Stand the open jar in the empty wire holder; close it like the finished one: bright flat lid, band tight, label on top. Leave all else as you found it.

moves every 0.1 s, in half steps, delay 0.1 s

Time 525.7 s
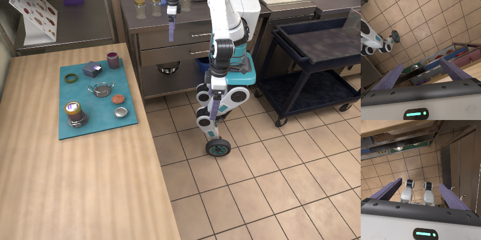C551 R490686565500600500503500600128e498634638 L536678416500600500497500400128e532584486

hold
B501500503
B505500511
B510500521
B515500532
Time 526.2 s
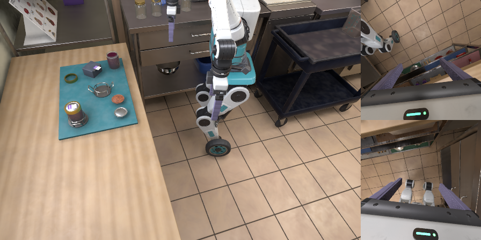C551 R489686563500600500501500600128e496634637 L538678415500600500499500400128e532584486

L501500498 B519501542
R501500498 L503500499 B523501551
B526502559
B529502566
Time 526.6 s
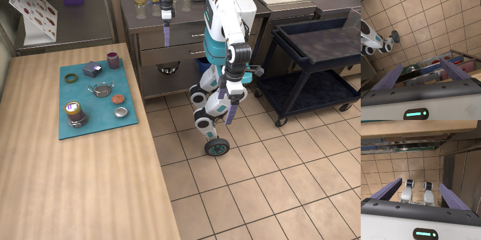C551 R481686550500600500487500599128e480634626 L550678410500600500513500401128e534584480

R499500497 B531502571
B533502575
L502500501 B534502577
B535503578
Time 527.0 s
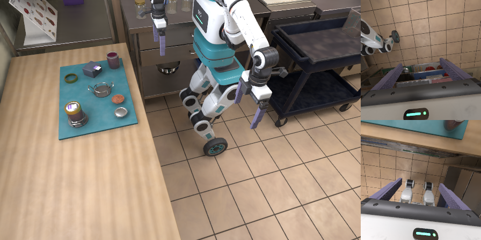C551 R473686523500600500463500593128e450634593 L574678405500600500537500407128e542584468

B535503578
B534502576
B532502572
L500500500 B529502566
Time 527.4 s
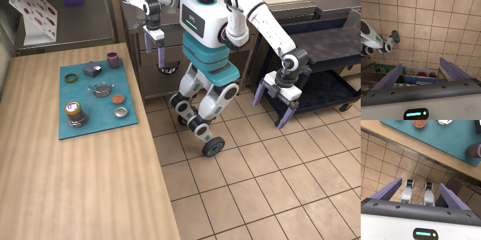C551 R470686497500600500442500582128e432634560 L597678406500600500557500418128e551584460

B526502560
B523501553
R499500502 B520501545
B516500535
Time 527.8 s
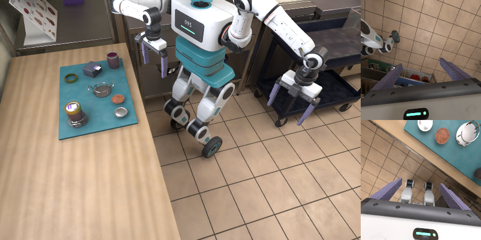C551 R473686481500600500431500572128e426634540 L611678410500600500569500428128e557584456

L498500499 B511500524
B506500514
R499500502 L498498499
R499500502
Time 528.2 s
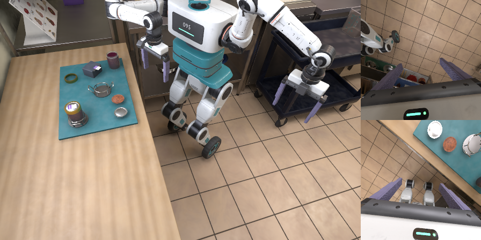C551 R474686474500600500426500567128e423634527 L617678412500600500574500432128e561584454

hold
hold
hold
R481502517500500500464e484482526 L501510475495502492460
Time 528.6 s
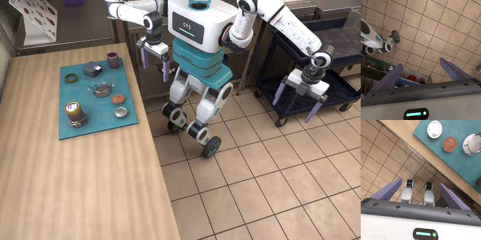C551 R474686474500600500426500568128e423634528 L617678411500600500574500432128e560584454

R459504536e467480550 L502520448488502481460
R438504552e454496568 L501526432484504475460
R426506562 L502528424482504472500
R422506567 L503526422483504470461
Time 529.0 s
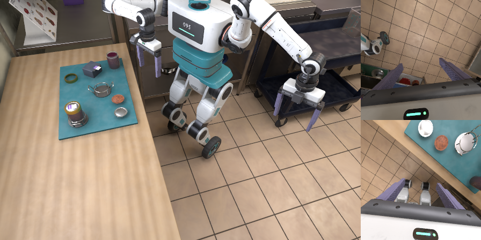C551 R462687485500600499426501568092e414632542 L617684398517598489570480432103e553589450

R421506569 L502524420481504470500
R421506569 L501520422481506472500
R421506569 L500516423481506472500
R421506569 L497512422481508472500
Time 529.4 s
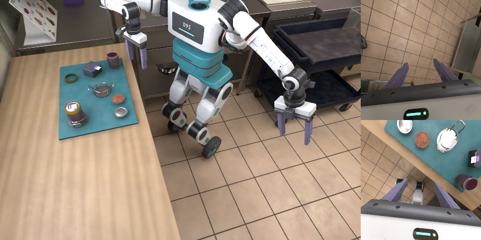C551 R447688498501600499426501567092e407636558 L617688383535591477562460433086e545595446

R422506567e488512596 L494508423481508472500e461538484
R422506567 L493502425481510472500e462540486
R421506569 L491500426481510472500e459550485
R421506569 L489498430482508472500
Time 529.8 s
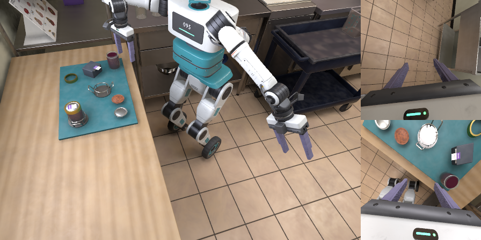C551 R430690513501600499426501567092e404640580 L616689366551577462547438437086e536605442

R422506567 L487494431482510472500
R425508566 L484494432482510472500
R430510562 L482492434482510474500
R447514545 L482492444485510477500
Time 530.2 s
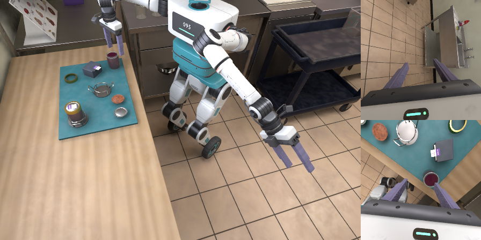C551 R413691528501600499426501567092e407644599 L612688351562559449528422444086e526620439

R466518528 L485492458489508483500
R484518513 L491494473491506488500
R495514502 L495496483495504492500
R501508498 L498498493
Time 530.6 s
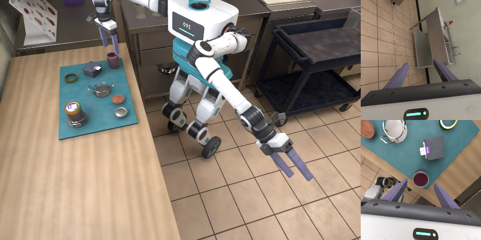C551 R406695534500600500426500567092e410646607 L609687343566547441515415449086e520633438

hold
hold
hold
R499526497
R499550496
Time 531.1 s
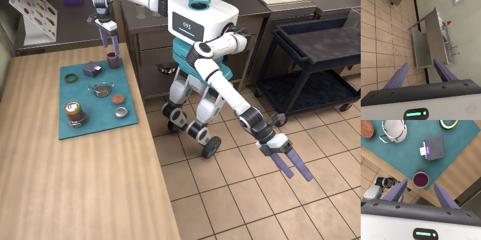C551 R407696533500600500426500567092e410646606 L609686342566547441515415449086e520633438

R499556497
R498548499
R500534500
R500518500
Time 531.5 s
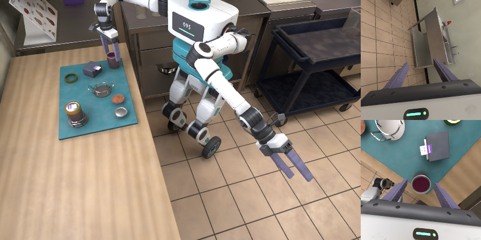C551 R406707533500600500426500567092e410649607 L609686342566547441515415449086e520633438

R500506500
hold
R500500500500500500462
hold
hold
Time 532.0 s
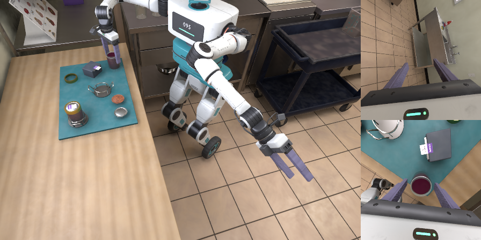C551 R406709533500600500426500567092e410650608 L609687342566547441515415449086e520633438

hold
hold
hold
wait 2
R501472498 L488492481495504490500
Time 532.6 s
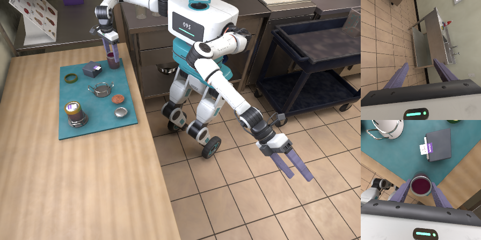C551 R406709533500600500426500567067e410650608 L609686342566547441515415449086e520633438

R499444496 L472484460489510479500
R496428475e489474466 L460482451484512473500
R496430452 L458480453485512471500
R493454425 L454482456485514471500
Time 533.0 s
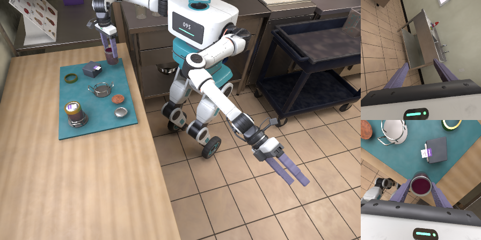C551 R406698529500600500426500567067e409647604 L603683334568531433498410456086e516647440

R491482407 L453482459485516471500
R490496398 L450480462486516469500
R490498398 L449480464488514470500
R490498398499500502500 L446480467487514472500
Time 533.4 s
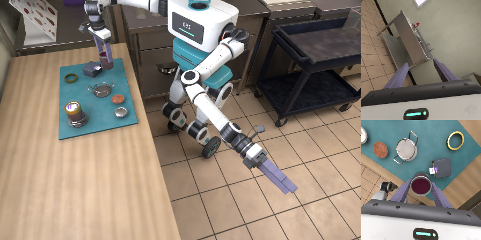C551 R404694509501600501426500567067e404644585 L592679326564509424473409467086e515671444

R490496398 L444480473485516471500
R492498401 L441482476487516472500
R491500407e518488415 L439484480487516472500
R493508431 L443486486490514475500
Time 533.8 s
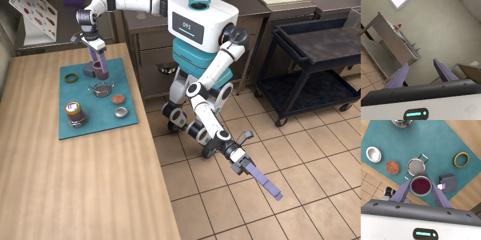C551 R402694488501600501426500567067e405642563 L579675320555488417452415480086e524691448

R495512460 L455490490492512480500
R495514483 L470490495494508487500
R497512497 L484496498496506492500
hold
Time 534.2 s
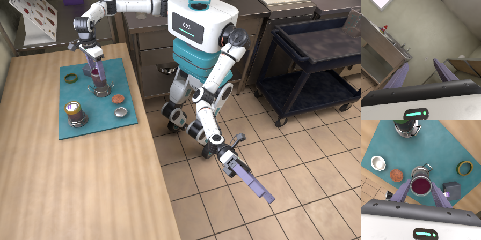C551 R401697480500600501426500567067e408642553 L570673318546477414440421488086e532700450

L500498500
hold
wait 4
L502498501
hold
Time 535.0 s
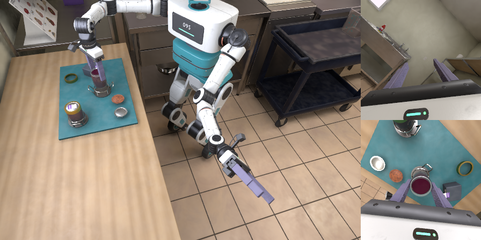C551 R401698480500600500426500567067e408642553 L570673318545477414439421489086e533701450

hold
hold
R502510494
R503524492
R502530494
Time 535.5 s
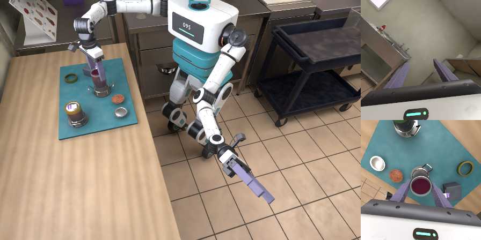C551 R401699479500600500426500567067e408644553 L570673318545477414439421489086e532701450

R501528498
R500526500
R499522502
R500514500
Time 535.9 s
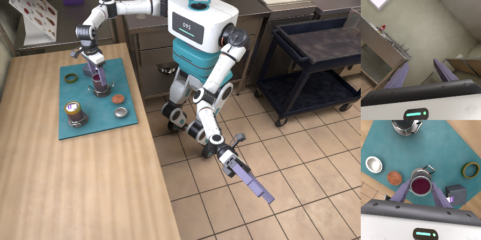C551 R401705479500600500426500567067e407646553 L570673318545477414439421489086e532701450

R500508500
hold
hold
hold
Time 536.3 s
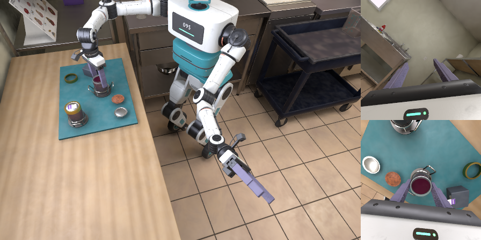C551 R401708479500600500426500567067e407647553 L570673318545477414439421489086e532701450

hold
R502500501500500500519
hold
hold
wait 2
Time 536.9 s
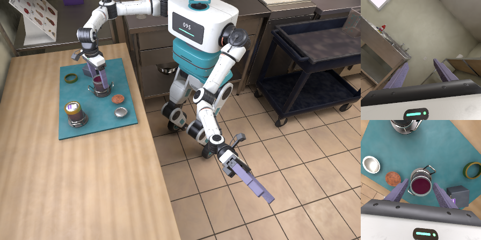C551 R401708479500600500426500567086e407647553 L570673318545477414439421489086e532701450

hold
R500486500 L485498501498504495500
R500460500 L456496505495510483500
R508434490500498500497 L432496511494516476500
R519420477500496500500 L418496515493520474500
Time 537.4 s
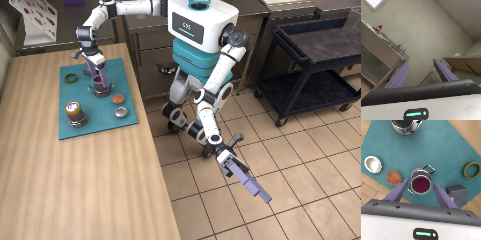C551 R401704479500600500426500567086e407646553 L565672318541473413434425493086e535704451

R535438457500496500500 L410498520493524474500
R551480438500496500500 L406500525494526475500
R560518428500496500500 L404502531496528475500
R561538427500496500500 L404502535498528476500
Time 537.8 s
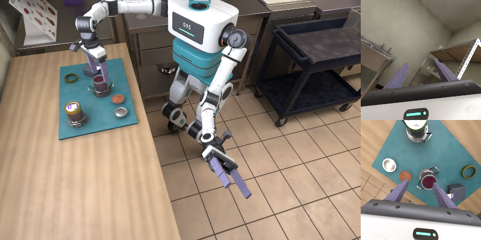C551 R408692470500600500424500565083e412640543 L546672323519463409421439509086e542712457

R560546428500496500500 L405502540498528476500
R558546428499496502500 L405504544498528476500
R558546430499496502500 L406506547498530476500
R557546431498496499500 L407504551501530479500
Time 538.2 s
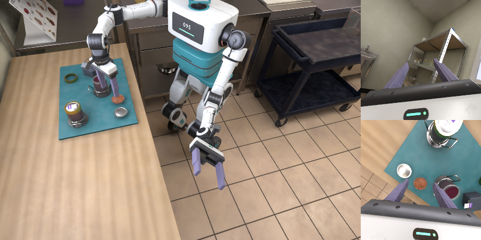C551 R423703452500600501422499563083e424644524 L523673333489461409415456529086e550719466

R546542444498496499500 L419504547502526484500
R531538462 L439504537500520487500
R516528480 L464504523501514492500
R505520493 L478500513501508496500
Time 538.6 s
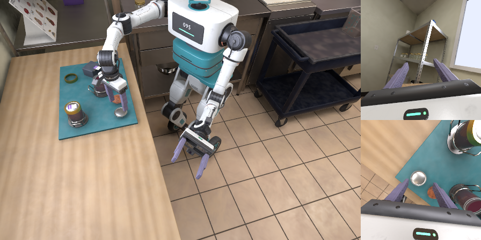C551 R432712441500600501421500561083e433648516 L507674343469464412417465543086e551721470

R499510497 L489500507501504498500
R498504499
hold
L500500500
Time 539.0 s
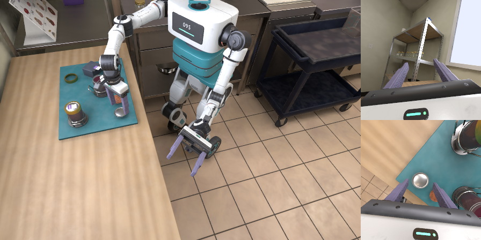C551 R432714441500600500421500561083e433649515 L505674344467465413417466545086e551721470

hold
hold
R501514498
R499528496
R499530497
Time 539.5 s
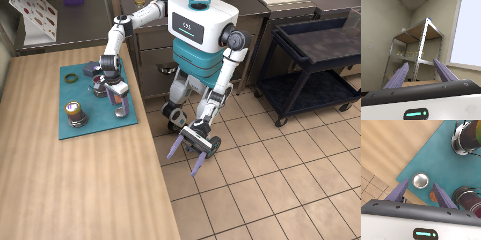C551 R432715441500600500421500561083e433649516 L505674344467465413417466545086e552721470

R500522500
R500514500
R500508500
R500504500
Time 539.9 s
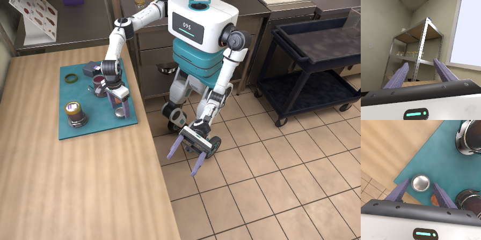C551 R432720440500600500421500561083e434652515 L505674344467465413418466545086e551721470

hold
R500500500498500499475
hold
R500500500500500500500
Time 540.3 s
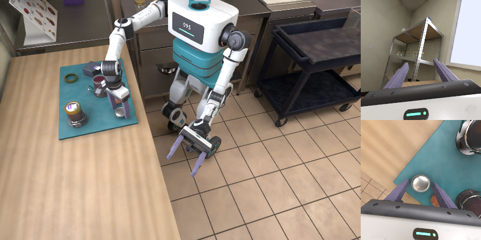C551 R432720440500600499421501561083e433652516 L505674344467465413418466545086e551721470

R500500500
hold
hold
hold
hold
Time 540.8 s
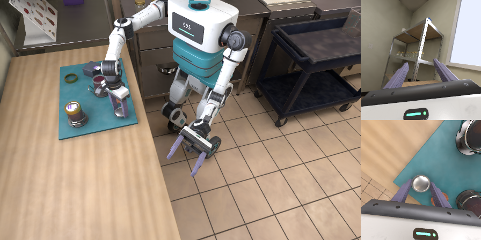C551 R432720440500600500421500561063e433652516 L505674344467465413417466545086e551721470

R499474502500504500500 L478502520502508494500
R493446508500506500500 L453504540502516490500
R478432526500510500500 L433504561503524486500
R465434545500514500500 L423508572504528482500
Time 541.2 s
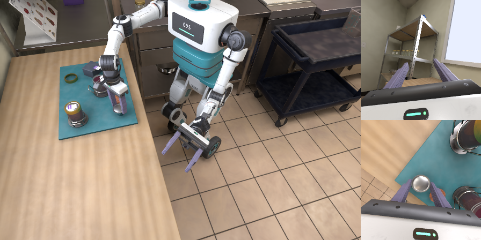C551 R431713442500600500423500563063e432649516 L499675350458468415420470551086e551722473

R450446561500516500500 L422508580504530482500
R443458569502516501500 L423508582502530482500
R442464572503516499500 L427510584502530482500
R442464572501516498500 L431510583504530482500e524506509
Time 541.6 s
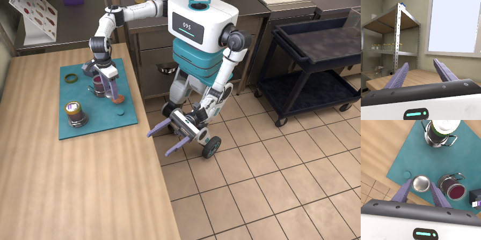C551 R420702455499600499431500572063e421644528 L482676368437477426429479567086e551724480

R440464572500516500500 L436510583504528484500e527504501
R442466570502516501500 L443510575501526485500
R442472570503516499500 L456506556502520488500
R446482565502516501500 L472502536501514492500
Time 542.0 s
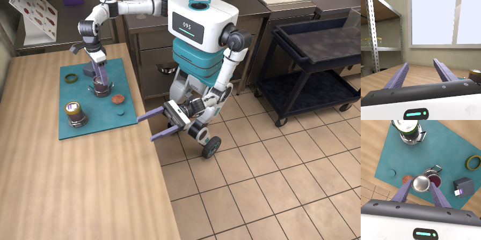C551 R407694471500600500440500580063e412641543 L469679385421487440442485580086e554725482

R465506543502512501500 L482502521501508496500
R486526516 L492502510501504498500
R497528501 L497500503
R500518500500500500500
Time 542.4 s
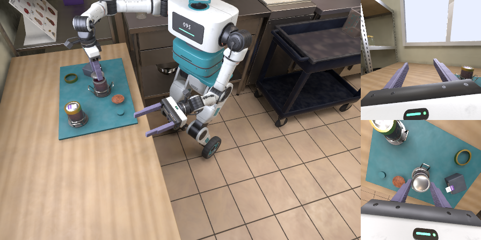C551 R401696479500600501446499584063e408642552 L465679389418490444445486583086e554725482

R500508500
L500500500
hold
hold
hold
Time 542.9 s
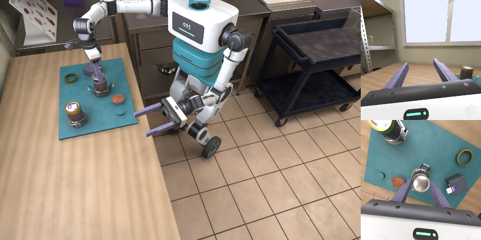C551 R401698479500600500446500584063e408643552 L465679389418490444446486583086e554725482

R503506499
R503514499
R502514501
R500510500500500500525
hold
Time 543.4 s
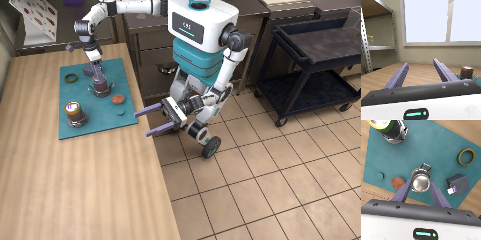C551 R401700478500600500446500584063e408644552 L465679389418490444446486583086e554725482

hold
hold
hold
hold
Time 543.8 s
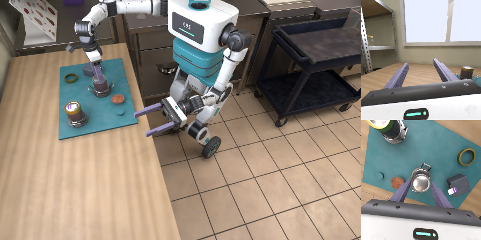C551 R401700478500600500446500584080e408644552 L465679389418490444446486583086e554725482

hold
hold
R492476504500504500500 L487502529500510494500
R479456510500506500500 L474506561500518489500
R453468523498510499500 L465510585501524485500
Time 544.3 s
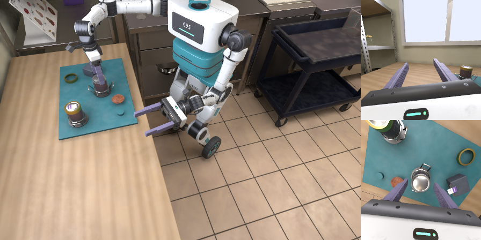C551 R400697479500600500448499585088e408642553 L463679393415492448449487585086e555725483

R427498537500512500500 L457512599501530481500
R412516542500512500500 L454510607501532481500
R413524540500512500500 L459510606501532481500
R413526540500512500500 L465510607501532481500e487498502
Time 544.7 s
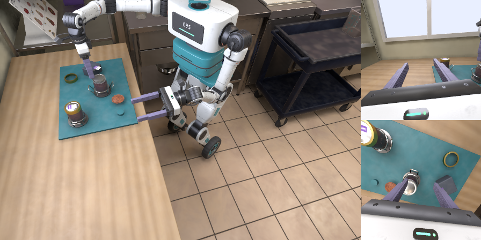C551 R384697487500600500455500589088e406643558 L455682415406504467467492594086e555725483

R412526542499512502500 L470510606499532480500
R414528543499512502500 L475510608499534480500
R415528541499512502500 L482510606497534480500
R419532536499512502500 L484512603496532482500
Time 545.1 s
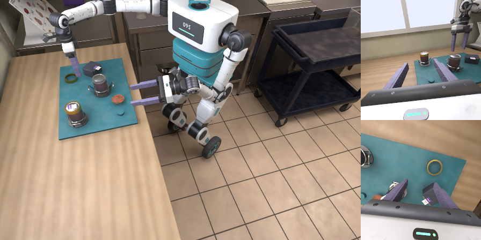C551 R367702495500600500462500593088e406645559 L449684436402517488487496599086e553725483

R429536531500510500500 L482514600496530482500
R456540520502506501500 L474520593497528484500
R483538506501504503500 L462524582497524490500
R496528499 L443532569499514502500e497502514
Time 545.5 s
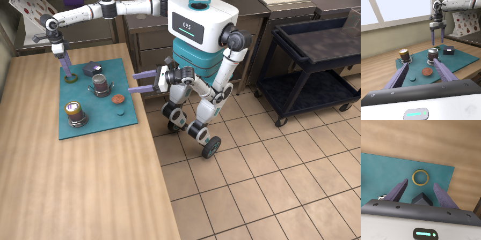C551 R353709502501600500469501595088e407647554 L445687458405530508509500600086e550723480

R498516499 L428536557502506511500e511506521
R501506498 L423542546503502516500e513506517
L425540536503500516500e506504507
L442532524502498511500e501502503
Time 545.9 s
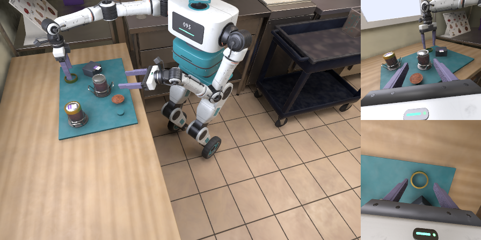C551 R352714502500600500470500595088e407649554 L431695471404525515516500599086e550724484

R500500500 L460520515501500509500
L476512508
L488506504501500503500e500500494
L496502501e505500491
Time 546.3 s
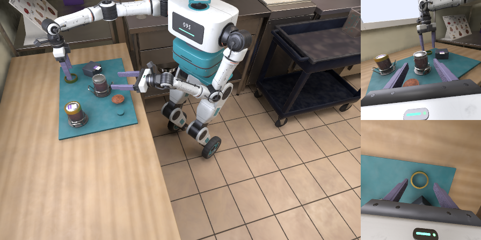C551 R352714502500600500470500595088e407649554 L421700476403518516516500599086e550724484

Le504500495
hold
L500500500
R500502500 L496502501
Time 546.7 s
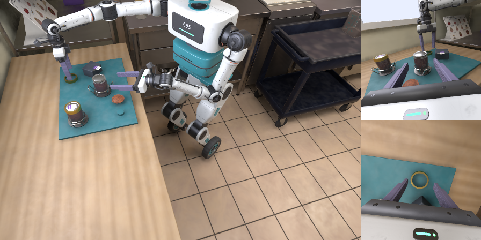C551 R352714502500600500470500595088e407649554 L421700476403518515516500599086e550724483

R499512497 L473508505
R498524495 L446516508499498502500e466490500
R498528493 L428524510e457484490
R499524496500498500500 L424526510e450480492
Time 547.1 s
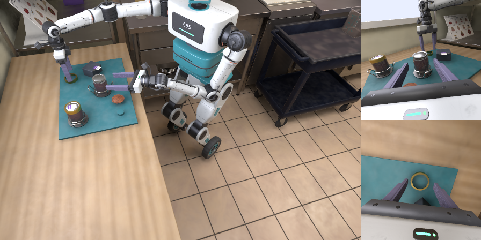C551 R352718501500600500470500595088e408651552 L410704477403517515515500599086e543722482

R501518498 L435520508e454480498
R500514500 L453514506
R500510500 L471510504
R500506500 L484506503
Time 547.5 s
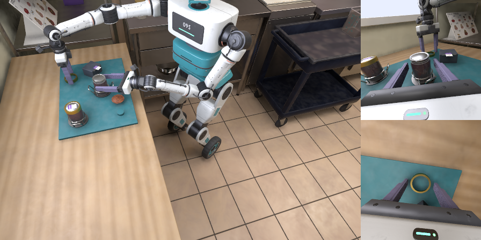C551 R352721501500600500469500595088e408653552 L399707479403517515515500599086e535718482

hold
hold
R500500500500500500469 L500500500500500500468
hold
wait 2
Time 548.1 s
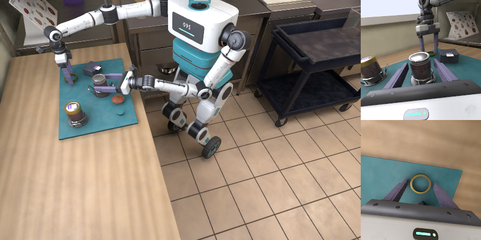C551 R352722501500600500469500595088e408653552 L398707479403517515515500599086e535718482

hold
hold
hold
hold
R503476497500494500500
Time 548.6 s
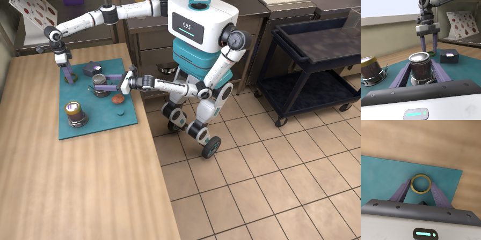C551 R352722501500600500469500595070e408653552 L398707479403517515515500599067e535718482

R511450493500486500500
R535442485500478500500
R558448475500472500500
R574452467501468498500
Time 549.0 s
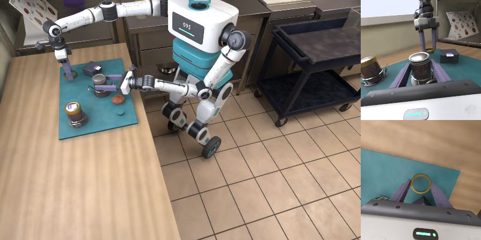C551 R356713499500600500460500592070e407649555 L398707479403517515515500599067e535718482

R579456465501466498500
R581458466501468498500
R579458465501468498500
R580458463501468498500e505478491
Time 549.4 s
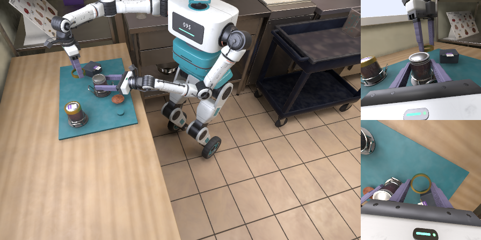C551 R372703492499600500439500579070e406646558 L398707479403517515515500599067e535718482

R579460465501468498500e507476488
R576462468501468498500
R569468470500468500500
R562476471500472500500
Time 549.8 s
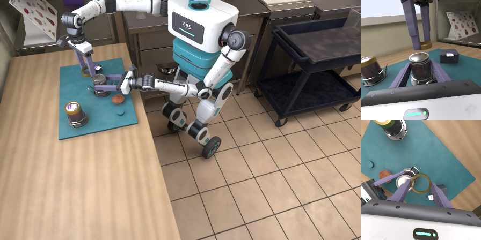C551 R389694484500600500421500562070e407641555 L398707479403517515515500599067e535718482

R552488474501478498500
R533508485499486497500
R513526494498492499500
R500526500500496500500
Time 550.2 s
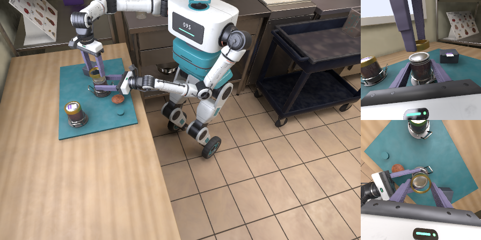C551 R401693479500600500412500547070e408641552 L398707479403517515515500599067e535718482

R500518500
hold
hold
hold
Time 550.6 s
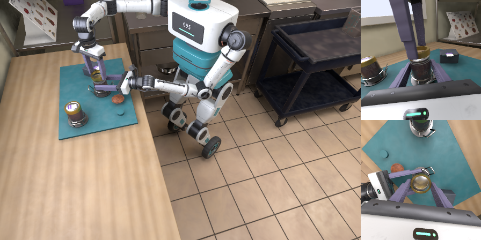C551 R401696479500600500411500546070e408642552 L398707479403517515515500599067e535718482

R499504502
R503510503
R503516503
R501518503
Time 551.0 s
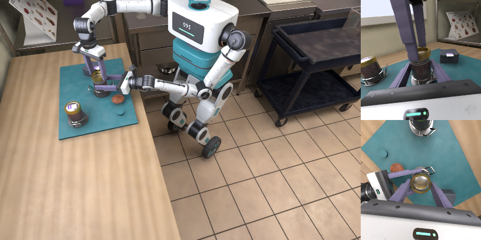C551 R401697479500600500411500546070e408642553 L398707479403517515515500599067e535718482

R499518502500522500500
R500516500500558500500
R502512501500584500500
R500510500501594498500
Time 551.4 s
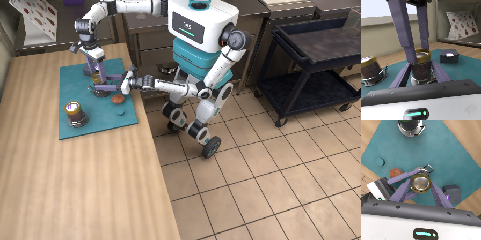C551 R401699479499600499427500569070e407643553 L398707479403517515515500599067e535718482

R500510500501596498500
R499510502501596498500
R499510504500596500500
R497510503502596501500
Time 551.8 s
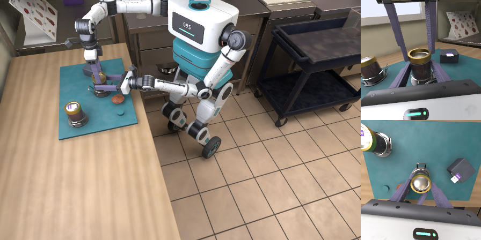C551 R401699479500600499490501599070e407643553 L398707479403517515515500599067e535718482

R500508500503596499500
R500502500500596500500
R499504502500594500500
R499506504500594500500
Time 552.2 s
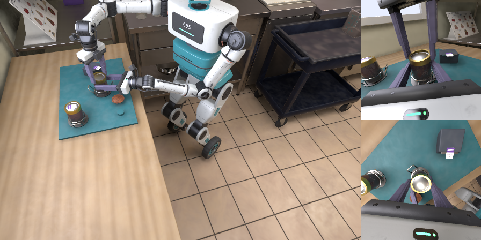C551 R401700479500600500558500581070e407644553 L398707479403517515515500599067e535718482

R499508504500594500500
R499510502502594501500
R499510502502596501500
R501512503502594501500
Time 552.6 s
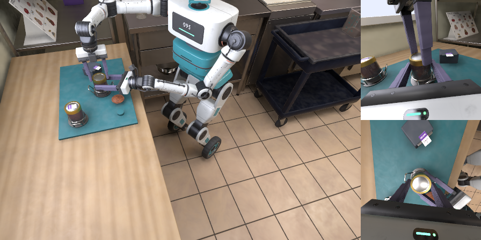C551 R401701479500600499597500523069e407645554 L398707479403517515515500599067e535718482

R501510504502594501500
R501510504503594499500
R501510504503594499500
R501510504502594501500
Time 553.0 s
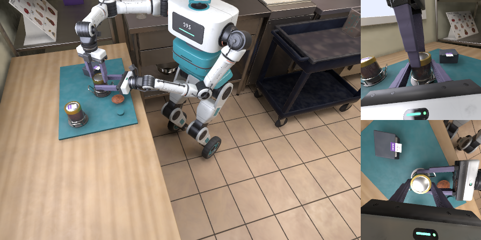C551 R401701479500600499589500454069e407645553 L399707479403517515515500599067e535718482

R502510505502594501500
R501510504503594499500
R501510504503594499500
R501510503501594498500
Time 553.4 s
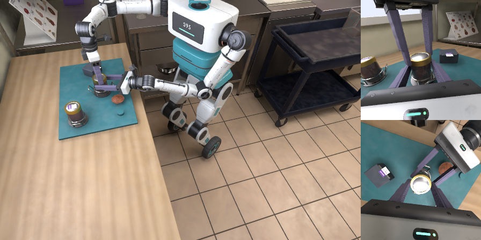C551 R401701479499600500537500407069e407645553 L399707479403517515515500599067e535718482

R503510503501594498500
R503510503501596498500
R501510503503596499500
R501510503501594498500
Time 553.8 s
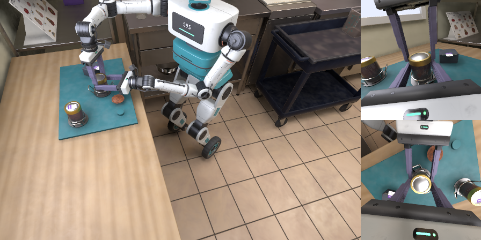C551 R401701479500600500467499406069e407645553 L399707479403517515515500599067e535718482

R501510503501594498500
R501512503501594498500
R501512503503592499500
R501512503502566501500
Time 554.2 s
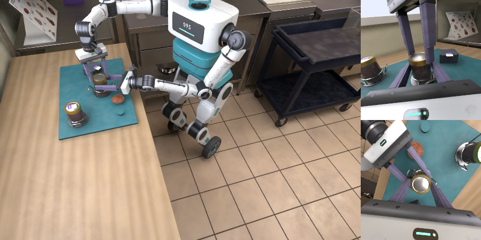C551 R401702479500600499409500458069e407645553 L399707479403517515515500599067e535718482

R501512503502528501500
hold
hold
R498500499500500500500
hold
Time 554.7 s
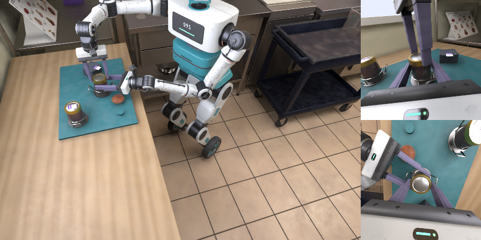C551 R401702479500600499405499469069e407645553 L399707479403517515515500599067e535718482

hold
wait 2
R502502501500500500510
hold
hold
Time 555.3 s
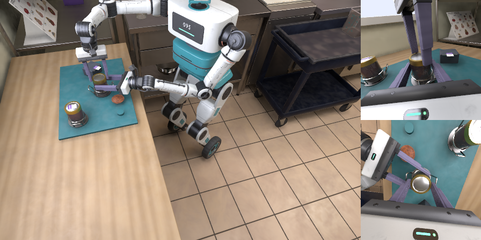C551 R401702479500600499405499470069e407645553 L399707479403517515515500599067e535718482

hold
hold
hold
R500500500500480500500
R500506500503438499500
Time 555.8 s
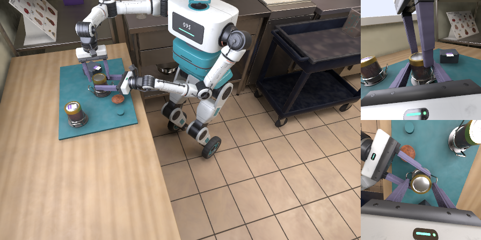C551 R401702479500600500405499470079e407645553 L399707479403517515515500599067e535718482

R501508503503406499500
R499508504502394501500
R496506505501392503500
R496508505501394503500
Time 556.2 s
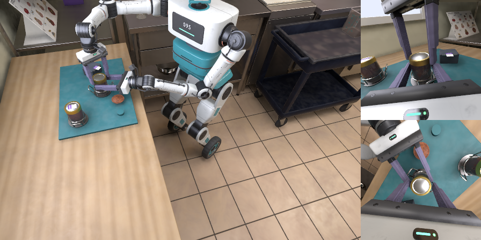C551 R402702479500600500439500421079e407646553 L398707479402517514515501599067e535718483

R497504501499394502500
R500498500500394500500
R502498501500394500500
R503502499500392500500
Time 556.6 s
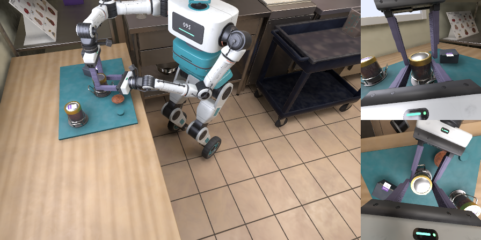C551 R401703479499600500524500403079e407646554 L399707479403517515515500599067e535718482

R502504501502392501500
R502504501502392501500
R502506501502394501500
R500504500502394501500
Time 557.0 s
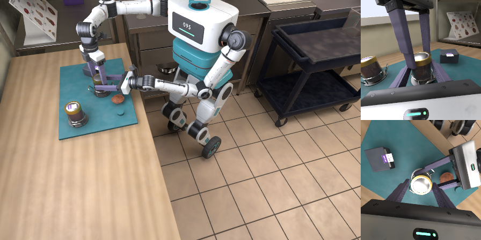C551 R401702479499600499581500442079e407646554 L399707479403517514515500599067e535718482

R500500500500394500500
R500498500500394500500
R500500500500394500500
R500500500500394500500
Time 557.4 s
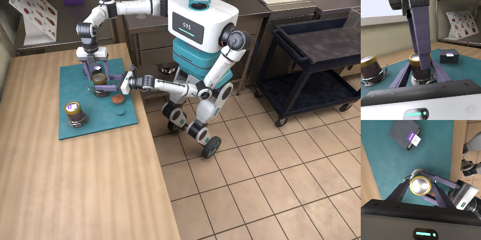C551 R401703479499600498596501528079e407647554 L398707479403517515515500599067e535718483

R495500507503394503500
R490502516505392504500
R489504519506390502500
R488506521507390505500
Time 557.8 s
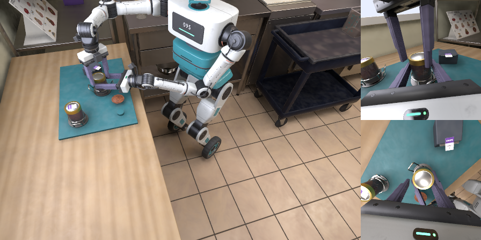C551 R402702478500600497548503588079e407647554 L398707481402517514514501599067e534718483

R499506504501392503500
R500500500502392501500e502490494
R500496500502412501478
R503494499502454501500
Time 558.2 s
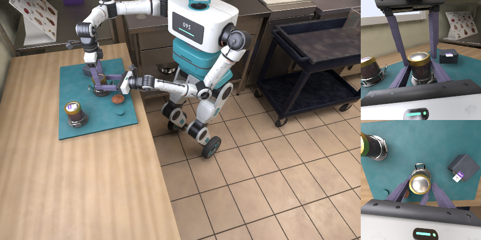C551 R401703479500600499479501598079e407646554 L398707480403517515515500599067e535718482

R506492500
hold
hold
hold
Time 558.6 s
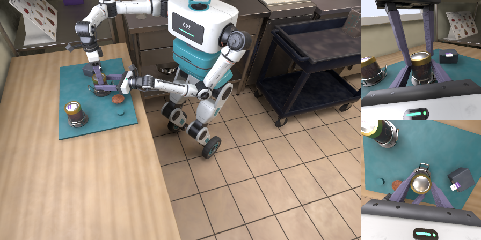C551 R401702479500600499460501592069e407645554 L398707479403517515515500599066e535718482

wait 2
R500500500500518500500
R500502500500554500500
R500504500500582500500
R500506500500592500500
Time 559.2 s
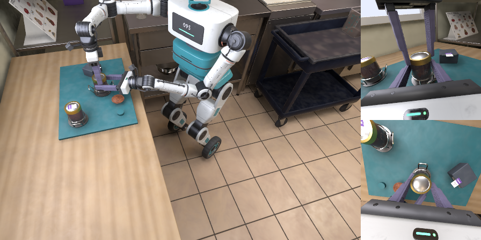C551 R401702479500600499486501599069e407646554 L398707479403517515515500599067e535718482

R500506500500594500500
R499506502500594500500
R499506502501592498500
R499506502501592498500
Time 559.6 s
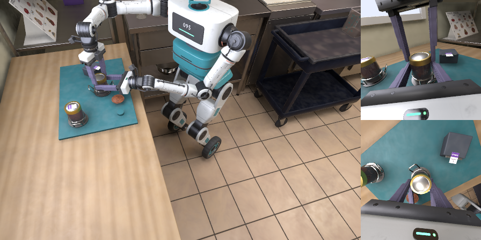C551 R401702479500600499546501589069e407646554 L398707480403517515516500599067e535718482

R501506503501592498500
R501506503503594499500
R501506503503594499500
R501506503501592498500
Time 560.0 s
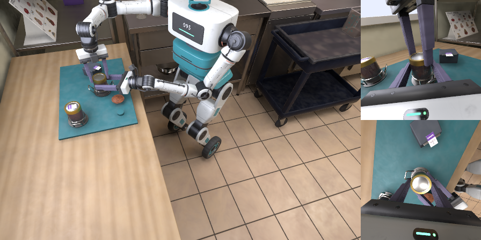C551 R401702479499600499592501538069e407646554 L398707480403517515516501599067e535718482

R501506504501592498500
R501506504501594496500
R501508504501594498500
R502508505503592499500
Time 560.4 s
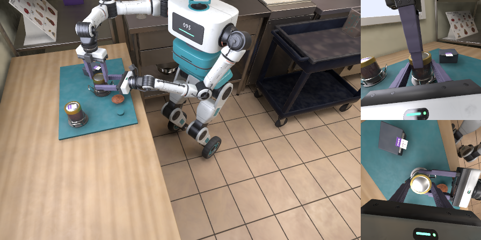C551 R401702479500600499595500469069e407646553 L399707480403517515516501599067e535718482

R502508505503592499500
R503508503501594498500
R503508503501594498500
R503506503501592496500
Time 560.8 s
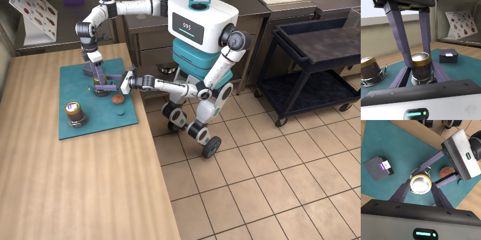C551 R401702479500600499552500415069e407646553 L399707480403517515516501599067e535718482

R503506503501592496500
R503506503501594498500
R504506501501594498500
R502508501501592498500
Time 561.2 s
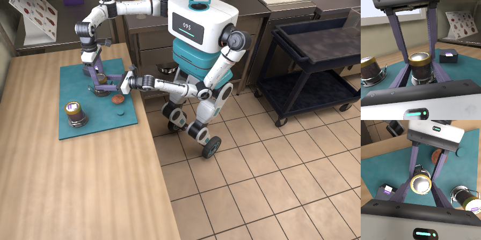C551 R401702479500600499476499403069e407647554 L399707480403517515516501599067e535718482

R504506499501592498500
R502506501501592498500
R502506501501586498500
R502506501501554498500
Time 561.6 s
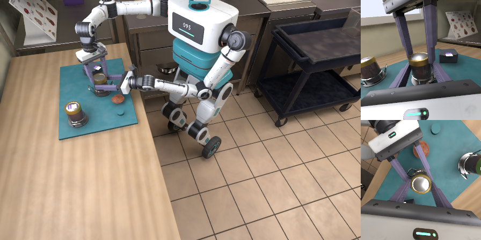C551 R401702479500600499425500434069e407647553 L399707480403517515516501599067e535718482

hold
hold
R503506499500500500500
hold
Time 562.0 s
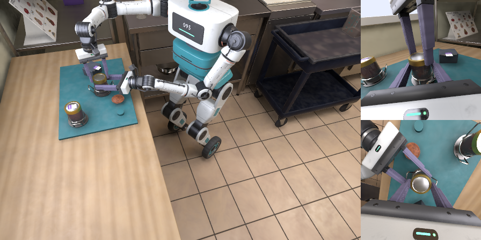C551 R401702479501600500411500454069e407647553 L399707480403517515516501599067e535718482

hold
R500500500500500500500
hold
hold
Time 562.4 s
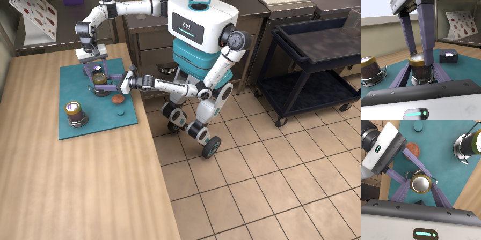C551 R401702479500600500411500455069e407647553 L398707479403517515515500599067e535718482

hold
R501500498500500500510
hold
hold
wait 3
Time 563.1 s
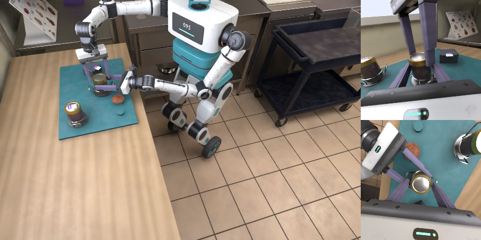C551 R401702479500600500411500455079e407647553 L398707479403517515515500599067e535718482

R500502500500496500500
R500504500498466499500
R500506500498428499500
R499506502500408500500
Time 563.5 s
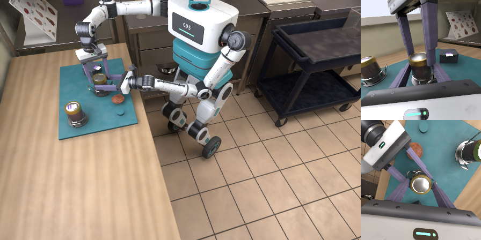C551 R401702479501600499420500440079e407647553 L398707479403517515515501599067e535718482

R499506504502404501500
R498506506502404501500
R499502502499404502500
R501500498499402502500
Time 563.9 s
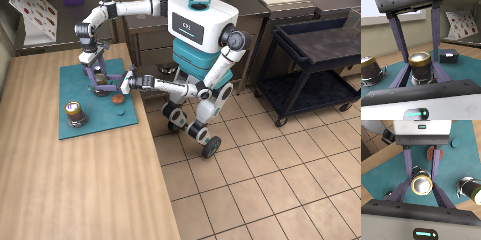C551 R401703480501600500488500401079e407647553 L398707479403517515515500599067e535718482

R501498498500406500478
R499496497500438500500
R501494498500474500500
R504494499
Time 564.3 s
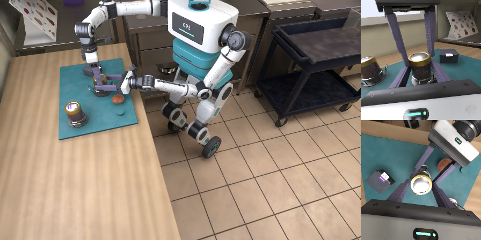C551 R401702479501600500534500406070e407647553 L398707479403517515515500599066e535718482

hold
R502498501
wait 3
R502500501500516500500
R502502501500552500500
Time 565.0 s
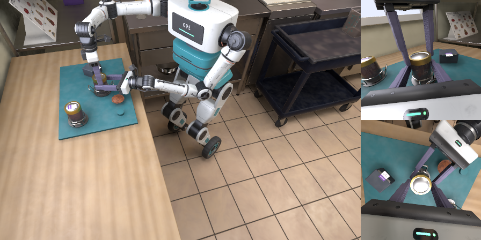C551 R401702479501600500535500406070e407647553 L399707479403517515515500599067e535718482

R502506501501580498500
R502506501501592498500 L499500496
R502506501500594500500
R502506501502594501500
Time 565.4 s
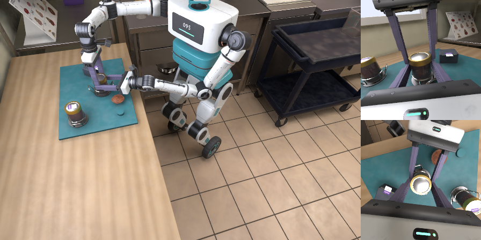C551 R401702479501600500485500401070e407648553 L399707479403517515515500599067e535718482

R500508500503592499500
R502508501503592499500
R501508503502588501500
R502508501500558500500
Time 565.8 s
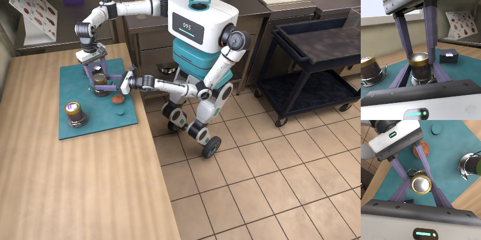C551 R401702479501600500425500434070e407648553 L399707479403517515516500599067e535718482

R502508501501522498500
hold
hold
R500500500500500500500
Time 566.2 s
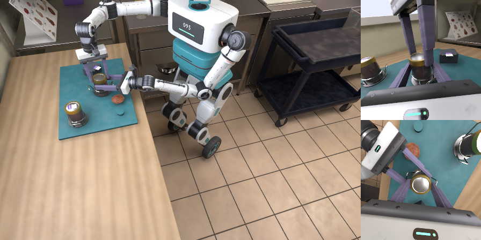C551 R401702479501600499411500455070e407648553 L399707479403517515516500599066e535718482

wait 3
R501502498500500500510
R500502500500500500509
hold
hold
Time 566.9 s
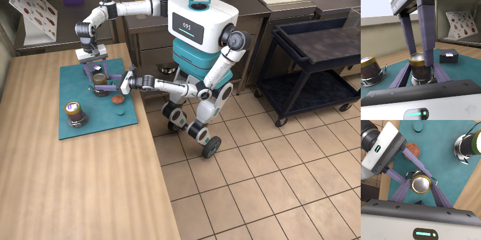C551 R401702479500600499411500455071e407648553 L399707479403517515515500599067e535718482

R506502500501498498500
R506504502503472499500
R506508502503432499500
R502508505502410501500
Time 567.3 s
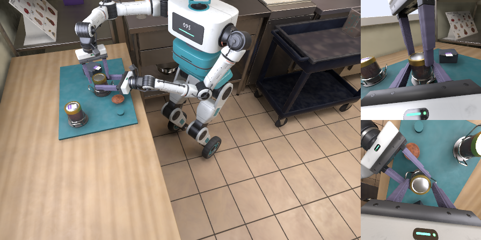C551 R401702478500600499415500448078e407648553 L399707480403517515516501599067e535718482

R497508508502404501500
R495510509502402501500
R493510508501402503500
R497502503499402502500
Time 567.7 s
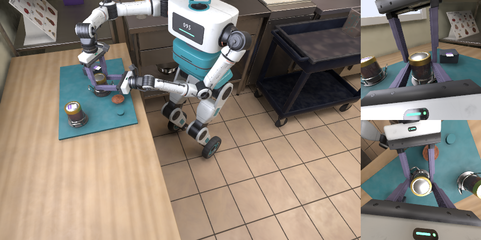C551 R402703479501600500468500405079e407648553 L398707479403517515515501599067e535718482

R501498498499404502478
R509496499500430500500
R518494502503466497500
hold
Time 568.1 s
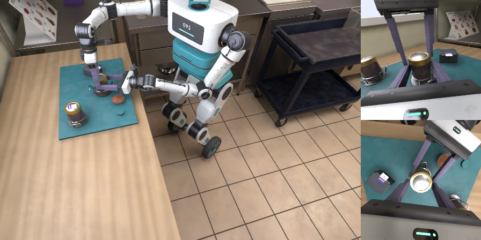C551 R399703478498600498530499405072e407648553 L400707480402517513514501599066e536719485

hold
hold
hold
R518496509505490493500
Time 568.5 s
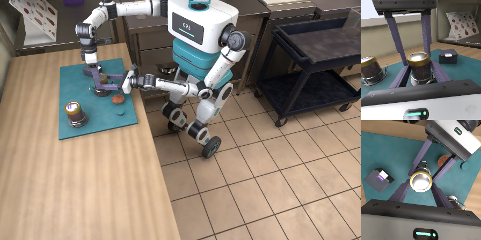C551 R399703478497600498530499405071e407648553 L400707480402516513514501599066e536719484

hold
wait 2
R518498509503516492500
R518504509501552492500
R518506504499584491500
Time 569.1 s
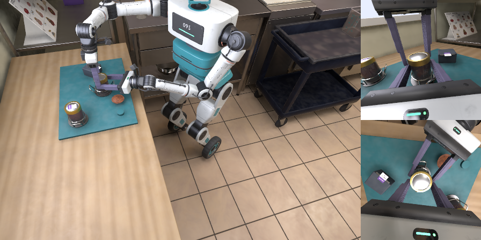C551 R400703478498600498514498401072e407648553 L400707480403517517517501599066e536719481

R511510504498594493500
R501512503498580495500
R507514498498556495500
R499502497500498500500 L499502497500500500500
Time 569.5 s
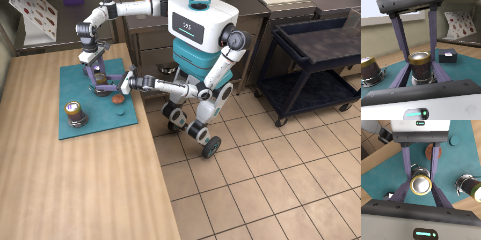C551 R400703479500600498464498407070e407649554 L399707480403517517517501599067e535718481

hold
hold
hold
hold
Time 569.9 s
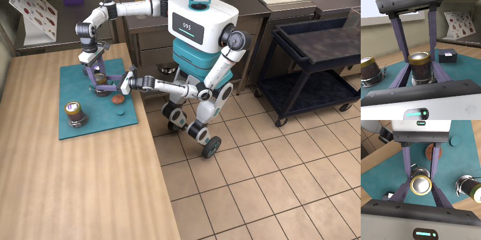C551 R400703479500600498469498405070e407649554 L399707480403517517517501598067e535718481

R500502500500540500500
R500502500501574498500
R501502498499556497500
R499504497498522499500
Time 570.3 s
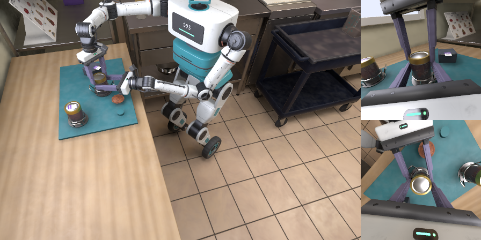C551 R400703479500600499439499421070e407649554 L399707480403517518518501598066e535718480

hold
hold
R499506497499524502500
R499504497499542502500
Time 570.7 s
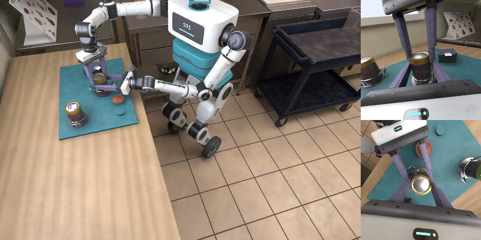C551 R400703480500600499436499423070e407649554 L399707480403517517518501598066e535718480

R499506496497532501500
hold
R501506498498504499500
hold
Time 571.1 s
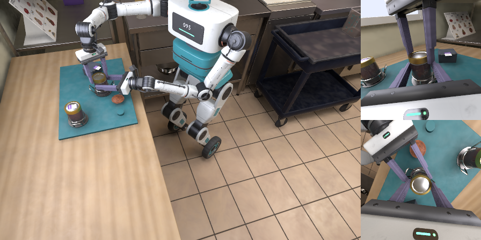C551 R400703479500600498424499435070e407649554 L399707480403517517518501598066e535718480

R500500500500500500500
hold
hold
hold
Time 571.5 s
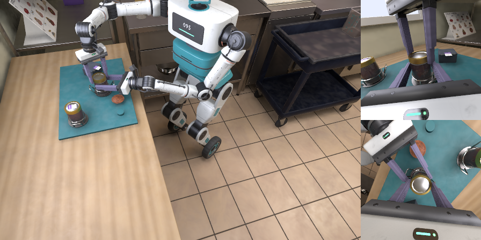C551 R400703480500600498424499435070e407649554 L399707480403517517517501598067e535718481

R499502497500500500510
hold
hold
hold
R502502501500496500500
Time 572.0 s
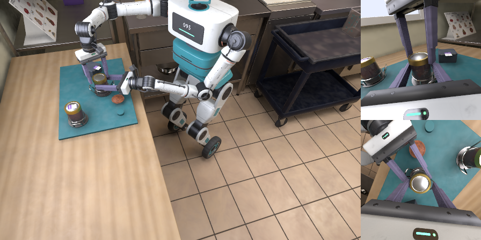C551 R400702479500600498424499436079e407649554 L399707480403517517517501598067e535718481

R502504501499464502500
R500508500499424502500
R497508501501400503500
R497506501501392503500
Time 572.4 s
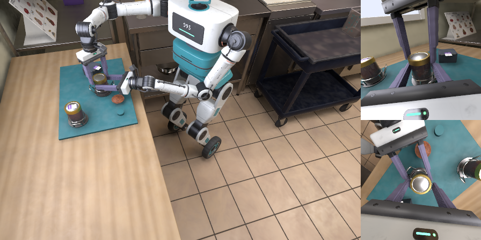C551 R401703479500600498444498417080e407649554 L399707480403517517517501599067e535718481

R501502498499392502500
R501500498499396502477
R503496499499428502500
R515490501503468499500 L497502497
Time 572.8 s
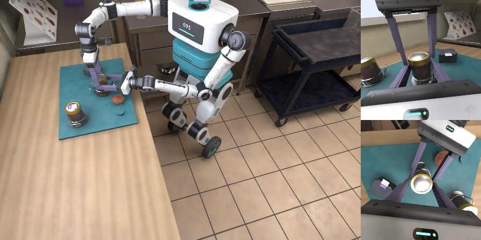C551 R399703479499600497520498402081e407649554 L399707480403517516517501599066e536719481

R520490503
hold
hold
hold
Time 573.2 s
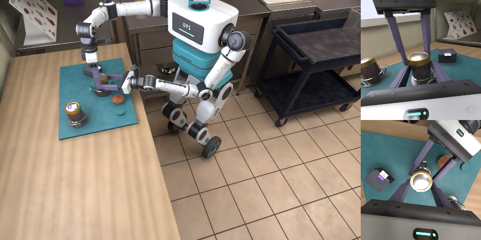C551 R399703479497600498532499405069e407649554 L400707480403516517517501599067e536719481

R513496500
hold
hold
R513498500501502496500
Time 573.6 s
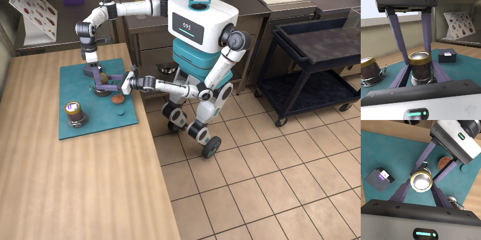C551 R399702479498600498533499406069e407649554 L400707480403517517517501598067e536719481

R513500500499530496500
R513502500498568495500
R513504500498590493500
R516510497496594492500
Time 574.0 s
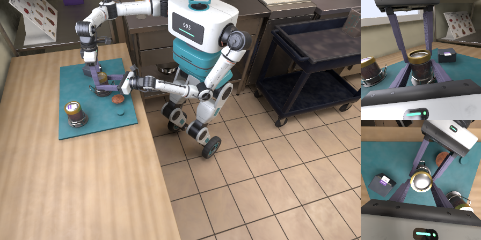C551 R399702479497600498500498400069e407649554 L400707480403517517517501598067e536719481

R515510493496596494500
R514508490494596493500
R513506488493596495500
R511504487493592495500
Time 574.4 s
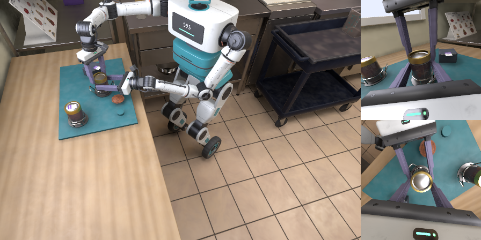C551 R400702480498600498434497425069e407649555 L400707479403517516516500599067e536719481

R509504486494564498500
hold
hold
hold
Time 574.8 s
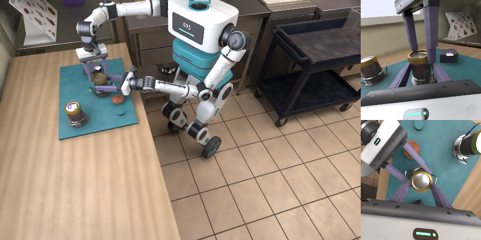C551 R400702480498600498412497453069e407650555 L399707478403517516516500599067e536718480

R498502499500500500500
hold
R501500498
hold
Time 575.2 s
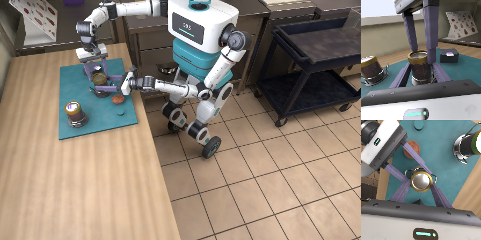C551 R400702480498600498412497453069e407650555 L399707478403517516516500599067e535718481

R500500500500500500500
hold
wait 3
R500500500
hold
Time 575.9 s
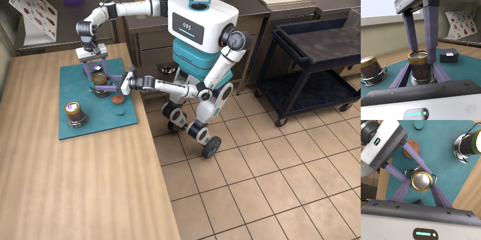C551 R400702481498600498412497453069e407650555 L399707478403517516516501599067e535718481

hold
hold
R500500500500500500517
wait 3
R503502499500498500500
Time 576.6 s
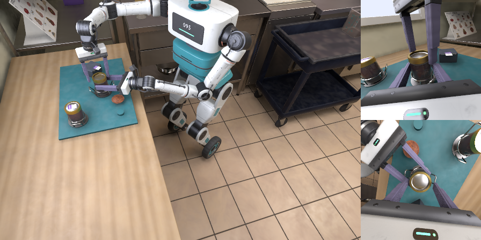C551 R400702480498600497412497453086e406650556 L399707479403517516517501599067e535718481

R505492491498488499500
R509480486498478499500
R505474491498470499500
R501476498500460500500
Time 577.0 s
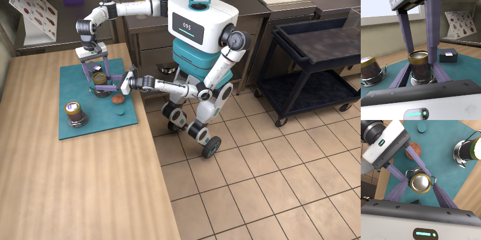C551 R401699479499600496418497443086e407648554 L399707479403518516517501599067e535718481

R498486499501434503500
R500496500501408503500
R500500500502398501500
R499500502502396501500
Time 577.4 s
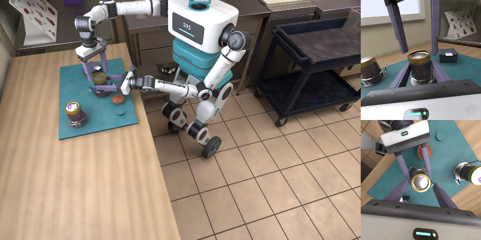C551 R401697479499600497452497412086e407647554 L399707479403518516517501599067e535718481

R500500500501396503500
R500500500501396503500
R500500500503396503500
R497502501504396501500
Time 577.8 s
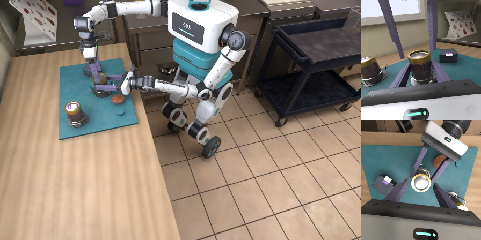C551 R401696479500600498528498404086e407647553 L399707479403518516517501599067e535718481

R497502501502394501500
R500500500502394501500
R500500500501396503500
R500500500501396503500
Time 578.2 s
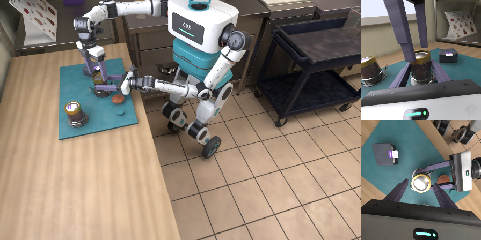C551 R401697479500600500588500453086e408646552 L399707479403518516517501599067e535718481

R497500501502396501500
R498500499502396501500
R500500500501396503500
R500500500501396503500
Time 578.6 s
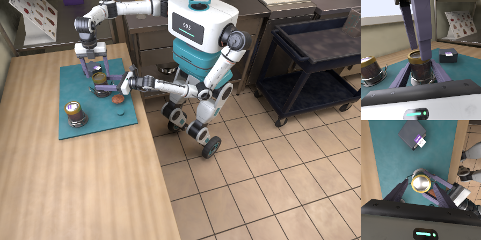C551 R401697479498600501595502530086e408646552 L399707479403518516517501599067e535718481

R498500499504396501500
R498500499504396501500
R498500499502394501500
R498500499501394503500
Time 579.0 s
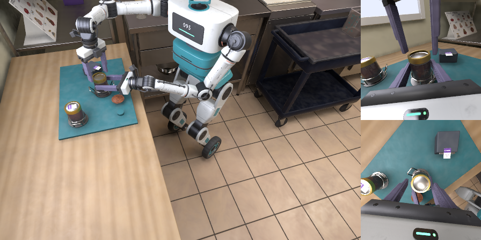C551 R401696479496600500537502593086e408646552 L399707479403518516517501599067e535718481

R500500500501396503500
R500500500504396501500
R498502499504396501500
R500502500502396501500
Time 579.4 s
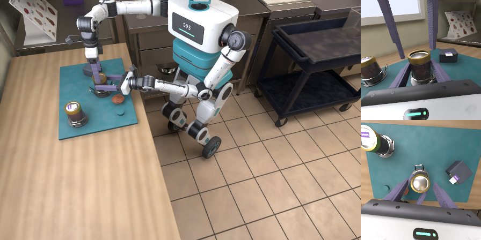C551 R401696479496600498469500595086e407646553 L399707479403518516517501599067e535718481

R500500500502396501500
R501500498501406503500
R501500498501444503500
hold
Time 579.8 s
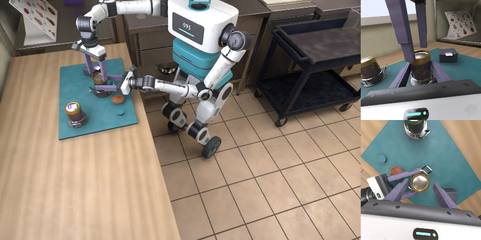C551 R401697478497600496412499547086e407646554 L399707479403518516517501599067e535718481

R500500500500498500500
hold
R499502502501500498500
R501506503504500495500
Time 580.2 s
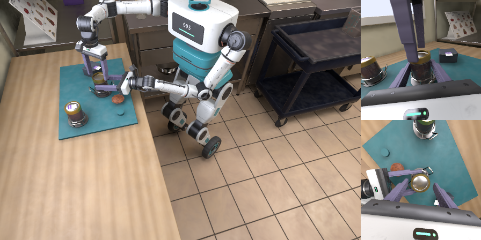C551 R401697478496600496408498540086e407646554 L399707479403518516517501599067e535718481

R502512501507500492500
R502514501
R499512502
R499508502
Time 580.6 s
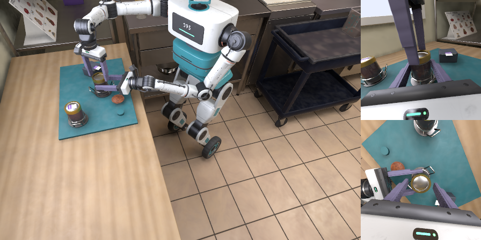C551 R401699479500600500408501540086e408647552 L399707479403518516517501599067e535718481

hold
hold
R500500500500500500471
hold
hold
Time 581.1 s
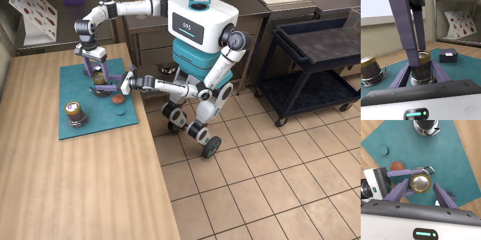C551 R401699479500600500408500540078e407647553 L399707479403518516517501599067e535718481

hold
hold
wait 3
R498500499500510500500
R498502499500544500500
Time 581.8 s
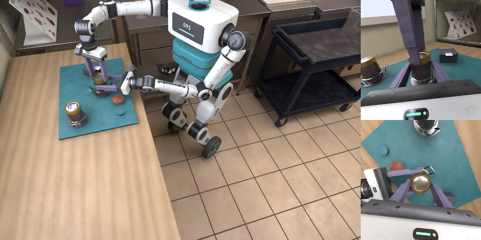C551 R401699479500600500408500540070e408647552 L399707479403518516517501599067e535718481

R498504499500578500500
R497506501500592500500
R497508501500594500500
R497508501500594500500
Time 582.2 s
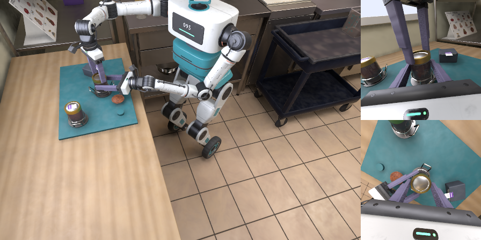C551 R402700479500600499444501583070e407648553 L399707479403518516517501599067e535718481

R497506501502596501500
R497506501502596501500
R497506503500596500500
R497506503500596500500
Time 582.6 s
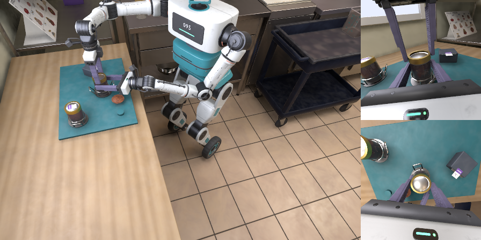C551 R402700479500600500503500600070e408648552 L399707479403518516517501599067e535718481

R497506503502594501500
R497504503502594501500
R497504503500596500500
R496506505500596500500
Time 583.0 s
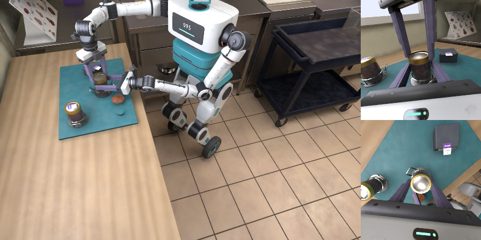C551 R402700478500600500568501574070e408648552 L399707479403518516517501599067e535718481

R498506506500580500500
R498504506503544499500
R498504506503514499500
hold
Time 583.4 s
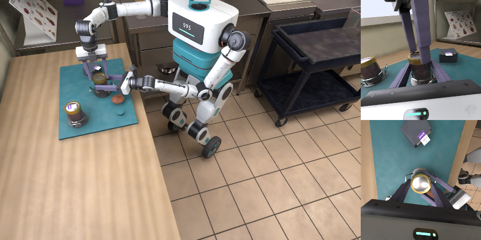C551 R401700478500600499596501528070e408649552 L399707479403518516517501599067e535718481

hold
R498506506502514501500
R498506506502550501500
R498506506503580499500
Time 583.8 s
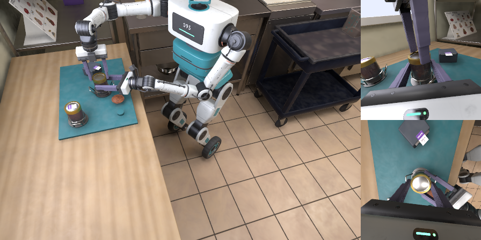C551 R401700478499600499597501523070e408649552 L399707479403517516517501599067e535718481

R498506506503592499500
R500506506503594499500
R501508504500592500500
R501506504501592498500
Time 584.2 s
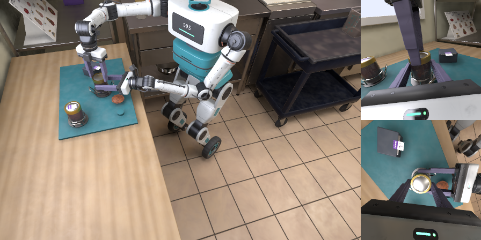C551 R401700478500600499592500460070e408649552 L399707479403518516517501599067e535718481

R501506504501592498500
R501506504503592499500
R501508504501594498500
R501506503501594498500
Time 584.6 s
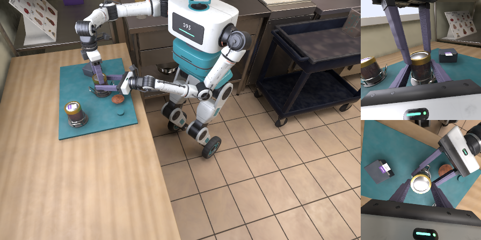C551 R401700478499600500545500411070e408650552 L399707479403517516517501599067e535718481

R501506503501592498500
R501506503501592498500
R501506503501592498500
R502506501500592500500
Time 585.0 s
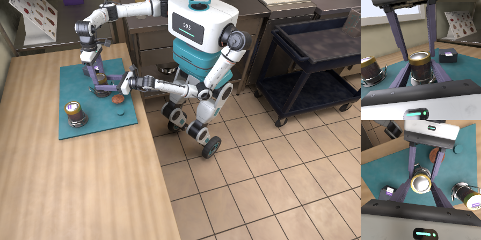C551 R401701479500600500477500403070e408650552 L399707479403517516517501599067e535718481

R502504501500592500500
R502504501500592500500
R502506501500592500500
R500506500500566500500
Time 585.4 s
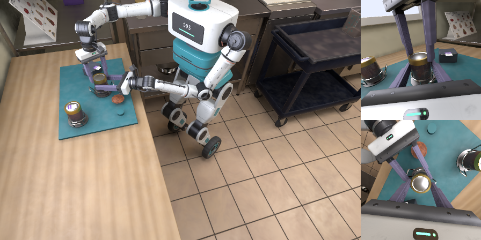C551 R401701479500600500420500440070e408651552 L399707479403517516517501599067e535718481

hold
hold
R500500500500500500500
hold
hold
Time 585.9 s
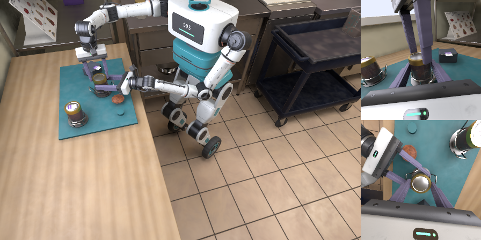C551 R401701479500600500406500466070e408651552 L399707479403517516517501599067e535718481

hold
hold
R500500500500500500513
hold
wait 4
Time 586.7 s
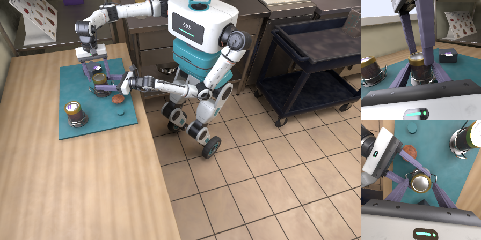C551 R401701479500600500406500466083e408651552 L399707479403517516517501599067e535718481

R498502499500492500500
R501500498500478500500
R501500498500452500500
R500500500500422500500
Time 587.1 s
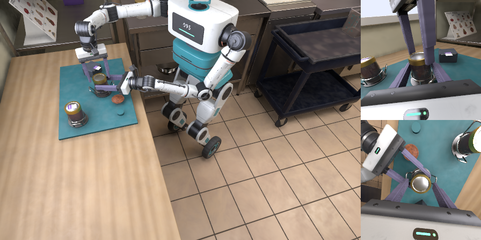C551 R401701479500600500414500448083e408651551 L399707479403517516517501599067e535718481

R500500500500402500500
R500500500500396500500
R500502500500394500500
R500502500500394500500
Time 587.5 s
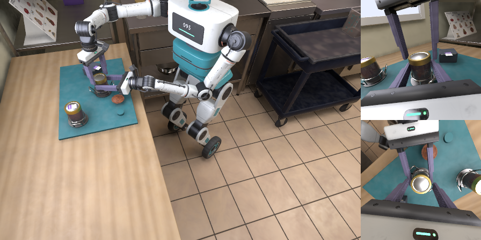C551 R401701479500600500474500403083e408651551 L399707479403517516517501599067e535718481

R500500500500394500500
R498500499500394500500
R498500499500394500500
R500500500500394500500
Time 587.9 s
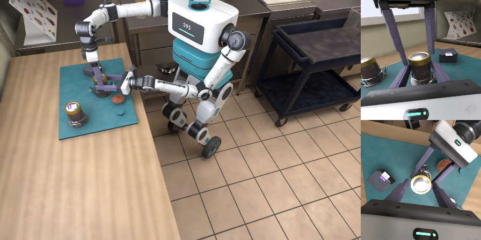C551 R401701479500600500543500410083e408650552 L399707479403517516517501599067e535718481

R500500500500418500500
R498500499500462500500
hold
R500500500
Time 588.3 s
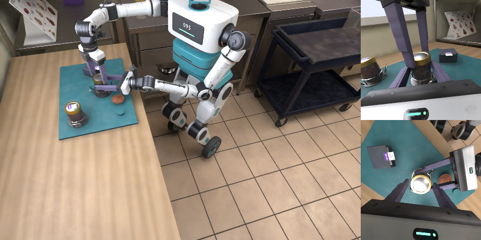C551 R401701479500600500579501439083e408650552 L399707479403517516517501599067e535718481

R500500500500500500474
hold
hold
hold
hold
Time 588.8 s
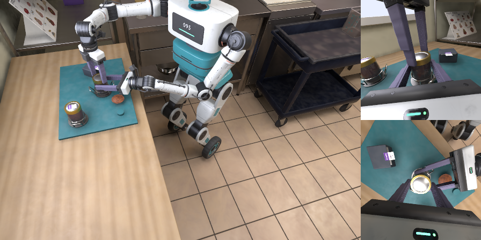C551 R401701479500600500579501439070e408650552 L399707479403517516517501599067e535718481

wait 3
R500502500500522500500
R500504500500558500500
R500508500500582500500
R500510500500590500500
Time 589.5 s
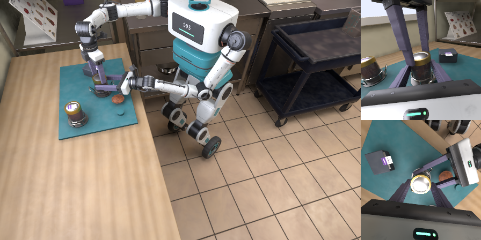C551 R401701479500600500565501424070e408650551 L399707479403517516517501599067e535718481

R500510500500592500500
R500508500500592500500
R500508500500592500500
R500506500500594500500
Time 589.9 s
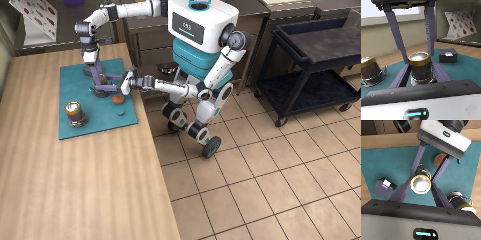C551 R401701479500600500502500400070e408651551 L399707479403517516517501599067e535718481

R500506500500594500500
R498500499500496500500 L500500500500500500500
hold
hold
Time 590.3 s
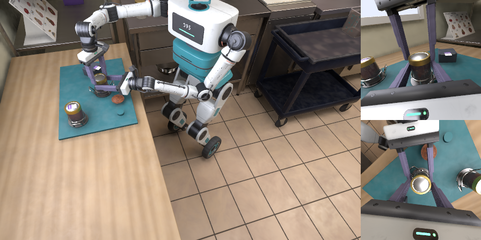C551 R401701479500600500462500407070e408651551 L399707479403517517518501598067e535718480

R502500501
hold
R502500501500498500500
R502500501500526500500
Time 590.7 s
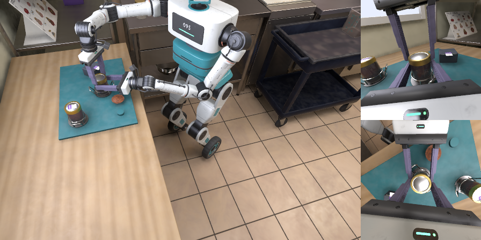C551 R401701479500600500469500405069e408651551 L399707479403517516516501599066e535718481

R502500501500562500500
R499500497500566500500
R496500499500536500500
R498500499
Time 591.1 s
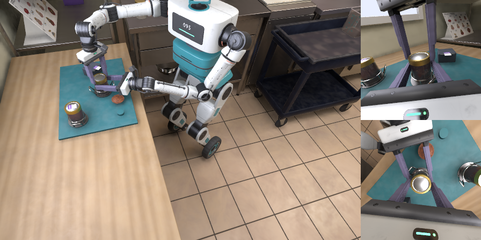C551 R401701479500600501441500419070e408651551 L399707479403517519519501598067e535718479

hold
R498500499500506500516 L498500499500496500519
hold
hold
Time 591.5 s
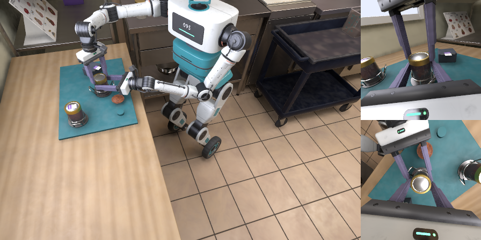C551 R401701479500600501440501420070e408651551 L399707479403517518518501598076e535718480

L501500498
hold
L500500500500500500500
L500500500
R500488500 L518496496
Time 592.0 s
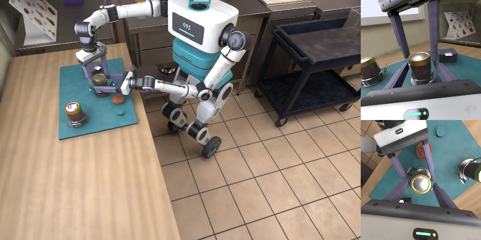C551 R401701479500600501439500421086e408651551 L399707479403517517518500598086e535718480

R500470500500500500460e500470500 L543486492500498500500e513508498
R499460508500496500460e498458510 L568476489500496500500
R494462523500492500460e495458526 L586470487502494501500
R487484548500488500500 L592466481501496498500e558522517
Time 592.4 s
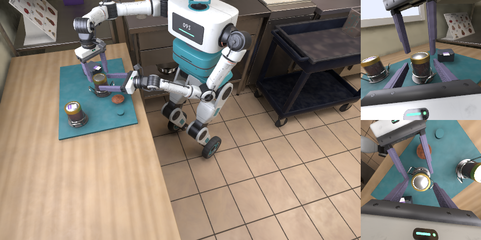C551 R401695480500600501441500420086e407644553 L410704477403518515516500599086e545723482

R479506573500486500500 L590462475500498494500e543512516
R475522587500486500479 L587462472500498489500e526508510
R474526588500484500500 L584460469498500487500e510504502
R476526583501484498500 L581458466497500486500e495498496
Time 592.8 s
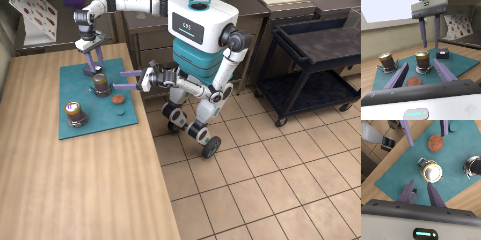C551 R397696494499600500448500415046e404645567 L428697473403522513513499599086e551725484

R478526577501486498500 L574458467497500486500e484494490
R483526558500490500500 L558468475498500489500e481494487
R489524534500494500500 L540478483499500491500e487494483
R496520516 L524486487
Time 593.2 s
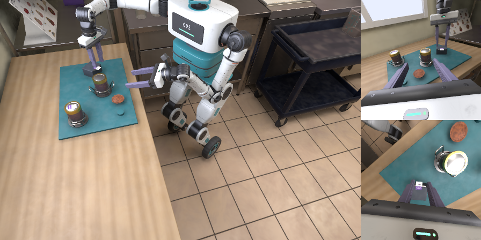C551 R392702511500600499458499409042e404649585 L445688465406532512513500599086e549724482

R499514504 L514492492
R500510500 L505496498501502498500
hold
L501500498500500500500
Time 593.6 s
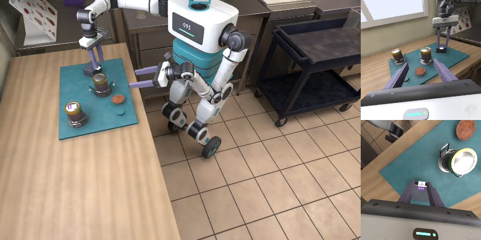C551 R392705512500600500458500409042e404650585 L447686464407533513514500599086e549724480

L500500500
hold
R499512497500498500500
R496528494500494500500
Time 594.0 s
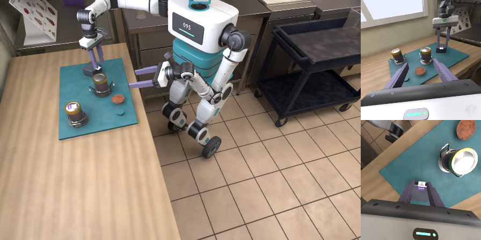C551 R392705512500600500458500409042e404650585 L447686464407534513514500599086e549723480

R498530495
R499522497
hold
hold
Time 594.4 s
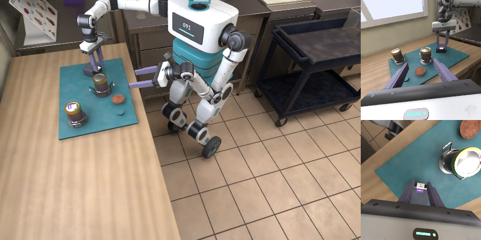C551 R392710511500600500461500408042e404652585 L447686464407534513514500599086e548723480

R500500500500500500481
hold
hold
hold
hold
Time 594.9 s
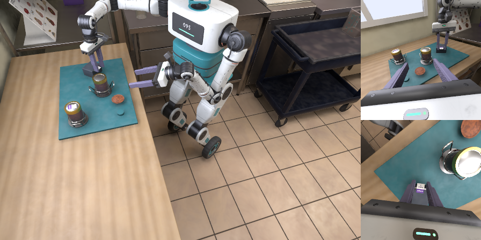C551 R391711511500600500461500408026e404652585 L447686464407533513514500599086e548723480

hold
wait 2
R502474494501500498500
R508448484499500496500
R521444454498500493500
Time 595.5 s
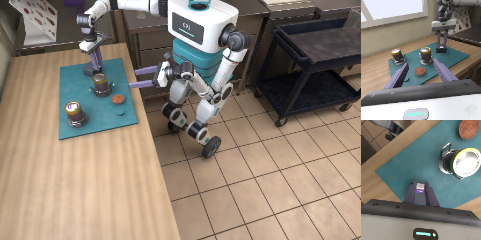C551 R392707510501600500461500408026e404651584 L447686464407534513514500599086e548724480

R531456428496500492500
R537464411496500492500
R537468409496500492500
R537470411495500490500
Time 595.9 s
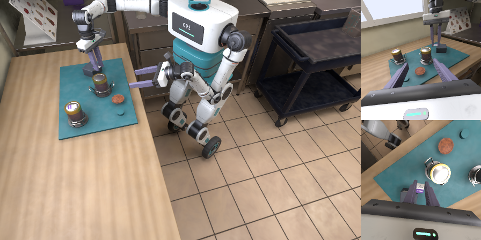C551 R398697494507600497461500408026e404648571 L447686464407534513514500599086e548723480

R535476417495500490500
R525490437496500494500
R516504461
R506510485
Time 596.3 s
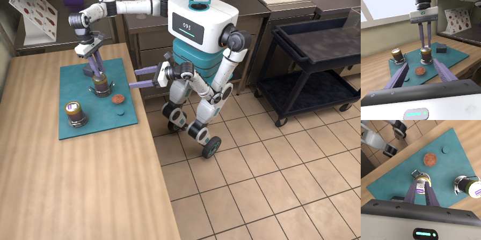C551 R405694478513599495461501408026e407645554 L447686464407533513514500599086e548723480

R501512496
hold
hold
hold
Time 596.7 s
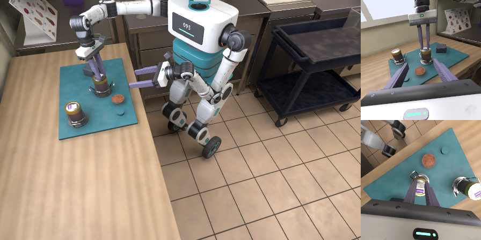C551 R405695477512599495461500408026e407646553 L447686464407533513514500599086e548723480

R498508499
R496514501
R497514501
R500510500500500500509
hold
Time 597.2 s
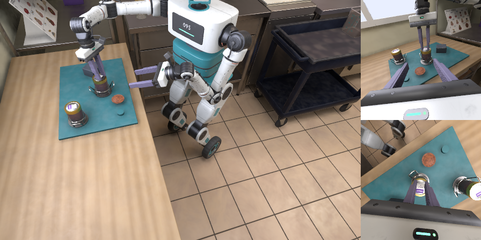C551 R405698477512599495461500408026e407647553 L447686464407533513514500599086e548723480

hold
hold
hold
hold
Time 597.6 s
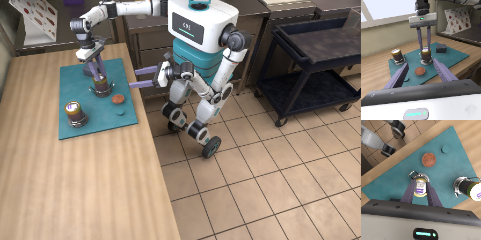C551 R405698477512599495461500408035e407648553 L447686464407533513514500599086e548723480

R495494502502500505465
R487488506505500510500
R485492507507500515500
R485502507506500517500
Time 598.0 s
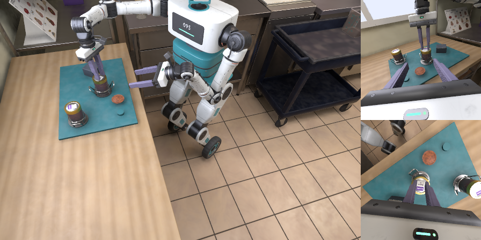C551 R403697478507600497461500408016e407646553 L447686464407533513514500599086e548723480

R488510504504500512500
R492514504
R497514501
R500512500
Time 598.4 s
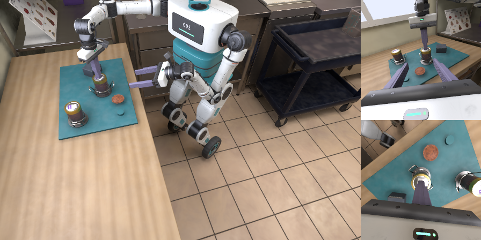C551 R401699479500600500461500408000e408646553 L447686464407533513514500599086e548723480

hold
hold
R502488505503500499540
R510464512503500499540
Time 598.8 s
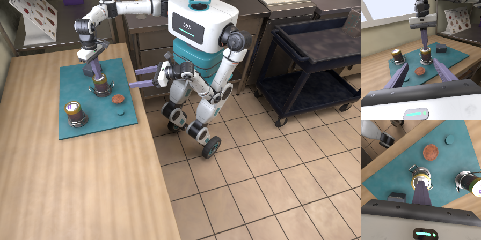C551 R401699479500600500461500408000e407646553 L447686464407533513514500599086e549723480

R526444529500500500540e495472526
R538442548498500499540e491458548
R546450560500500500540e492452561
R551462564500500500532e495458560
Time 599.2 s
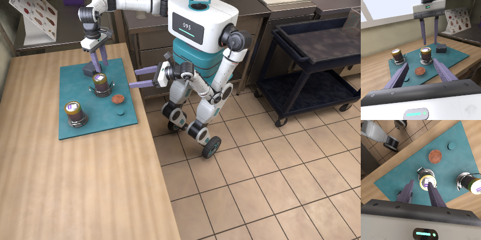C551 R407688487500600500461500408058e407640558 L447686464407533513514500599086e549723480

R554470567501500498500
R554476567
R545484557
R535488543
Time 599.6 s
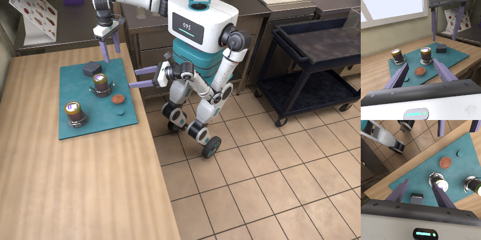C551 R419682501500600499461499408080e406634571 L447686464407533513514500599086e548723480

R522492527
R512496513
hold
R501500503
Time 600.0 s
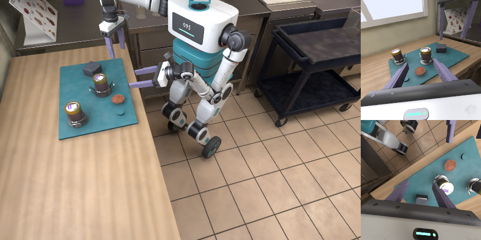C551 R423680506500600500461500408080e405634576 L447686464407533513514500599086e548723480

hold
R500500500
hold
hold
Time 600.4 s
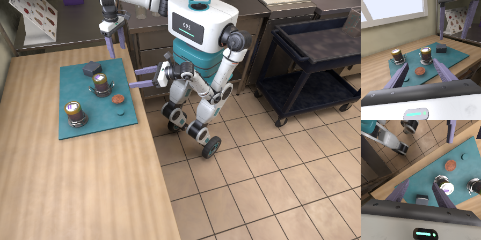C551 R423680506501600500461500408080e405634576 L447686464407533513514500599086e548723480

hold
hold
hold
hold
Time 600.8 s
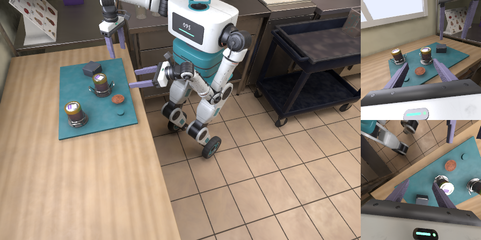C551 R423680506501600500461500408080e405634576 L447686464407533513514500599086e548723480

hold
hold
hold
hold
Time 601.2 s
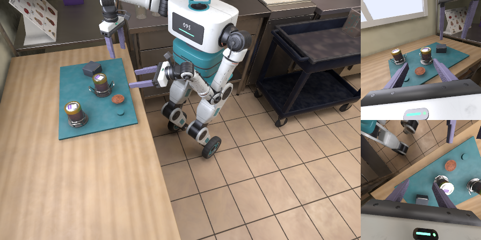C551 R423680506501600500461500408080e405634576 L447686464407533513514500599086e548723480

done
